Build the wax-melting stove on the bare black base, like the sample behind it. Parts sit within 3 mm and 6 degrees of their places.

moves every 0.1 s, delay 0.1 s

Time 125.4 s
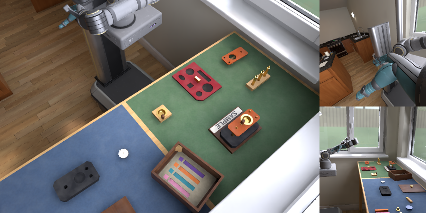C559 R412668449415551513517505598081t513490603i518589604m503590605e489663482

hold
B503498499
B512492495
B525484491
B538477486
B547471483
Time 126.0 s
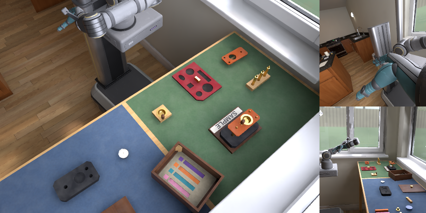C559 R412668443415551514519505598081t513490603i518589604m503590605e490663476

B553467480
B555465480
B554466480
B549469482
B542474484
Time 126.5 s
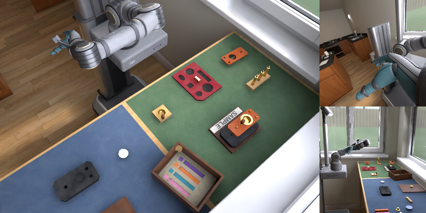C559 R413668414416551520525505597081t513490603i518589604m503590605e492663443

B531481488
B518489493
hold
hold
R500499502
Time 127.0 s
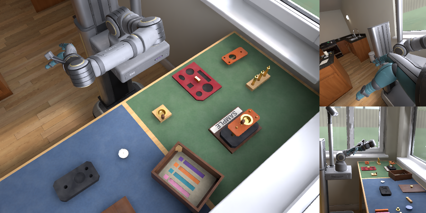C559 R412668402417551522528505596081t513490603i518589604m503590605e492663426

hold
hold
hold
Ri498500500m500490501
Ri497500500m500463490
Ri496500500m501450470
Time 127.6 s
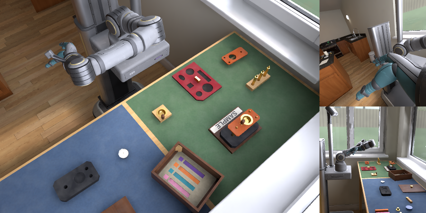C559 R412668403417551522528505596081t513490603i517589604m503588606e492663426

Rm502461461
Ri498500500m502481469
Rm501495485
Rm500498494
Rm500500496
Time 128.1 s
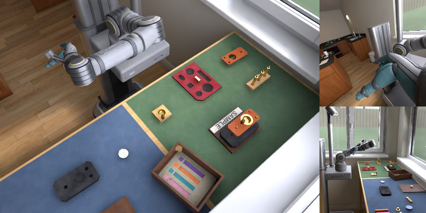C559 R412668403417551522528505596061t513490603i513589604m505537567e492663426

R503502497500499500500t500505501i499496501m500500497
R508507493500498500500t500510501i500490501
R516514487500493499500t500512501i500489501e513513502
R524522481500486497500t500513500i500487500e523516508
R530526477500479496500i500493500
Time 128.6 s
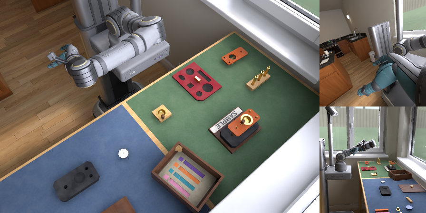C559 R414669401416551520526505596047t513498605i513580605m505537563e493664426

R532528476500474494500t500507500i500492500m500500499
R532528476500471494500t500503500i500498500m500500499
R530528477501470493500t500506500i500495500
R528527478501469494500t501515499i501486499m500500498
R527525479502469493500t500501500i500498500m500500501
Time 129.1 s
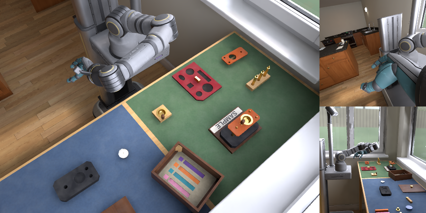C559 R425680392418556494495504600033t513508604i513570605m505537562e505667435

R525524480502469494500i500503500m500500501
R524524481503469494500
R523524481503469494500
R523523482503469494500
R522523482504469495500t500499500
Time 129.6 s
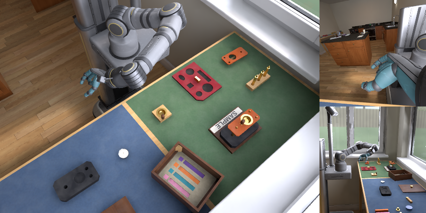C559 R435690383431563465456502590030t513510604i513569605m505537562e512665448

R522523482504469496500
R521524481505469496500
R521524481505469496500
R521525481506469496500
R521525480506469497500
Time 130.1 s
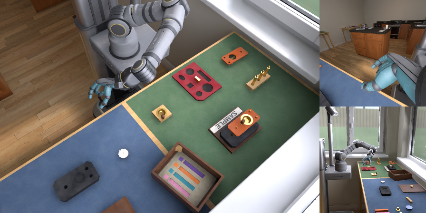C559 R444699376454569445425502566031t513509604i513569605m505537562e514662459

R522526480506469497500
R522527478506469498500
R523529477506469498500
R523531475506469499500
R523534474506469499500
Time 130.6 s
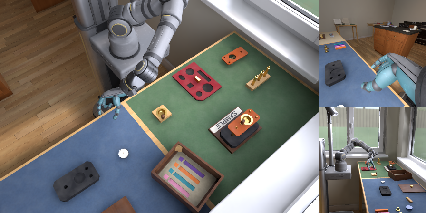C559 R453709368480575437405500531031t513509604i513569605m505537562e512657463

R523537471506470500500
R520538471505474500500
R515535472
R509528478
R504518486500496500500
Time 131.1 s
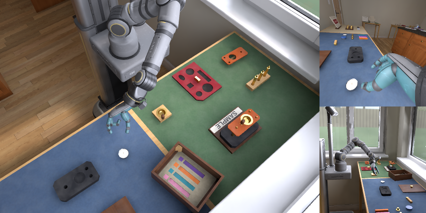C559 R462723357503580440400500495031t513509604i513569605m505537562e509655457

hold
hold
hold
hold
R500507495
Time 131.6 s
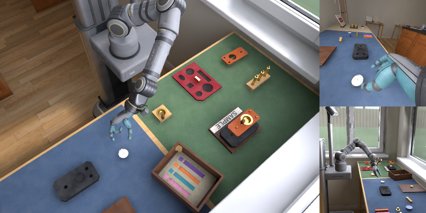C559 R463727354505580440400499491031t513509604i513569605m505537562e510658453

R500515490501500499500
R501526482
R501532478
R501533477500499499500
R501529480
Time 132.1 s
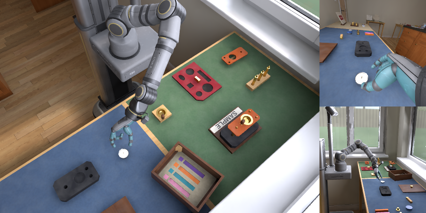C559 R464735349505581441400500491031t513509604i513569605m505537562e510661448

R501520486
hold
R500504497500500500500
hold
hold
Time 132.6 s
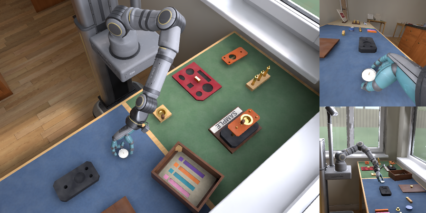C559 R464741345506580441400501491031t513509604i513569605m505537562e510667442

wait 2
Rt500503500i500497500
Rt500505500i500495500
R500500499500501500500t500505500
Rt500505500i500495500
Rt500504500i500495500
Rt500504500
Rt500499500i499500500
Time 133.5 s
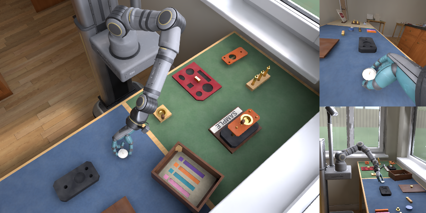C559 R464741345505580441400501492022t513515605i513563605m505537562e510668442

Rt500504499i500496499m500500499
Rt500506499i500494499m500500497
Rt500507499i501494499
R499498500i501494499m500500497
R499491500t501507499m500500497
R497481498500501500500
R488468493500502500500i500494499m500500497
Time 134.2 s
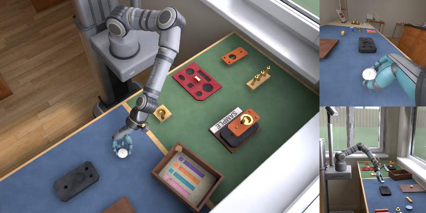C559 R464740345505580441400501492021t513516604i513562605m505537558e510667442

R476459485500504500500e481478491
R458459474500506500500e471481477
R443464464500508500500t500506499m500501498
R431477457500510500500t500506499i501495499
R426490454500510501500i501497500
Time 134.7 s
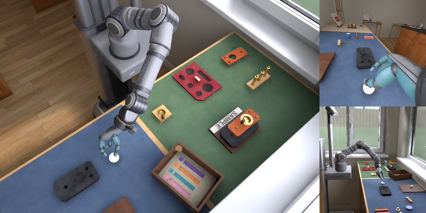C559 R452727337502581441400501498013t513521603i513556604m505537555e503661438

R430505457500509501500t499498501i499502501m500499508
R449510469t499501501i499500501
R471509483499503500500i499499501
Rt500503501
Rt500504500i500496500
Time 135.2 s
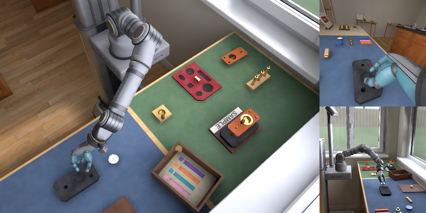C559 R431727324496581441400500507010t512523604i513556605m505536562e489667421

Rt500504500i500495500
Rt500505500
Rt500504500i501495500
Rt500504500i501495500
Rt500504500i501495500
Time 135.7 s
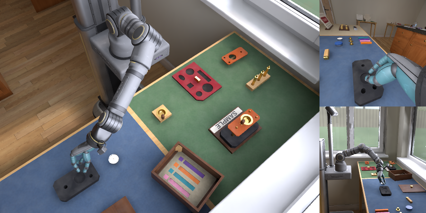C559 R431728324496580441400500508002t513529604i513549605m505536562e488668421

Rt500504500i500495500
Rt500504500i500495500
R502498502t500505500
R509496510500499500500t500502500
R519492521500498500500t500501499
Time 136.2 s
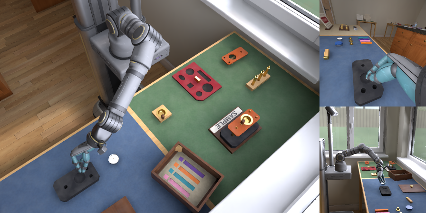C559 R431728324496580441400500508000t513534605i514544606m505536562e488668421

R533489536500494500500t500493500i500506501
R545490549500490500500t500482500i499518501
R554499558500488500500t500477500i499521500
R553509556500488500500t500481500i499520499
R543519540500491500500
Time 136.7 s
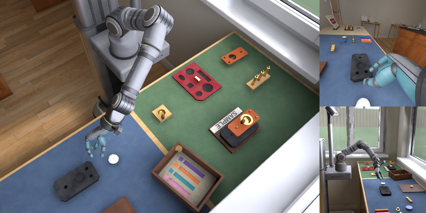C559 R445725339501580440400500498019t513517605i513560606m505536562e498659434

R529521522
R515517507
Ri500501500
R502504500
hold
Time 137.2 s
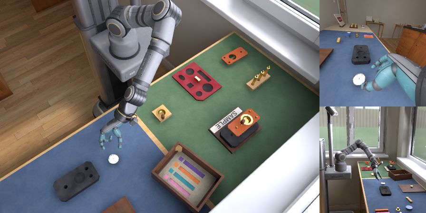C559 R454731347505580440400500492031t513509605i513569606m505536562e505659443

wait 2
R500505495
R501510491
R501518485501499500500
R501524481
R501525481
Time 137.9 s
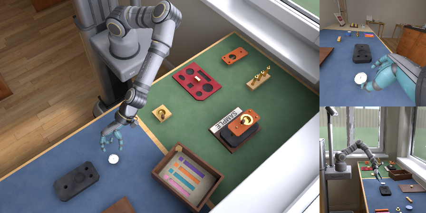C559 R455733345505580440400500491031t513509605i513569606m505536562e505661441

R501522483
R501515489
hold
hold
hold
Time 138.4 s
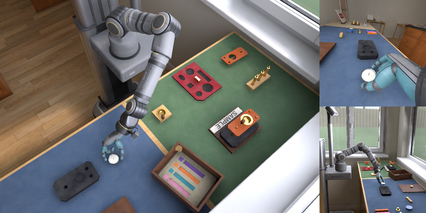C559 R455741339505580441400500491031t513509605i513569606m505536562e505667435

hold
Rt500502500i500498500
Rt500504500i500496500
Ri500495500
Rt500504500i500495500
Rt500504500i500494500
Rt500504500i500494500
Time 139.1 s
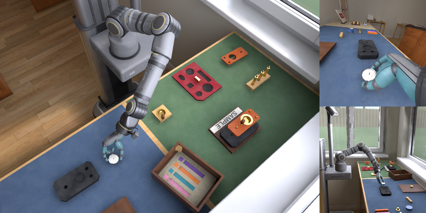C559 R455741339506580441400500491025t513513605i513564606m505536562e505667435

Rt500505500i500494500
Rt500502499i500496499
Rt500507498i501493498m500500498
Ri501493498m500500497
R500498499500501500500t500509499i501493499
R500492499m500500497
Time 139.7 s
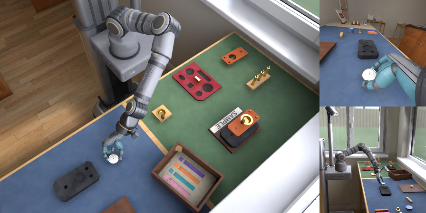C559 R455741339506580441400500491021t513515604i513560605m505537560e505667435

R499484499t501508499m500500497
R494473496500502500500i501492498
R485465491500504500500
R470462481500507500500t501507499m500500497
R456465472500509500500
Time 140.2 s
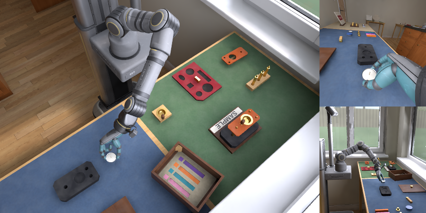C559 R453733338504580441400500494021t513515604i513560605m505537557e504664436

R443476465499511500500
R437488461499511500500
R441505464499509500500
R450518470499507500500
R466525480
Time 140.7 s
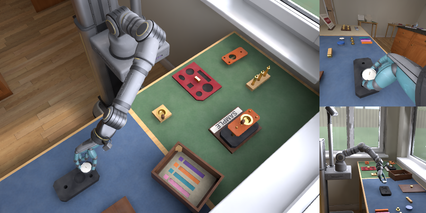C559 R433727325496580440400500507021t513515604i513560605m505537554e491666423

R482526489
R492519495500501500500
hold
hold
hold
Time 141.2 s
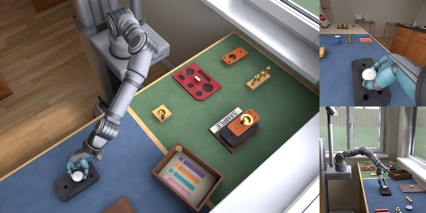C559 R426735321494580440400500509021t513515604i513560605m505537554e485674417

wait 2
R501500500
R502500500502500499500
R502501500
R502502500502500499500
R501503500
R500504500
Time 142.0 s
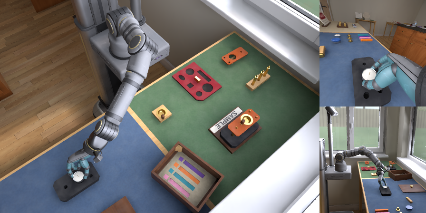C559 R427735321495581442400501509021t513515604i513560605m505537554e485674416

R500505500
R500506500
R500505500
hold
hold
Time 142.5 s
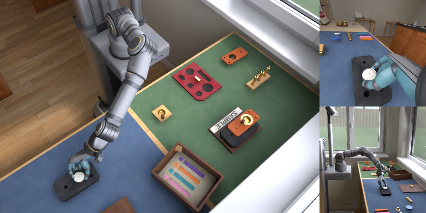C559 R427737321495581442400501509021t513515604i513560605m505537554e485675416

R500500500
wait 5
Rt500506499i500494499m500501500
Rt500502500i500498500
R500500500500499500500t500499500i500501500m500499500
Rt500499500m500499500
Rt500498500i500502500
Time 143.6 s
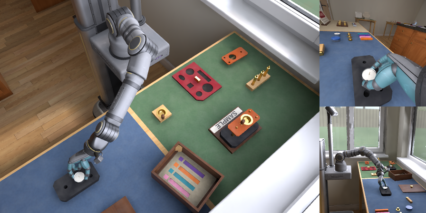C559 R427737321495581442400501509023t513514604i513561605m505537554e485675416

R500498501500499500500t500501500i500501500
R502491506t500498500i500503500
R506483514500499500500t500504500i500499500m500500508
R520475527500496500500t500506500i500496500
R537472538500492500500i500496500
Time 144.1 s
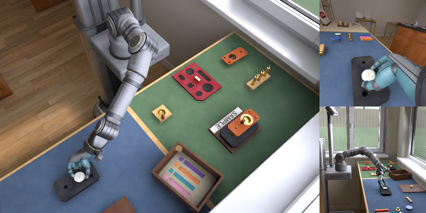C559 R427735322496581442400501508024t513513604i513563605m505536556e486673417

R554473547500488500500t499505500i499496500
R565478551500486500500t499504500i499496500
R572482551500484500500t500504500i500497500
R575485550500482500500t500504499i501497499
R577488549500481500500t500502500i500499500
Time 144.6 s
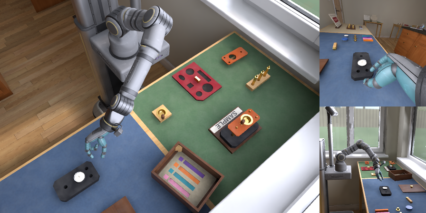C559 R446726338504581441400501494014t513520605i512557605m505536562e499658435

R577489549500479500500t500502500i500498500
R578491548500479500500t500505499i500495499m500500498
R578491548500478500500t499500500i500500501m500501500
R578493547500477500500t500499500
R579493547500476499500i500503501m500500501
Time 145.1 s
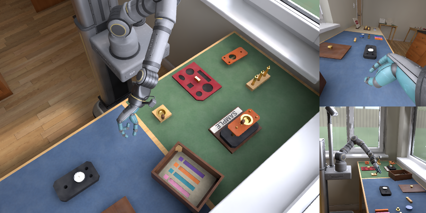C559 R475721357519580444405500468007t513525604i513553605m505536561e506650462

R578494547500476499500
R578495547500476499500
R578496546500476500500
R578497546500476500500e485496542
R579497546500476500500
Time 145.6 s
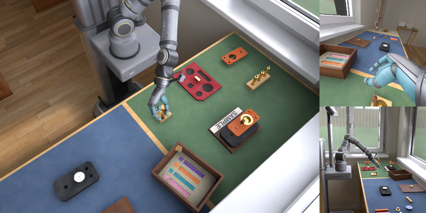C559 R505719375536580452419500441011t513523604i513556606m505536562e504647484

R579498546500476499500
R579499546500476499500
R579500546500477499500
R578501546500477500500
R578501546500478500500
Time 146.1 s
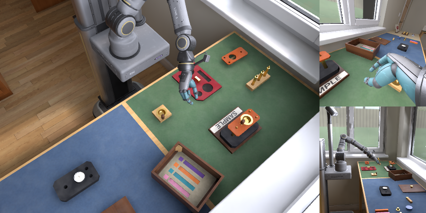C559 R536718393549580465441500419011t513523604i513556606m505536562e499647496

R579502546500479499500
R579503546500480499500
R579504545500481499500
R579504545500482499500
R578505543500483499500
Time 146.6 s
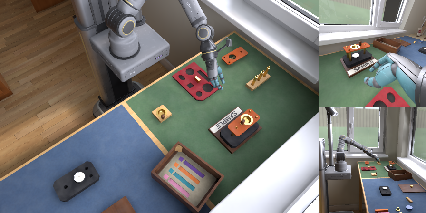C559 R566719411557580479465500406011t513523604i513556606m505536562e500651501

R574506541501486499500
R560509531501490499500
R545512520e517518492
R526511509
R513507503
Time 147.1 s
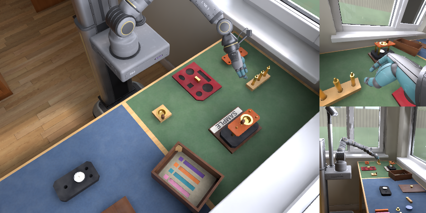C559 R592722426560579489481500402011t513523604i513556606m505536562e507658500

R504503500500499500500
hold
hold
hold
hold
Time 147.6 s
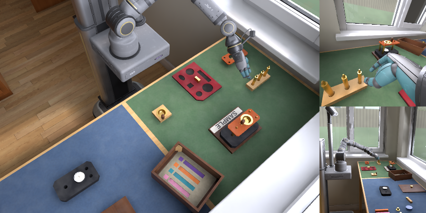C559 R595724427560579490483500401011t513523604i513556606m505536562e509660499

R500499499
R499498498
hold
R499498498
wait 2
R504504498
R508510498
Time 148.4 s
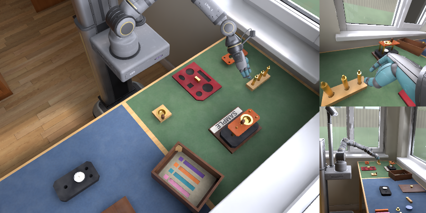C559 R595723427560579490483500401011t513523604i513556606m505536562e509660499

R514518497500500499500
R517524496
R518524496
R515522496t500502500i500497500
R510514497t500505500i500494500
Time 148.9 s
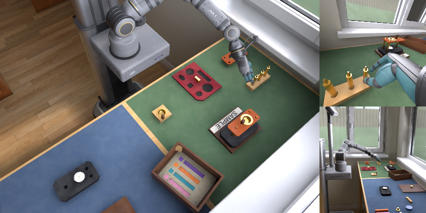C559 R601731426560579490483500401011t513523604i513556606m505536562e513666497

hold
Rt500504500i501494500
Rt500504500i501494500
Ri501494500
Rt500502499i500496498
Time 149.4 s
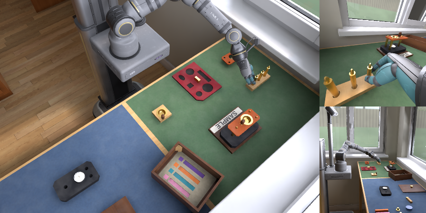C559 R603733425561579490483500401003t513527605i514549606m505536562e515669495

Rt501506498i501493497m500500498
Rt501510497i501491496m500500497
hold
Rt501510497m500500497
R500498499m500500497
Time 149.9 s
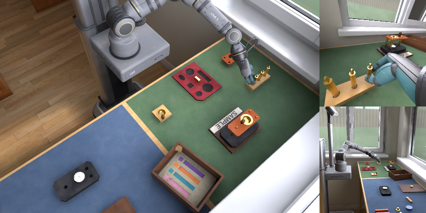C559 R603733425561579490483500401002t513528604i513548605m506537559e515669495

R500490499
R498480498500501500500i502491497m500500497
R491467494500502500500
R481458489500504500500
R462459477500507500500m500500498
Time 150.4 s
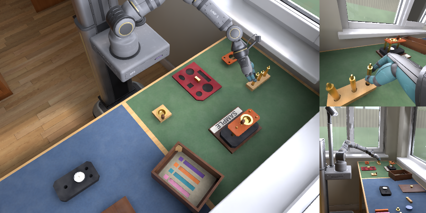C559 R602728425560579489482500402001t513528604i514548606m506537555e514667495

R445465467500511500500
R431475459500514500500
R425482455500516500500m500501499
R422487453500517500500
R421490452500518500500
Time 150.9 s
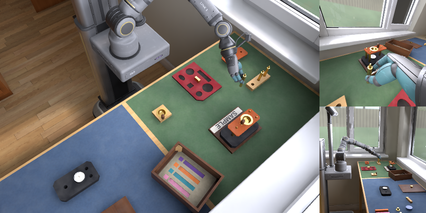C559 R581716412558579480468500405002t513528604i514548606m506537554e506655496

R420492453500519500500
R421493453500520500500
R421494453500521501500
R421495452500521501500
R421496452500522501500
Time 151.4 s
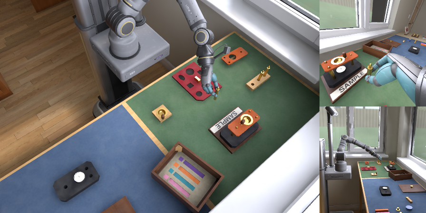C559 R551713393552579466445500416002t513528604i514548606m506538553e502649495

R421497452500522500500
R421497453500522500500
R422498453500522500500
R421498453500522500500
R422499452500523500500e507499459
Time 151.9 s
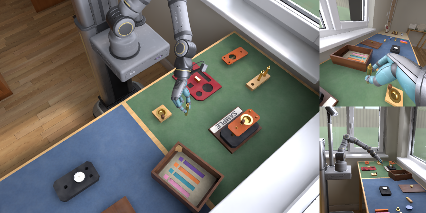C559 R521712375540579453424500435002t513528604i514548606m506538553e503648487

R422499452500522500500
R422500452500522500500
R421501453500522500500t503509498m500500499
R422501453500521501500
R421502453500521501500
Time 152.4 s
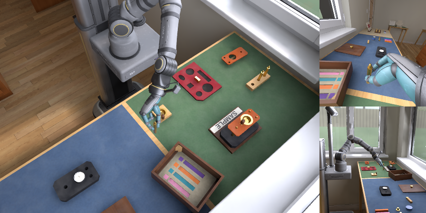C559 R492712356525579444409501459002t513528604i514548606m506538553e505648470

R422503452500520500500
R421505452500519500500
R421507452499518500500
R422510453500517500500
R423515453499515500500
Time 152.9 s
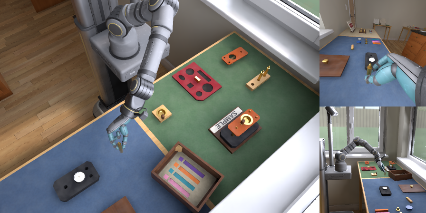C559 R462714338510579440401500484002t514528605i514548606m506538552e503653447

R429523457500514500500
R438530462499511500500
R457534474500508500500
R475533485
R490524494
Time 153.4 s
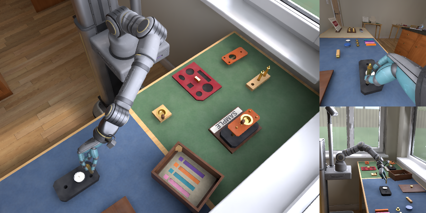C559 R438723323500579439400500500002t514528605i514548606m506538552e492664425

hold
hold
R500501500
R500500500
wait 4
R501500501
hold
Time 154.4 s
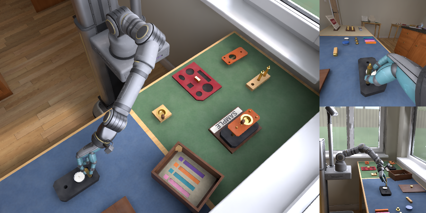C559 R436728322500579439400500501002t514528605i514548606m506538552e491668422

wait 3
R500500500
R499502501
R499503501
R499504501
R500504501
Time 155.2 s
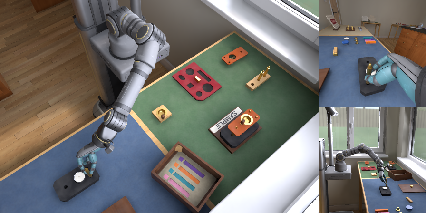C559 R436729323500579439400500501002t514528605i514548606m506538552e491668422

Rt501509497
R500503500
R500503500
R500503500
R500503500
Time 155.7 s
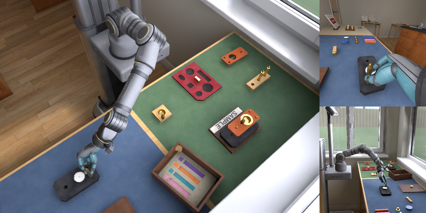C559 R436730323500579439400500501002t514528604i514548606m506538552e492669422

R500503500
R500503499501500500500
R500504499
R500504499502500500500
R500504500
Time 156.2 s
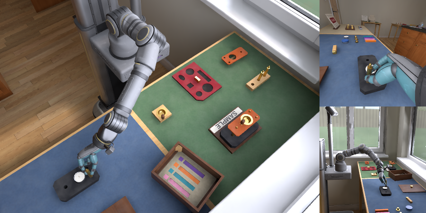C559 R436731323500579439400500501002t514528604i514548606m506538552e491670422

hold
R500501500
hold
hold
Rt500505499i500495499
Rt499500500i500499500
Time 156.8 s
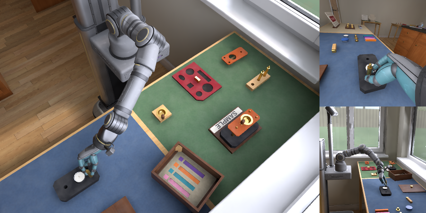C559 R436732323500580440400500501002t514528604i514548606m506538552e491670421

R500500500500499500500t500499500i500501500
Rt500498500i500501500
Rt500498500i500502500
R500499501t500501500i500499500
R501492506t500496500i500505500m500500501
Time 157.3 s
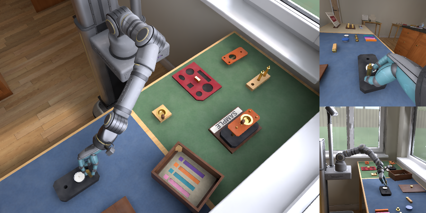C559 R436733323500580440400500500006t514526605i514550606m506538552e491670421

R505483515500499500500t500499500i500503500m500500502
R519476528500496500500t499496500i499506499m500499506
R535473540500492500500m500498506
R552476548500488500500m500499506
R563480552500486500500i499501500m500500504
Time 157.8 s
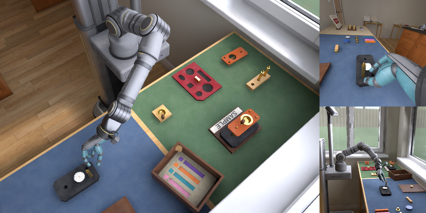C559 R442726331503580440400500495011t513523605i513556605m506536558e495663428

R570485553500483500500
R574488552500482500500m500500502
R576491551500480500500
R577492550500480500500
R577494549500479500500
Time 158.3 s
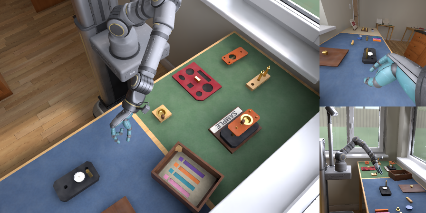C559 R469720351516579441404500473011t513522605i513556605m506536562e505652453

R578494549500478500500e498487564
R578495548500477500500e493489561
R578496548501476500500
R577497548501476500500
R577498548501476500500
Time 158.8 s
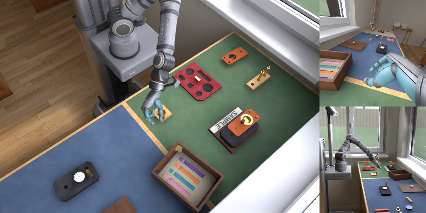C559 R499718370532579448416499446011t513522605i513556605m506536562e505648478

R577498548500476500500
R577499547500476499500
R578499547500476499500
R578500547500476499500
R578501547500476499500
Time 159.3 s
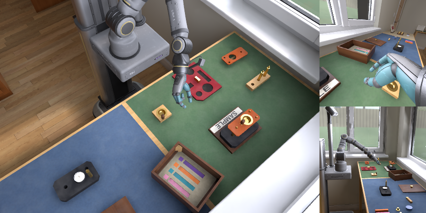C559 R529717388546579461436499423011t513522605i513556605m506536562e500647494

R578501547500477499500
R578502547500477500500
R578502547500478500500
R578503547500479500500
R578504547501480499500
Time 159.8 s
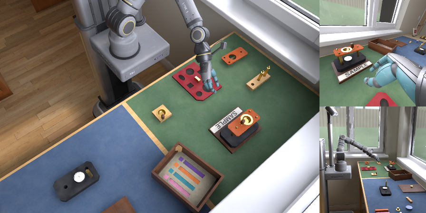C559 R559718407556579476461499408011t513522605i513556605m506536562e499649500

R578504547501481499500
R578505546501482499500e515513495
R576505545500483499500e518517493
R572507541500486499500
R560510532500490499500
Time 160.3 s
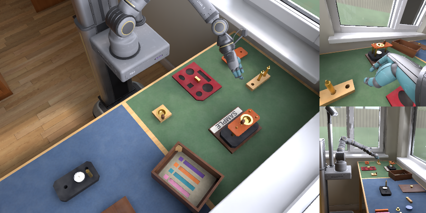C559 R589720425560579490484499401011t513522605i513556605m506536562e504654500

R544512521
R526511510501497500500
R513507504
hold
hold
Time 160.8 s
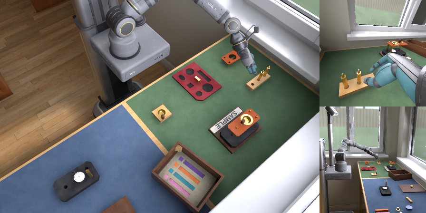C559 R603724432561579494491500400011t513522605i513556605m506536562e510662498

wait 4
R499499498
R499498498
hold
hold
hold
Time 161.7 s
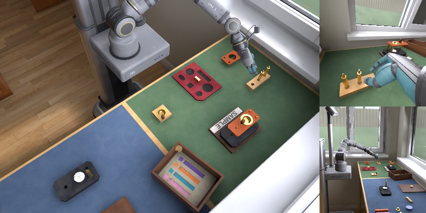C559 R603723432561579495491500400011t513522605i513556605m506536562e510662498

hold
R503505498
R508510498
R514518497500499500500
R518524497
R518525498
R516522498t500503500i500497500
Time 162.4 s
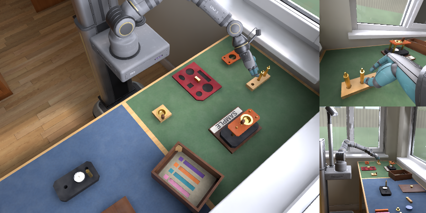C559 R606728432561579495492500400011t513522605i513556605m506536562e513666496

R511514498t500506500i500495500
R506508499500500499500i501495500
Rt500505500i501494500
R500500499t500505500i501495500
Rt500505500i501495500
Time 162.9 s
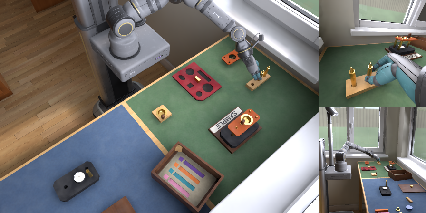C559 R611734432561579495492500400004t513528605i513551606m506536562e516672494

R499499499500501500500t500503499i500497499
Rt501507497i501493497m500501499
Rt501510496i501490496m500500497
hold
Rt501510497m500500497
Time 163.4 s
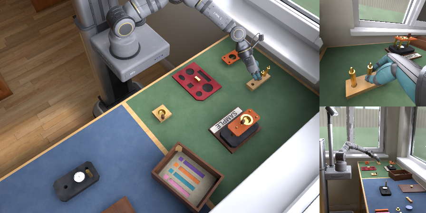C559 R611733432561579494491500400001t513529604i513549605m506537561e516672495

R499498499m500500497
R499490499
R498480498
R490466494500502500500m500500497
R479457488500504500500
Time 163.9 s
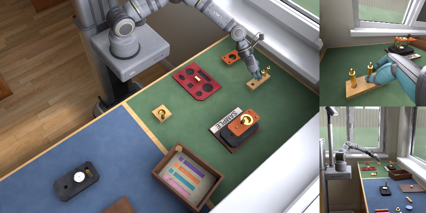C559 R611732431561579494491500400001t513529604i513549605m506536557e516671494

R460458478500507500500
R443466468500510500500m500501498
R430476461500513500500
R424483458500515500500
R421488457500517500500
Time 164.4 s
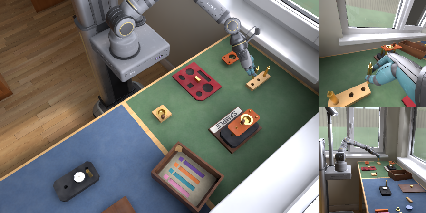C559 R596718423561579489482499402001t513529604i513549605m506537554e509658496

R420491456500518500500
R420493456500519500500
R420494456500520501500
R421494456500520501500
R421494456500521501500
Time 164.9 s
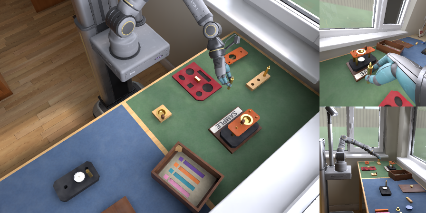C559 R567714407557578475461500408001t513529604i513549605m506538553e501651499

R421495456500521500500
R420496456500522500500
R421497456500522500500
R421497456501522500500
R421498456501522500500e507494474
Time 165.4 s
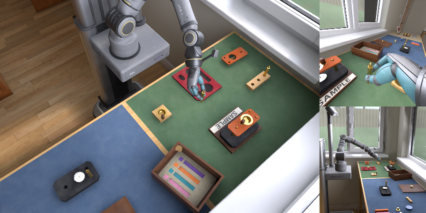C559 R537712390548579461438500422001t513529604i513549605m506538553e500648496

R421498456500523500500e508495469
R421499456500523501500e509497465
R422500456500522501500e510500461
R422500456500522500500e509501456
R422501456500521500500
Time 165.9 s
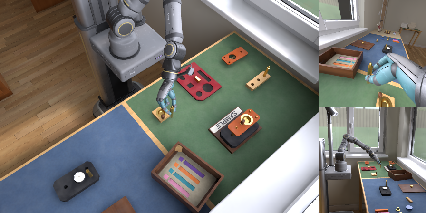C559 R507712373535579450418500443001t513529604i513549605m506538553e502646484

R421501456500521500500
R422502456500520500500
R421502456500520500500
R421503456500519500500
R421505456500519500500
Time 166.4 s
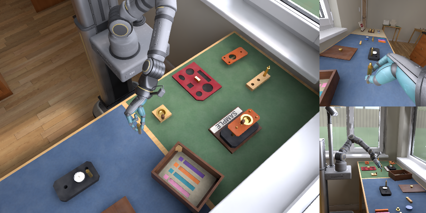C559 R478712356520579442406500467001t513529604i513549605m506538553e504647465

R421507456500518500500
R422511456500517501500
R423515457499515501500
R430523460499513500500
R439530466499511500500
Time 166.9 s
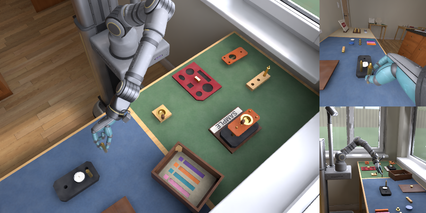C559 R448715339506579439401500490001t513529604i513549605m506538553e498653440

R458533476
R475532486500504500500
R490523494
hold
hold
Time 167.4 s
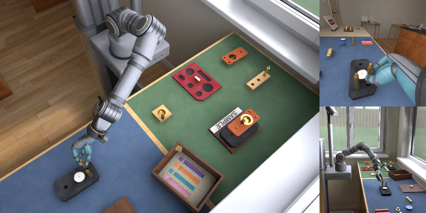C559 R432727329500579439400500500001t513529604i513549605m506538553e491663425

hold
hold
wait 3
R501500501
hold
hold
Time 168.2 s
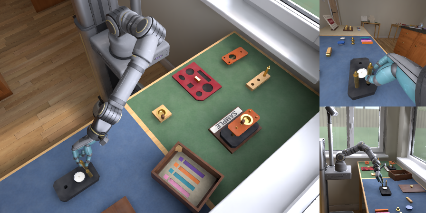C559 R432728329500579439400500500001t513529604i513549605m506538553e491664425

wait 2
R500501500
R499502500
R499504500
R499504500
R499504501
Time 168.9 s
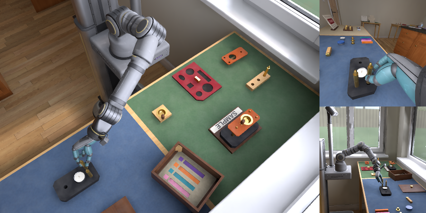C559 R431729329500579439400500500001t513529604i513549605m506538553e492664425

R500504501
R500504501
R500503500
R500503500
R500502499
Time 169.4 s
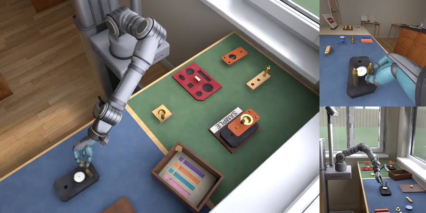C559 R431730330500579439400500500001t513529604i513549605m506538553e492665425

R500503500500500501500
R501503500
R501504500500500502500
R501505500
hold
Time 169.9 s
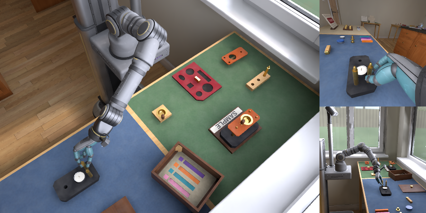C559 R432732330499579439400499500001t513529604i513549605m506538553e492666424

hold
R500501500
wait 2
Rt500510497i502490497m500500499
Rt499507498i501493498
Rt500502499i500498499m499500500
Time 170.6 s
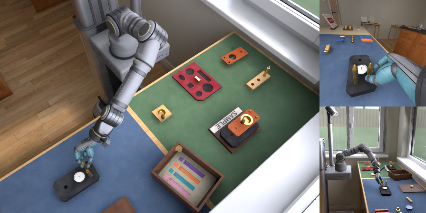C559 R432733330499579439400498500001t513529604i514549605m506538553e493667424

Rt500499500i500501500m500500501
R500500499500499500500t500499500i500501500
Rt500498500i500502500
Rt500498500i499502500
R500499501
R501492507t500495500i500505500m500500502
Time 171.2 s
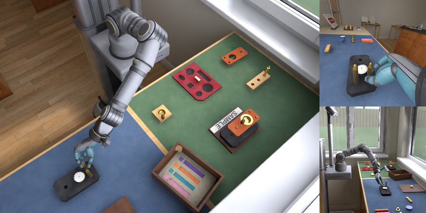C559 R432733330499579439400498499005t513527604i513551605m506538554e493667424

R505484515500499500500t500498500i500502500
R518476527500496500500t500497500i500503500m500498504
R535474537500492500500m499499503
R552476545500488500500
R564480549500485500500m500500502
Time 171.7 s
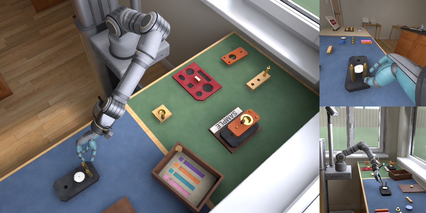C559 R436727336501579439400498496010t513523604i513555605m506536557e496660431

R571485549501483500500m500500502
R574488548501481500500
R576491547501480500500m500500502
R577493545500479500500m500500502
R577494545500478500500
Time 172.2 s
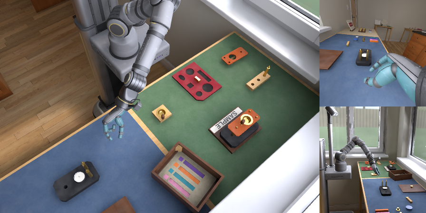C559 R462721354514579440403498474011t513523604i513556605m505536560e505650456

R578495544501478499500m500500502
R578495544501477499500e489489560
R578495543501476499500
R578496543501475500500
R578497543500475500500
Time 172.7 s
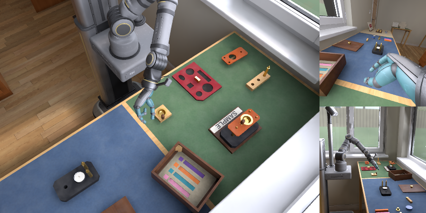C559 R492718371531579447415498448011t513523604i513556605m505536562e504646480

R578498543500475500500
R578498543500475499500
R578498543501475499500
R578499542501475499500
R578500542501475500500
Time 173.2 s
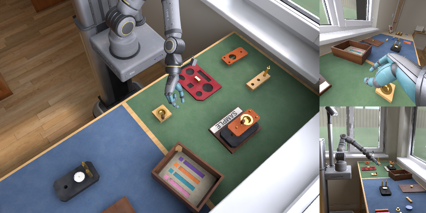C559 R522718388546579460436498423011t513523604i513556605m505536562e498646495

R578501542501475500500
R578501543501475500500
R578501543501476500500
R579501543501477499500
R579502542500477499500
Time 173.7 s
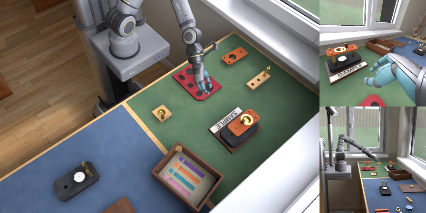C559 R552718405556580477463499407011t513523604i513556605m505536562e496646500

R579503542500478499500
R578503542500479499500e515508489
R579504542501481500500e519511487
R578504542501482500500
R577505540501484500500
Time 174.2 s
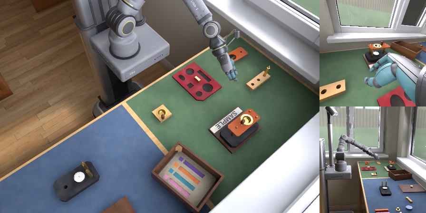C559 R582719422560579494491499400011t513523604i513556605m505536562e501649498

R572506537501486499500
R559510529501490499500
R544512519
R526511510500497499500
hold
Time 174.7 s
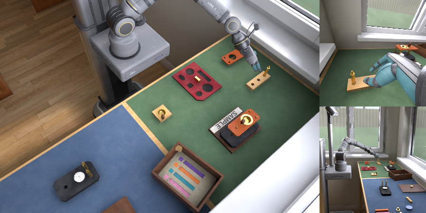C559 R608722436560580504508500400011t513523604i513556605m505536562e510658493

hold
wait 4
R499499498
hold
hold
R503504498
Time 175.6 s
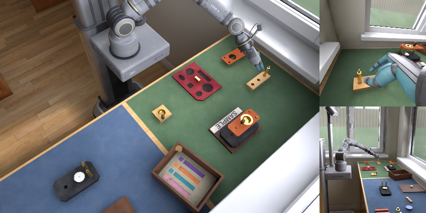C559 R611724437561579505509500400011t513523604i513556605m505536562e512661493

R508509499
R514517499500499500500
R519522500
R519523500
R516521500t500503500i500497500
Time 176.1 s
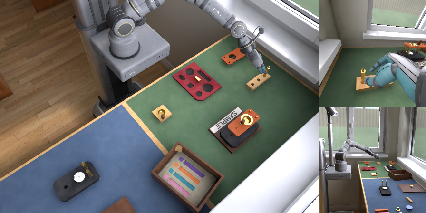C559 R615729437561579505509499400011t513523604i513556605m505536562e514665492

R510514500t500505500i500494500
hold
Rt500505500i501494500
Rt500505500i501494500
Rt500503500i501494500
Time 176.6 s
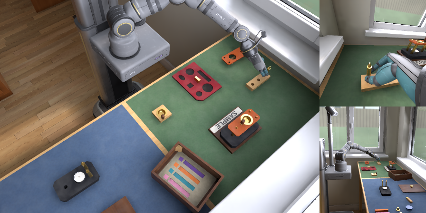C559 R618733437561579505509500400003t513528605i513550606m505536562e518671490

Rt500503499i500496499
Rt500507497i501492496m500500498
R500500499500501501500t501510496i502491495m500500497
Ri502492496
Rt501512497i501490497m500500497
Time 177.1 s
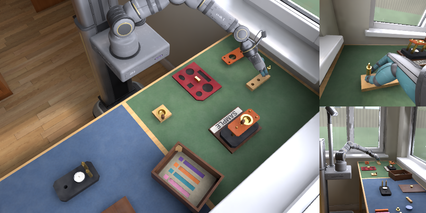C559 R619733437561579505509500400001t513528604i514548605m505536560e518671490

R499499499t501511497m500500497
hold
hold
Ri502489496m500500497e499495495
Re499492490
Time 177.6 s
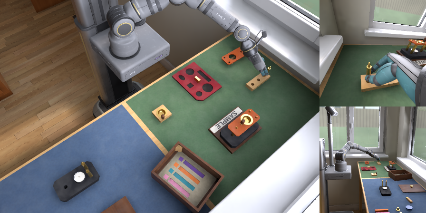C559 R619733437560580505509500400001t513529604i513548606m506536557e518671490

Re498488485
Re498488484
Rm500501498e498488482
Re498489482
Re498489480
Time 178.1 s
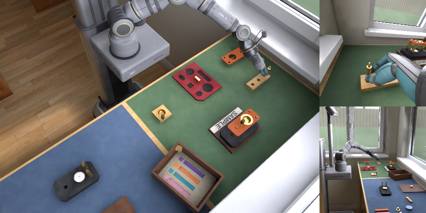C559 R618733437560580505508500400001t513529604i513548606m506537554e517667485

Re498491481
hold
hold
hold
hold
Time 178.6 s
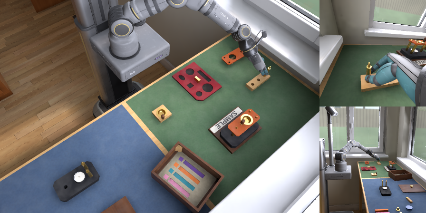C559 R618733437560580505509500400001t513529604i513548606m506537553e517664479

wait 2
R499491499
R498481499
R495467496500501499500
R488457491500503500500
R472454480501507500500
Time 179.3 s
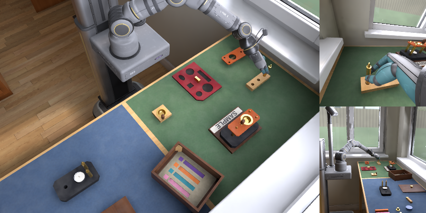C559 R618729437560580505509500400001t513529604i513548606m506537553e516662479

R456458468501511500500
R442467458500515500500
R434475453500518500500
R431482451500520500500
R429486450500521500500e472474497
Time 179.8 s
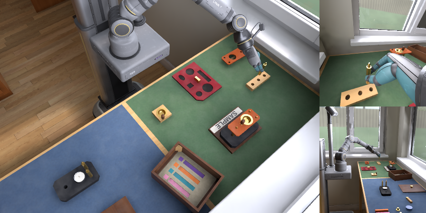C559 R603715426561579497495500400001t513529604i513548606m506537553e506648478

R429489449500522500500
R429491449500523500500
R429493449500523501500
R429494449500523501500
R429496449500522501500
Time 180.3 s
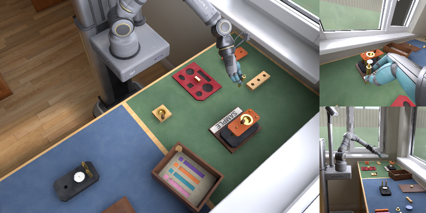C559 R577710406558579480467500405001t513529604i513548606m506537553e496640477

R429497448500522500500
R429499448500520500500
R429500449500519500500
R432500451500517500500
R436500453500514500500
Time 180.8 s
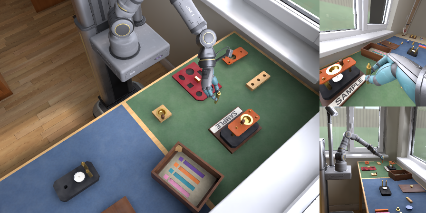C559 R550709386550579465443500418001t513529604i513548606m506537553e491636474

R446501461500510500500
R458501470
R474500481
hold
hold
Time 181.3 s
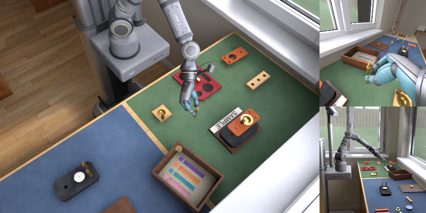C559 R531710372545579459433500426001t513529604i513548606m506537553e489635469

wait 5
R500500500
hold
hold
hold
B501496500
B502485500
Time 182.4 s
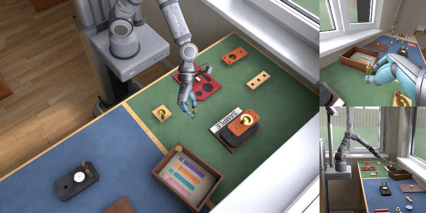C559 R530710371545579459433500426001t513529604i513548606m506537553e489635469

B505469500
R497500497 B507454500
B509444500
B509440500
Rt502510497 B509443500
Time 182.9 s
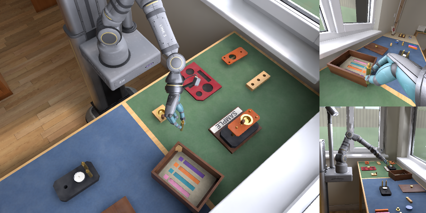C559 R516710357545579459433500426001t513529604i513548606m506537553e477635457

B507452500
B505466500
B503483501
hold
hold
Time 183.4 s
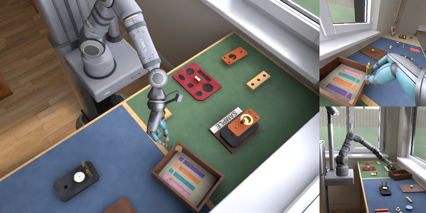C559 R504710343545579459433500426001t514529604i513548606m506537553e463635441

hold
hold
hold
hold
R492499497
R483498494500501500500
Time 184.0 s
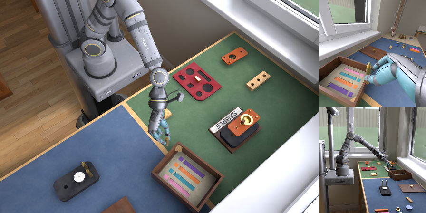C559 R504710344545579459433500426001t514529604i513548606m506537553e463635442

R467496489500504500500
R454495484500507500500
R439494479500512500500
R430494476500516500500
R423494474500520500500
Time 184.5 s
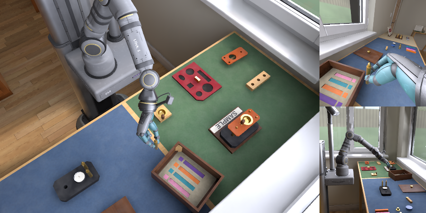C559 R493708340543579456429500430001t514529604i513548606m506537553e460633441

R420494473500522500500
R419495473500523500500
R418496472500524500500
R419498472500525500500
R418499472500525501500
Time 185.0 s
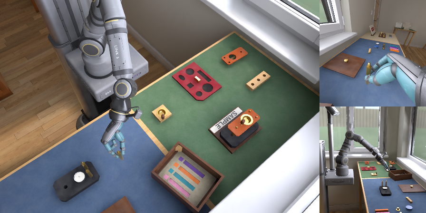C559 R463706329530579447412500452001t514529604i513548606m506537553e457633436

R419503472500525501500
R420507473500524500500
R423517473500522500500
R427528475500520500500
R441541480500517500500
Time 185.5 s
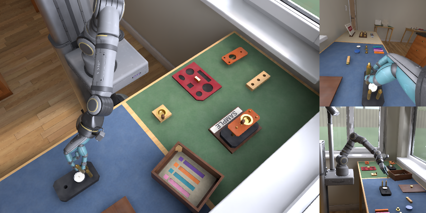C559 R432708318511579440402500482001t514529604i513548606m506537553e460638423

R457551485500514500500
R475550492500510500500
R487542496
R495527499t500511497
hold
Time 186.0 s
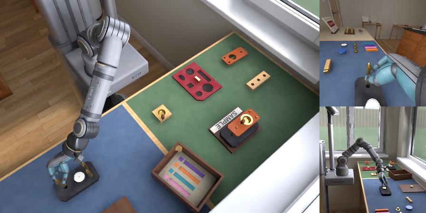C559 R415724312500579439400500499001t514529604i513548606m506537553e464650407

hold
hold
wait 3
R501501501
R501502501
R501503501
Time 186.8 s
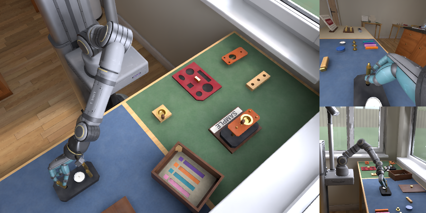C559 R415728313500579439400500500001t513529605i513548606m506537553e465652406

R500503501
R500503500
R500503500
R500503500
R500503500499500501500
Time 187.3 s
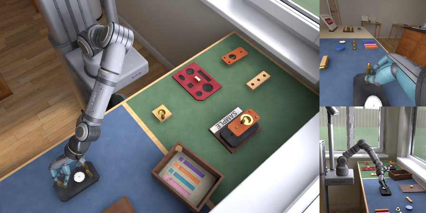C559 R415729313500579439400500500001t513529605i513548606m506537553e466653406

R500503500
R501503500498500502500
R501504501498500502500
R501504501498500502500
R501505501498500502500
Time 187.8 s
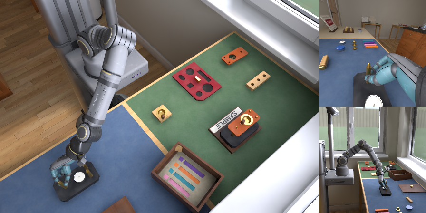C559 R415731313499578438400499500001t513529605i513548606m506537553e468655406

R501504501
hold
hold
hold
Rt500508498i501492498
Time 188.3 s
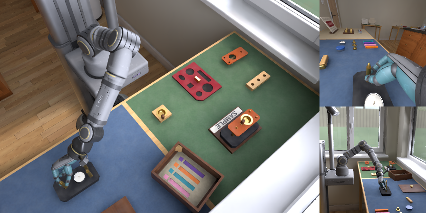C559 R415732313497577437400497500001t513529605i513548606m506537553e470657406

R500500500500499500500t500503499i500497499
Rt500499500i500501500
Rt500499500
R500500500500499500500t500498500i500502500
R500499500t500501500i500499500
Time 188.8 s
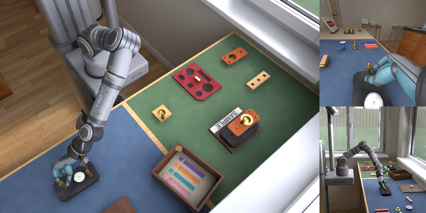C559 R415732313498577436400497499004t513527605i513550606m506537553e470657406

R500492506t500497500i500502500e498491506
R502483513500499500500t500498500m500500501e498483515
R509469525500496500500t500493499i500508499m500498503e499470532
R518458536500492500500t500489500i500513500m500499506e499462549
R533454541500488500500t500484500i500517500m500500504e498458563
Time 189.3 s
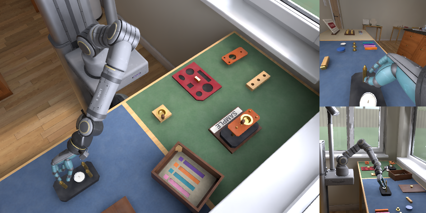C559 R417727318499577436400497497010t513523605i513554605m506536555e470653409

R548456542501486500500t500482500i500518500m500500505
R562464538501484500500t500483500i500517500m500500504
R571471533501482500500m500500504
R578478527501481500500
R582483522501480500500
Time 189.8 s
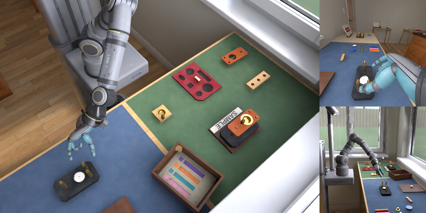C559 R437711332512577438403497478044t513501605i513578606m506536561e469639434

R584487518501479500500e486490533
R586490515501478499500
R586492513501477499500
R586494512501476499500
R587494512501476500500
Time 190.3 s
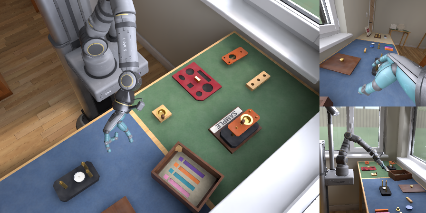C559 R469707339528578444412497452046t513499605i513579606m506536562e464636447

R586495513501475500500
R586495515501475500500
R584496519501474500500
R583496525501474499500
R581496532500473499500
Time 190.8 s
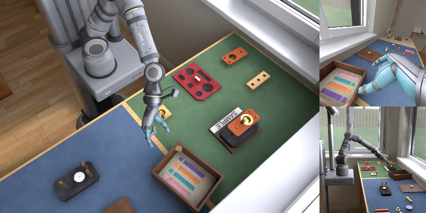C559 R502705346544579457432498426046t513499605i513579606m506536562e465636449

R577496539500474499500
R573497546501473500500e496498504
R568498553501474500500e493497505
R562499559501474500500
R555499565501474500500
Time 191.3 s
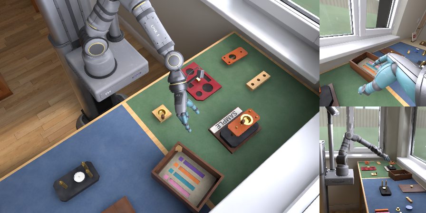C559 R531704362556579475461498408046t513499605i513579606m506536562e464636450

R550500570501474500500
R543501574501474500500
R538501577501474500500
R532502580500475500500
R529502582500475500500
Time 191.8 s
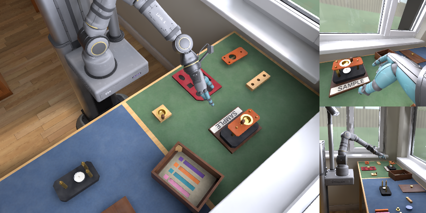C559 R549704390561579495494499400046t513499605i513579606m506536562e460634454

R528503582500476501500
R528505582501477501500
R529508581501478501500
R530511580501479500500
R532515579501479500500
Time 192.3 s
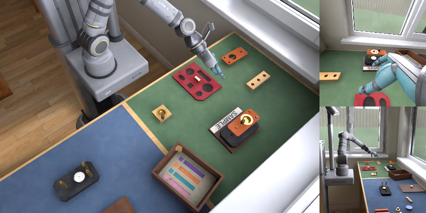C559 R560706422559580514524499403046t513499605i513579606m506536562e457634459

R534520577501480500500
R536527573501481500500
R537534569500482501500
R539541561500484500500
R538546551500486500500
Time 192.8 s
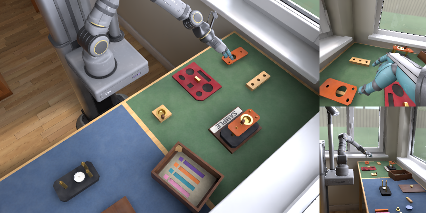C559 R573715451553580528547499412046t513499605i513579606m506536562e464640467

R532543537501490500500
R525536524
R515523512
hold
R503505501
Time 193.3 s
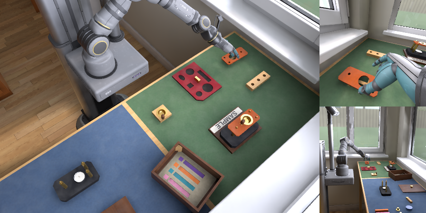C559 R584729464549580534556500417046t513499605i513579606m506536562e476652472

hold
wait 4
R499499499
R499498499
hold
hold
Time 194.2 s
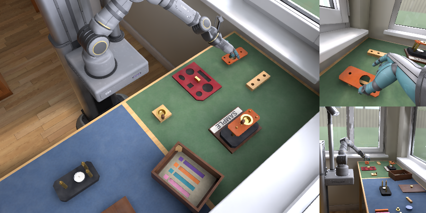C559 R584730464549580534557500418046t513499605i513579606m506536562e477653473

hold
hold
R503504501
R507510503500499500500
R512518506
R515523508500498500500
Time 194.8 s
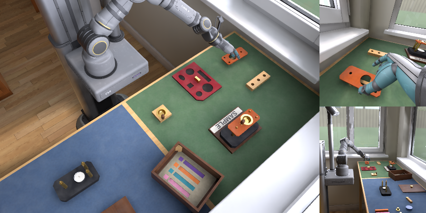C559 R585732465549580534557500418046t513499605i513579606m506536562e478654473

R515524508
R513521508t500501500i500499500
R508514506t500504500i500497500
hold
R501502500500501500500i500497500
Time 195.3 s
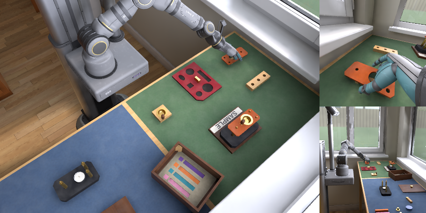C559 R590739468548580535558500419043t513501605i513577606m506536562e483662474

Rt500503500i500497500
R500499499t500503500
R500500499500501500500i499497500
Rt499503500i499497500
hold
Rt500498500i500497500
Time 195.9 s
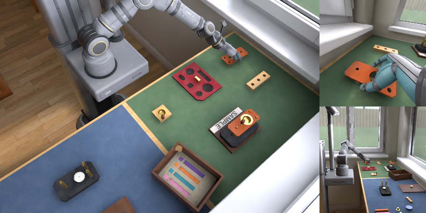C559 R590740468549580534557500418036t513506605i512573606m506536562e483663474

R499499499t500501500i500499500
Rt501508500i501493500m500500498
R499499499t500515499i501486499m500500497
R499498499t500516499i501485499
R499490498t500516498i501484498m500500497
R497481495500502500500t501517498i502483498m500500497
R488472482500507499500e488477495
R476468467500512499500i501484498m500500497e480470498
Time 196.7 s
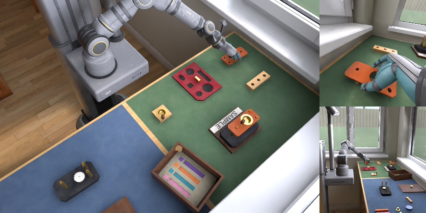C559 R590738468549580534557500418034t512507605i513570606m506536558e483662474

R463468449500519500500
R454472438500523500500
R449476431500528500500m500500498
R447480428500530500500
R447482428500532500500
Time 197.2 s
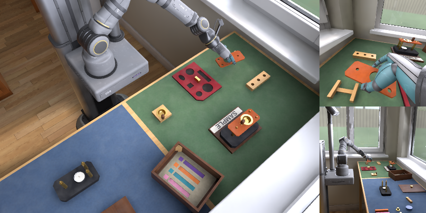C559 R578727451556580522537500407033t512508605i512571605m506536555e474651474

R448484428500533501500
R449485430500534501500t503516498m500501499
R451487432500534501500
R452487435500534500500
R453488437500534500500
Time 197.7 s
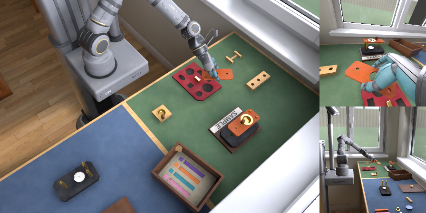C559 R559722423560580497496500400034t513507604i512571605m506537553e467644473

R453488440500534500500e501495488
R453489442500534500500
R453489444500534500500t500516498
R452489445500534500500
R451490447500534501500
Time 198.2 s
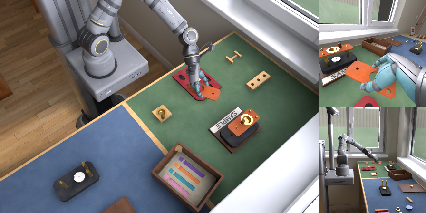C559 R542717400553580472454500411034t513507604i512570605m506537553e467642469

R451490449500534501500
R450491451500534501500
R449492453500533500500
R447492454500533500500
R446492455500533500500
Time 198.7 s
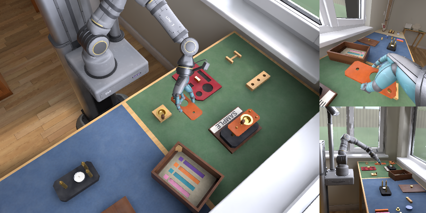C559 R523714380536580452420500440034t512507604i512570605m506537553e471643464

R445492456500533500500
R444492456500534500500
R441493458500534500500
R440493459500534500500
R438494460500533500500
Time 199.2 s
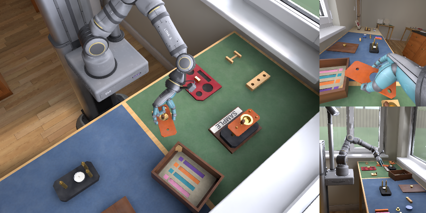C559 R502711363512580442402500479034t512507604i512570605m506537553e477646455

R436494460500533500500
R434495460500533501500
R432494460500533501500
R429495459500533500500
R426495458499533500500
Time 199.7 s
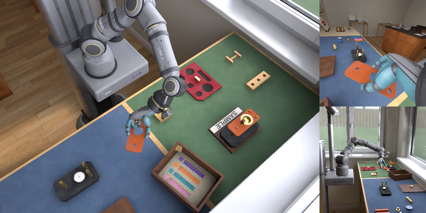C559 R477710348486580442403499523034t512507604i512570605m506537553e483651441

R424496456499533500500
R422497455499532500500
R421500455500530500500
R420505455500529500500
R424513457500526500500
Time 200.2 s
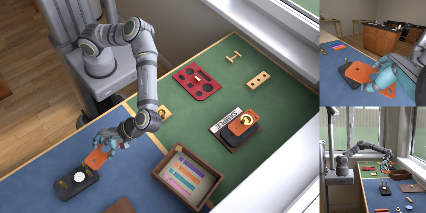C559 R449708331463580453421500561034t512507604i512570605m506537553e480659416

R431522461500522500500
R449529473500515500500
R469530484
R486523493
R496513498499501500500
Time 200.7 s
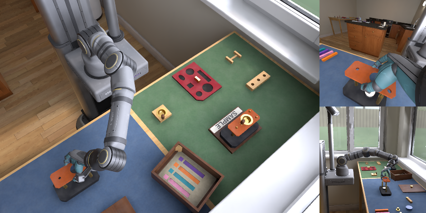C559 R424716318452580465441499580034t512507604i512570605m506537553e466673393

hold
hold
hold
hold
hold
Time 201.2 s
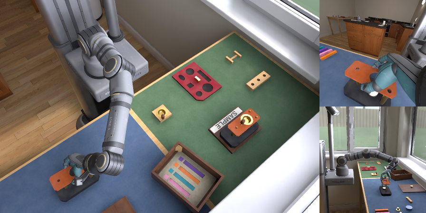C559 R423720318451580465441500581034t512507604i512570605m506537553e465675392

hold
R500498501
hold
hold
hold
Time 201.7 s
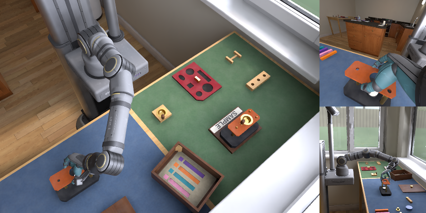C559 R423720318451580465441500581034t512507604i512570605m506537553e466675392

R500499500501500499500
R499500500502501497500
R499500499504501495500
R499502499
R499504500
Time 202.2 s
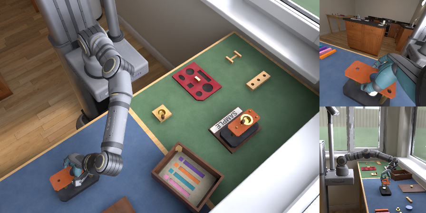C559 R423720318453582467442500581034t512507604i512570605m506537553e465675391

R500506500
R500507500
R500508500
R500508500
hold
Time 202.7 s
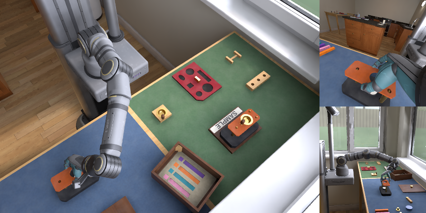C559 R423723318455583468442499581034t512507604i512570605m506537553e463676390

hold
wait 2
Rt502514499i502486499
R499500500t501506500i501494500
R499500500500499500500t500499500i500501500
Rt500499500
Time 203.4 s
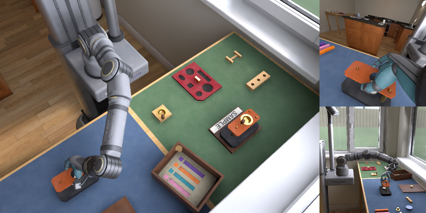C559 R423724318455583468442499581034t512507604i512571606m506537553e463677390

Rt500498500i500502500
R501498501t500499500i500501500
R505491504500499499500t500497500i500503500
R513483508500498499500t500504500i500498500m500499510
R530475515500492500500t501510500i501492500
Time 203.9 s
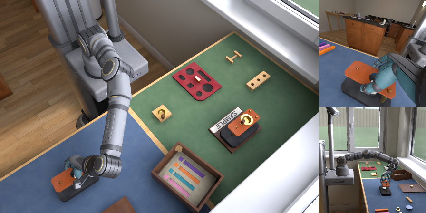C559 R423724318455583468441499581039t512504604i512573605m506537553e464676391

R547472521501485500500t501512500i501489500
R563476526501477500500t500511500i500489500
R572483528501472500500t500510500
R573491529501470500500i500494500
R571496530501469500500t500502500i500496500
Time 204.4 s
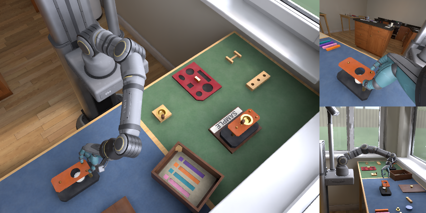C559 R441715325463584460426499568019t513517604i513561606m506536563e475665405

R565500534501469499500t500499500
R560502538501468499500t500506499i501492498m500500499
R554504543501468499500t500501500i500499500m499500500
R549505547501468500500t500504499i500496499m500500499
R544506552501468500500t500499501i500503501m499500500e486470561
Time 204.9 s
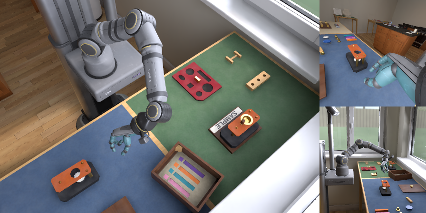C559 R466714338482584449405500532010t513523604i513554605m505536562e483654428

R540507556501468500500t500499500i500502500
R537508560501468500500
R535509564501468499500
R534511568501469500500
R534512572501469500500
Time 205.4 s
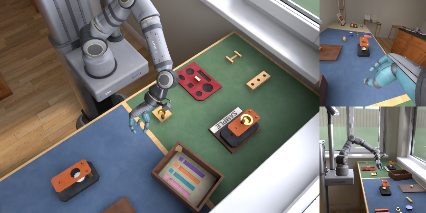C559 R482717359504584446400499491012t513522604i513557605m505536562e475644451

R534514574501471500500e464488545
R533515570501474500500e472497545
R528517553501482500500e488507538
R521518533e502512527
R513514515e507511514
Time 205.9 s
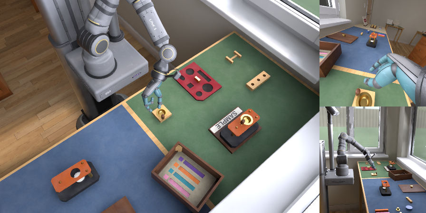C559 R496722385523585452410499456013t513521604i513557605m505536562e463640469

R507509505501498500500
hold
hold
hold
hold
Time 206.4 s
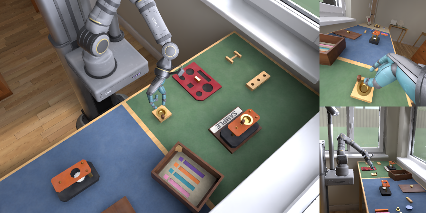C559 R499726389525585453412500452013t513521604i513557605m505536562e465642472

hold
hold
R499500498
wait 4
R501505496
R503510492
R506519487
R508524483500499499500
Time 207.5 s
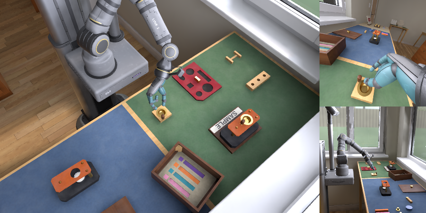C559 R499727388525585453412500452013t513521604i513557605m505536562e466643472

R508525483
R506522486t500502500i500499500m501500500
R504515491t500505500i500496500
R502508495500500500500
Ri500496500
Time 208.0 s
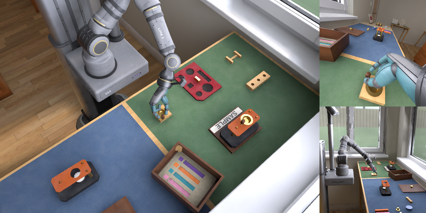C559 R502735383526585454413500451011t513523604i513556605m505536562e475649470

R500501499500501500500t500503500i500496500
Rt500503500i500496500
Rt500503500i500496500
Rt500501500i500499500
Rt500505498i501495498m500500499
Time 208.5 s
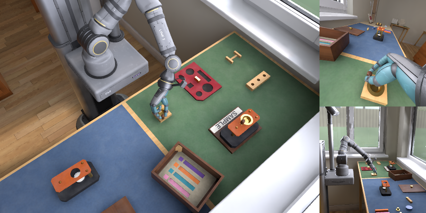C559 R502736383525585453412500452003t513527604i513550605m506537562e476650469

Rt500508497i501492497m500500497
hold
Rt501508498i501492498m500500497
Rm500500497
R500498499
R500490499m500500497
R498481497500501500500
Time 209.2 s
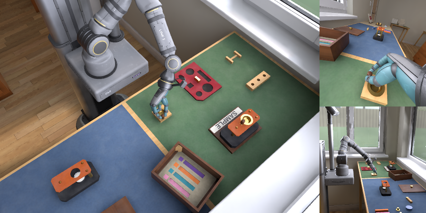C559 R502736383525585453412500452003t513528604i513550605m506537557e476650469

R487470489500504500500
R474464478500509500500m500500498
R457464464500515500500
R445467454500520500500
R436471447500525500500m500501498
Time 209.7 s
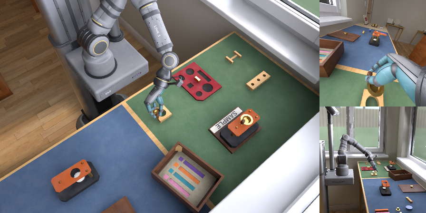C559 R495725376521585451408500461003t513528604i513550605m506537554e471644467

R432474444500528500500e507495462
R430477443500530500500e512499455
R430479442499532500500e515504449
R430481441499532500500
R430483441499533501500
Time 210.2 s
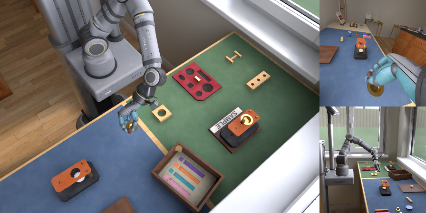C559 R469715355502585447400501497003t513528604i513550605m506538553e474642453

R429485441500532501500
R428488441500531500500
R427490440500530500500
R427493441500528500500
R430498443500524500500
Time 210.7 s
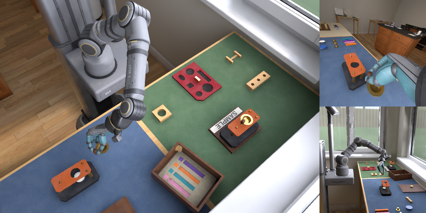C559 R442710333480585451407500537003t513528604i513550605m506538553e478650427

R436504448499519500500
R452512462499513500500
R469519477
R485517489
hold
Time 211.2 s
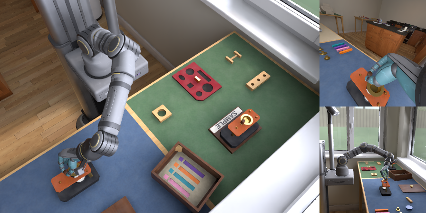C559 R422713317470585456417500557003t513528604i513550605m506538553e470662402

hold
hold
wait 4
R500499501
hold
hold
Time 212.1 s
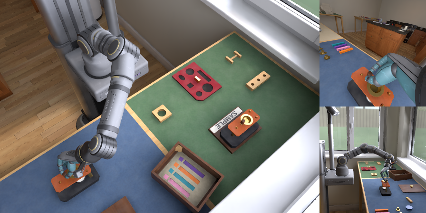C559 R421715316470584456418500557003t513528604i513550605m506538553e470663400

hold
R500500500
R500502500503500499500
R500504499506501499500
R500505499
R499506499
R500506500502500500500
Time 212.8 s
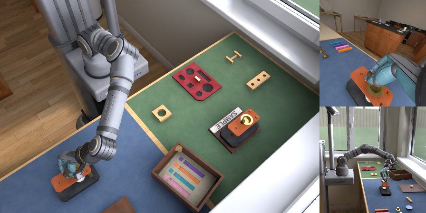C559 R421716316470586459418498557003t513528604i513550605m506538553e469664399

R499506500
R500506500
R500506500
R500504500
hold
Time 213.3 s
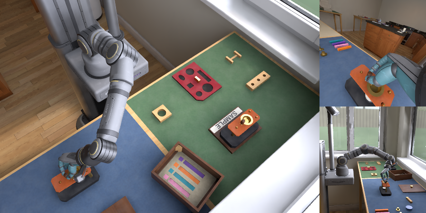C559 R421718316470587461418497557003t513528604i513550605m506538553e469665398

hold
hold
Rt501506499i501494498
Rt500502499i500498499
R500500500500499500500t500499500i500501500
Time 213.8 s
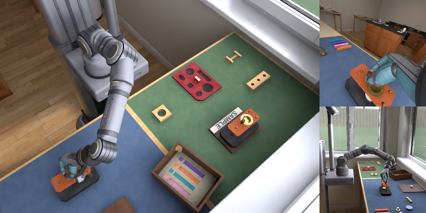C559 R421719317470587461418497557004t513528604i513550605m506538553e469666398

Rt500499500i500501500
Rt500498500i500502500
R500498500t500500499i500500499
R501492502t500497500i500503500
R504484505500501500500t500491500i500509500m500499504
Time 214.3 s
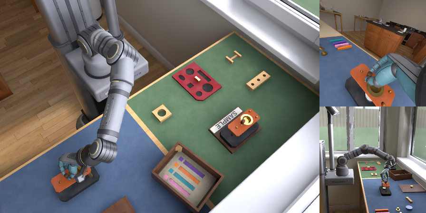C559 R421719317470587461417497556006t513526604i513552605m506538553e469665398

R507472510t500487501i500513501m500499503
R510462513i500511500m500498506
R511455514t500494500m499499506
R510452513m499500505
R507457510m500501504
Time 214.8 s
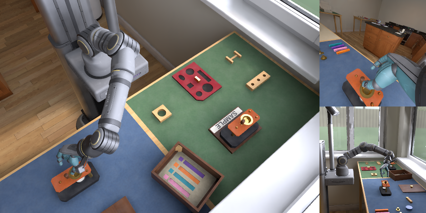C559 R424707320470587460418497557024t513514605i513565605m505536560e470660403

R504464506m500501502
R501476503
hold
hold
hold
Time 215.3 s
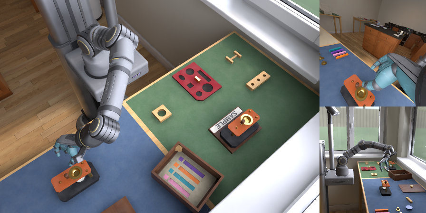C559 R426696322470587461418497557025t513513604i513566605m505537562e469655406

hold
hold
hold
hold
hold
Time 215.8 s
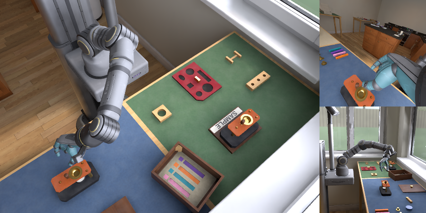C559 R426696322470587461418497557025t513513604i513566605m505537562e469655406

hold
hold
hold
hold
hold
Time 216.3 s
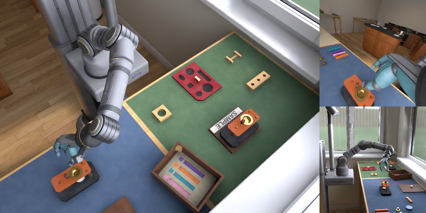C559 R426696322470587461418497557025t513513604i513566605m505537562e469655406

done
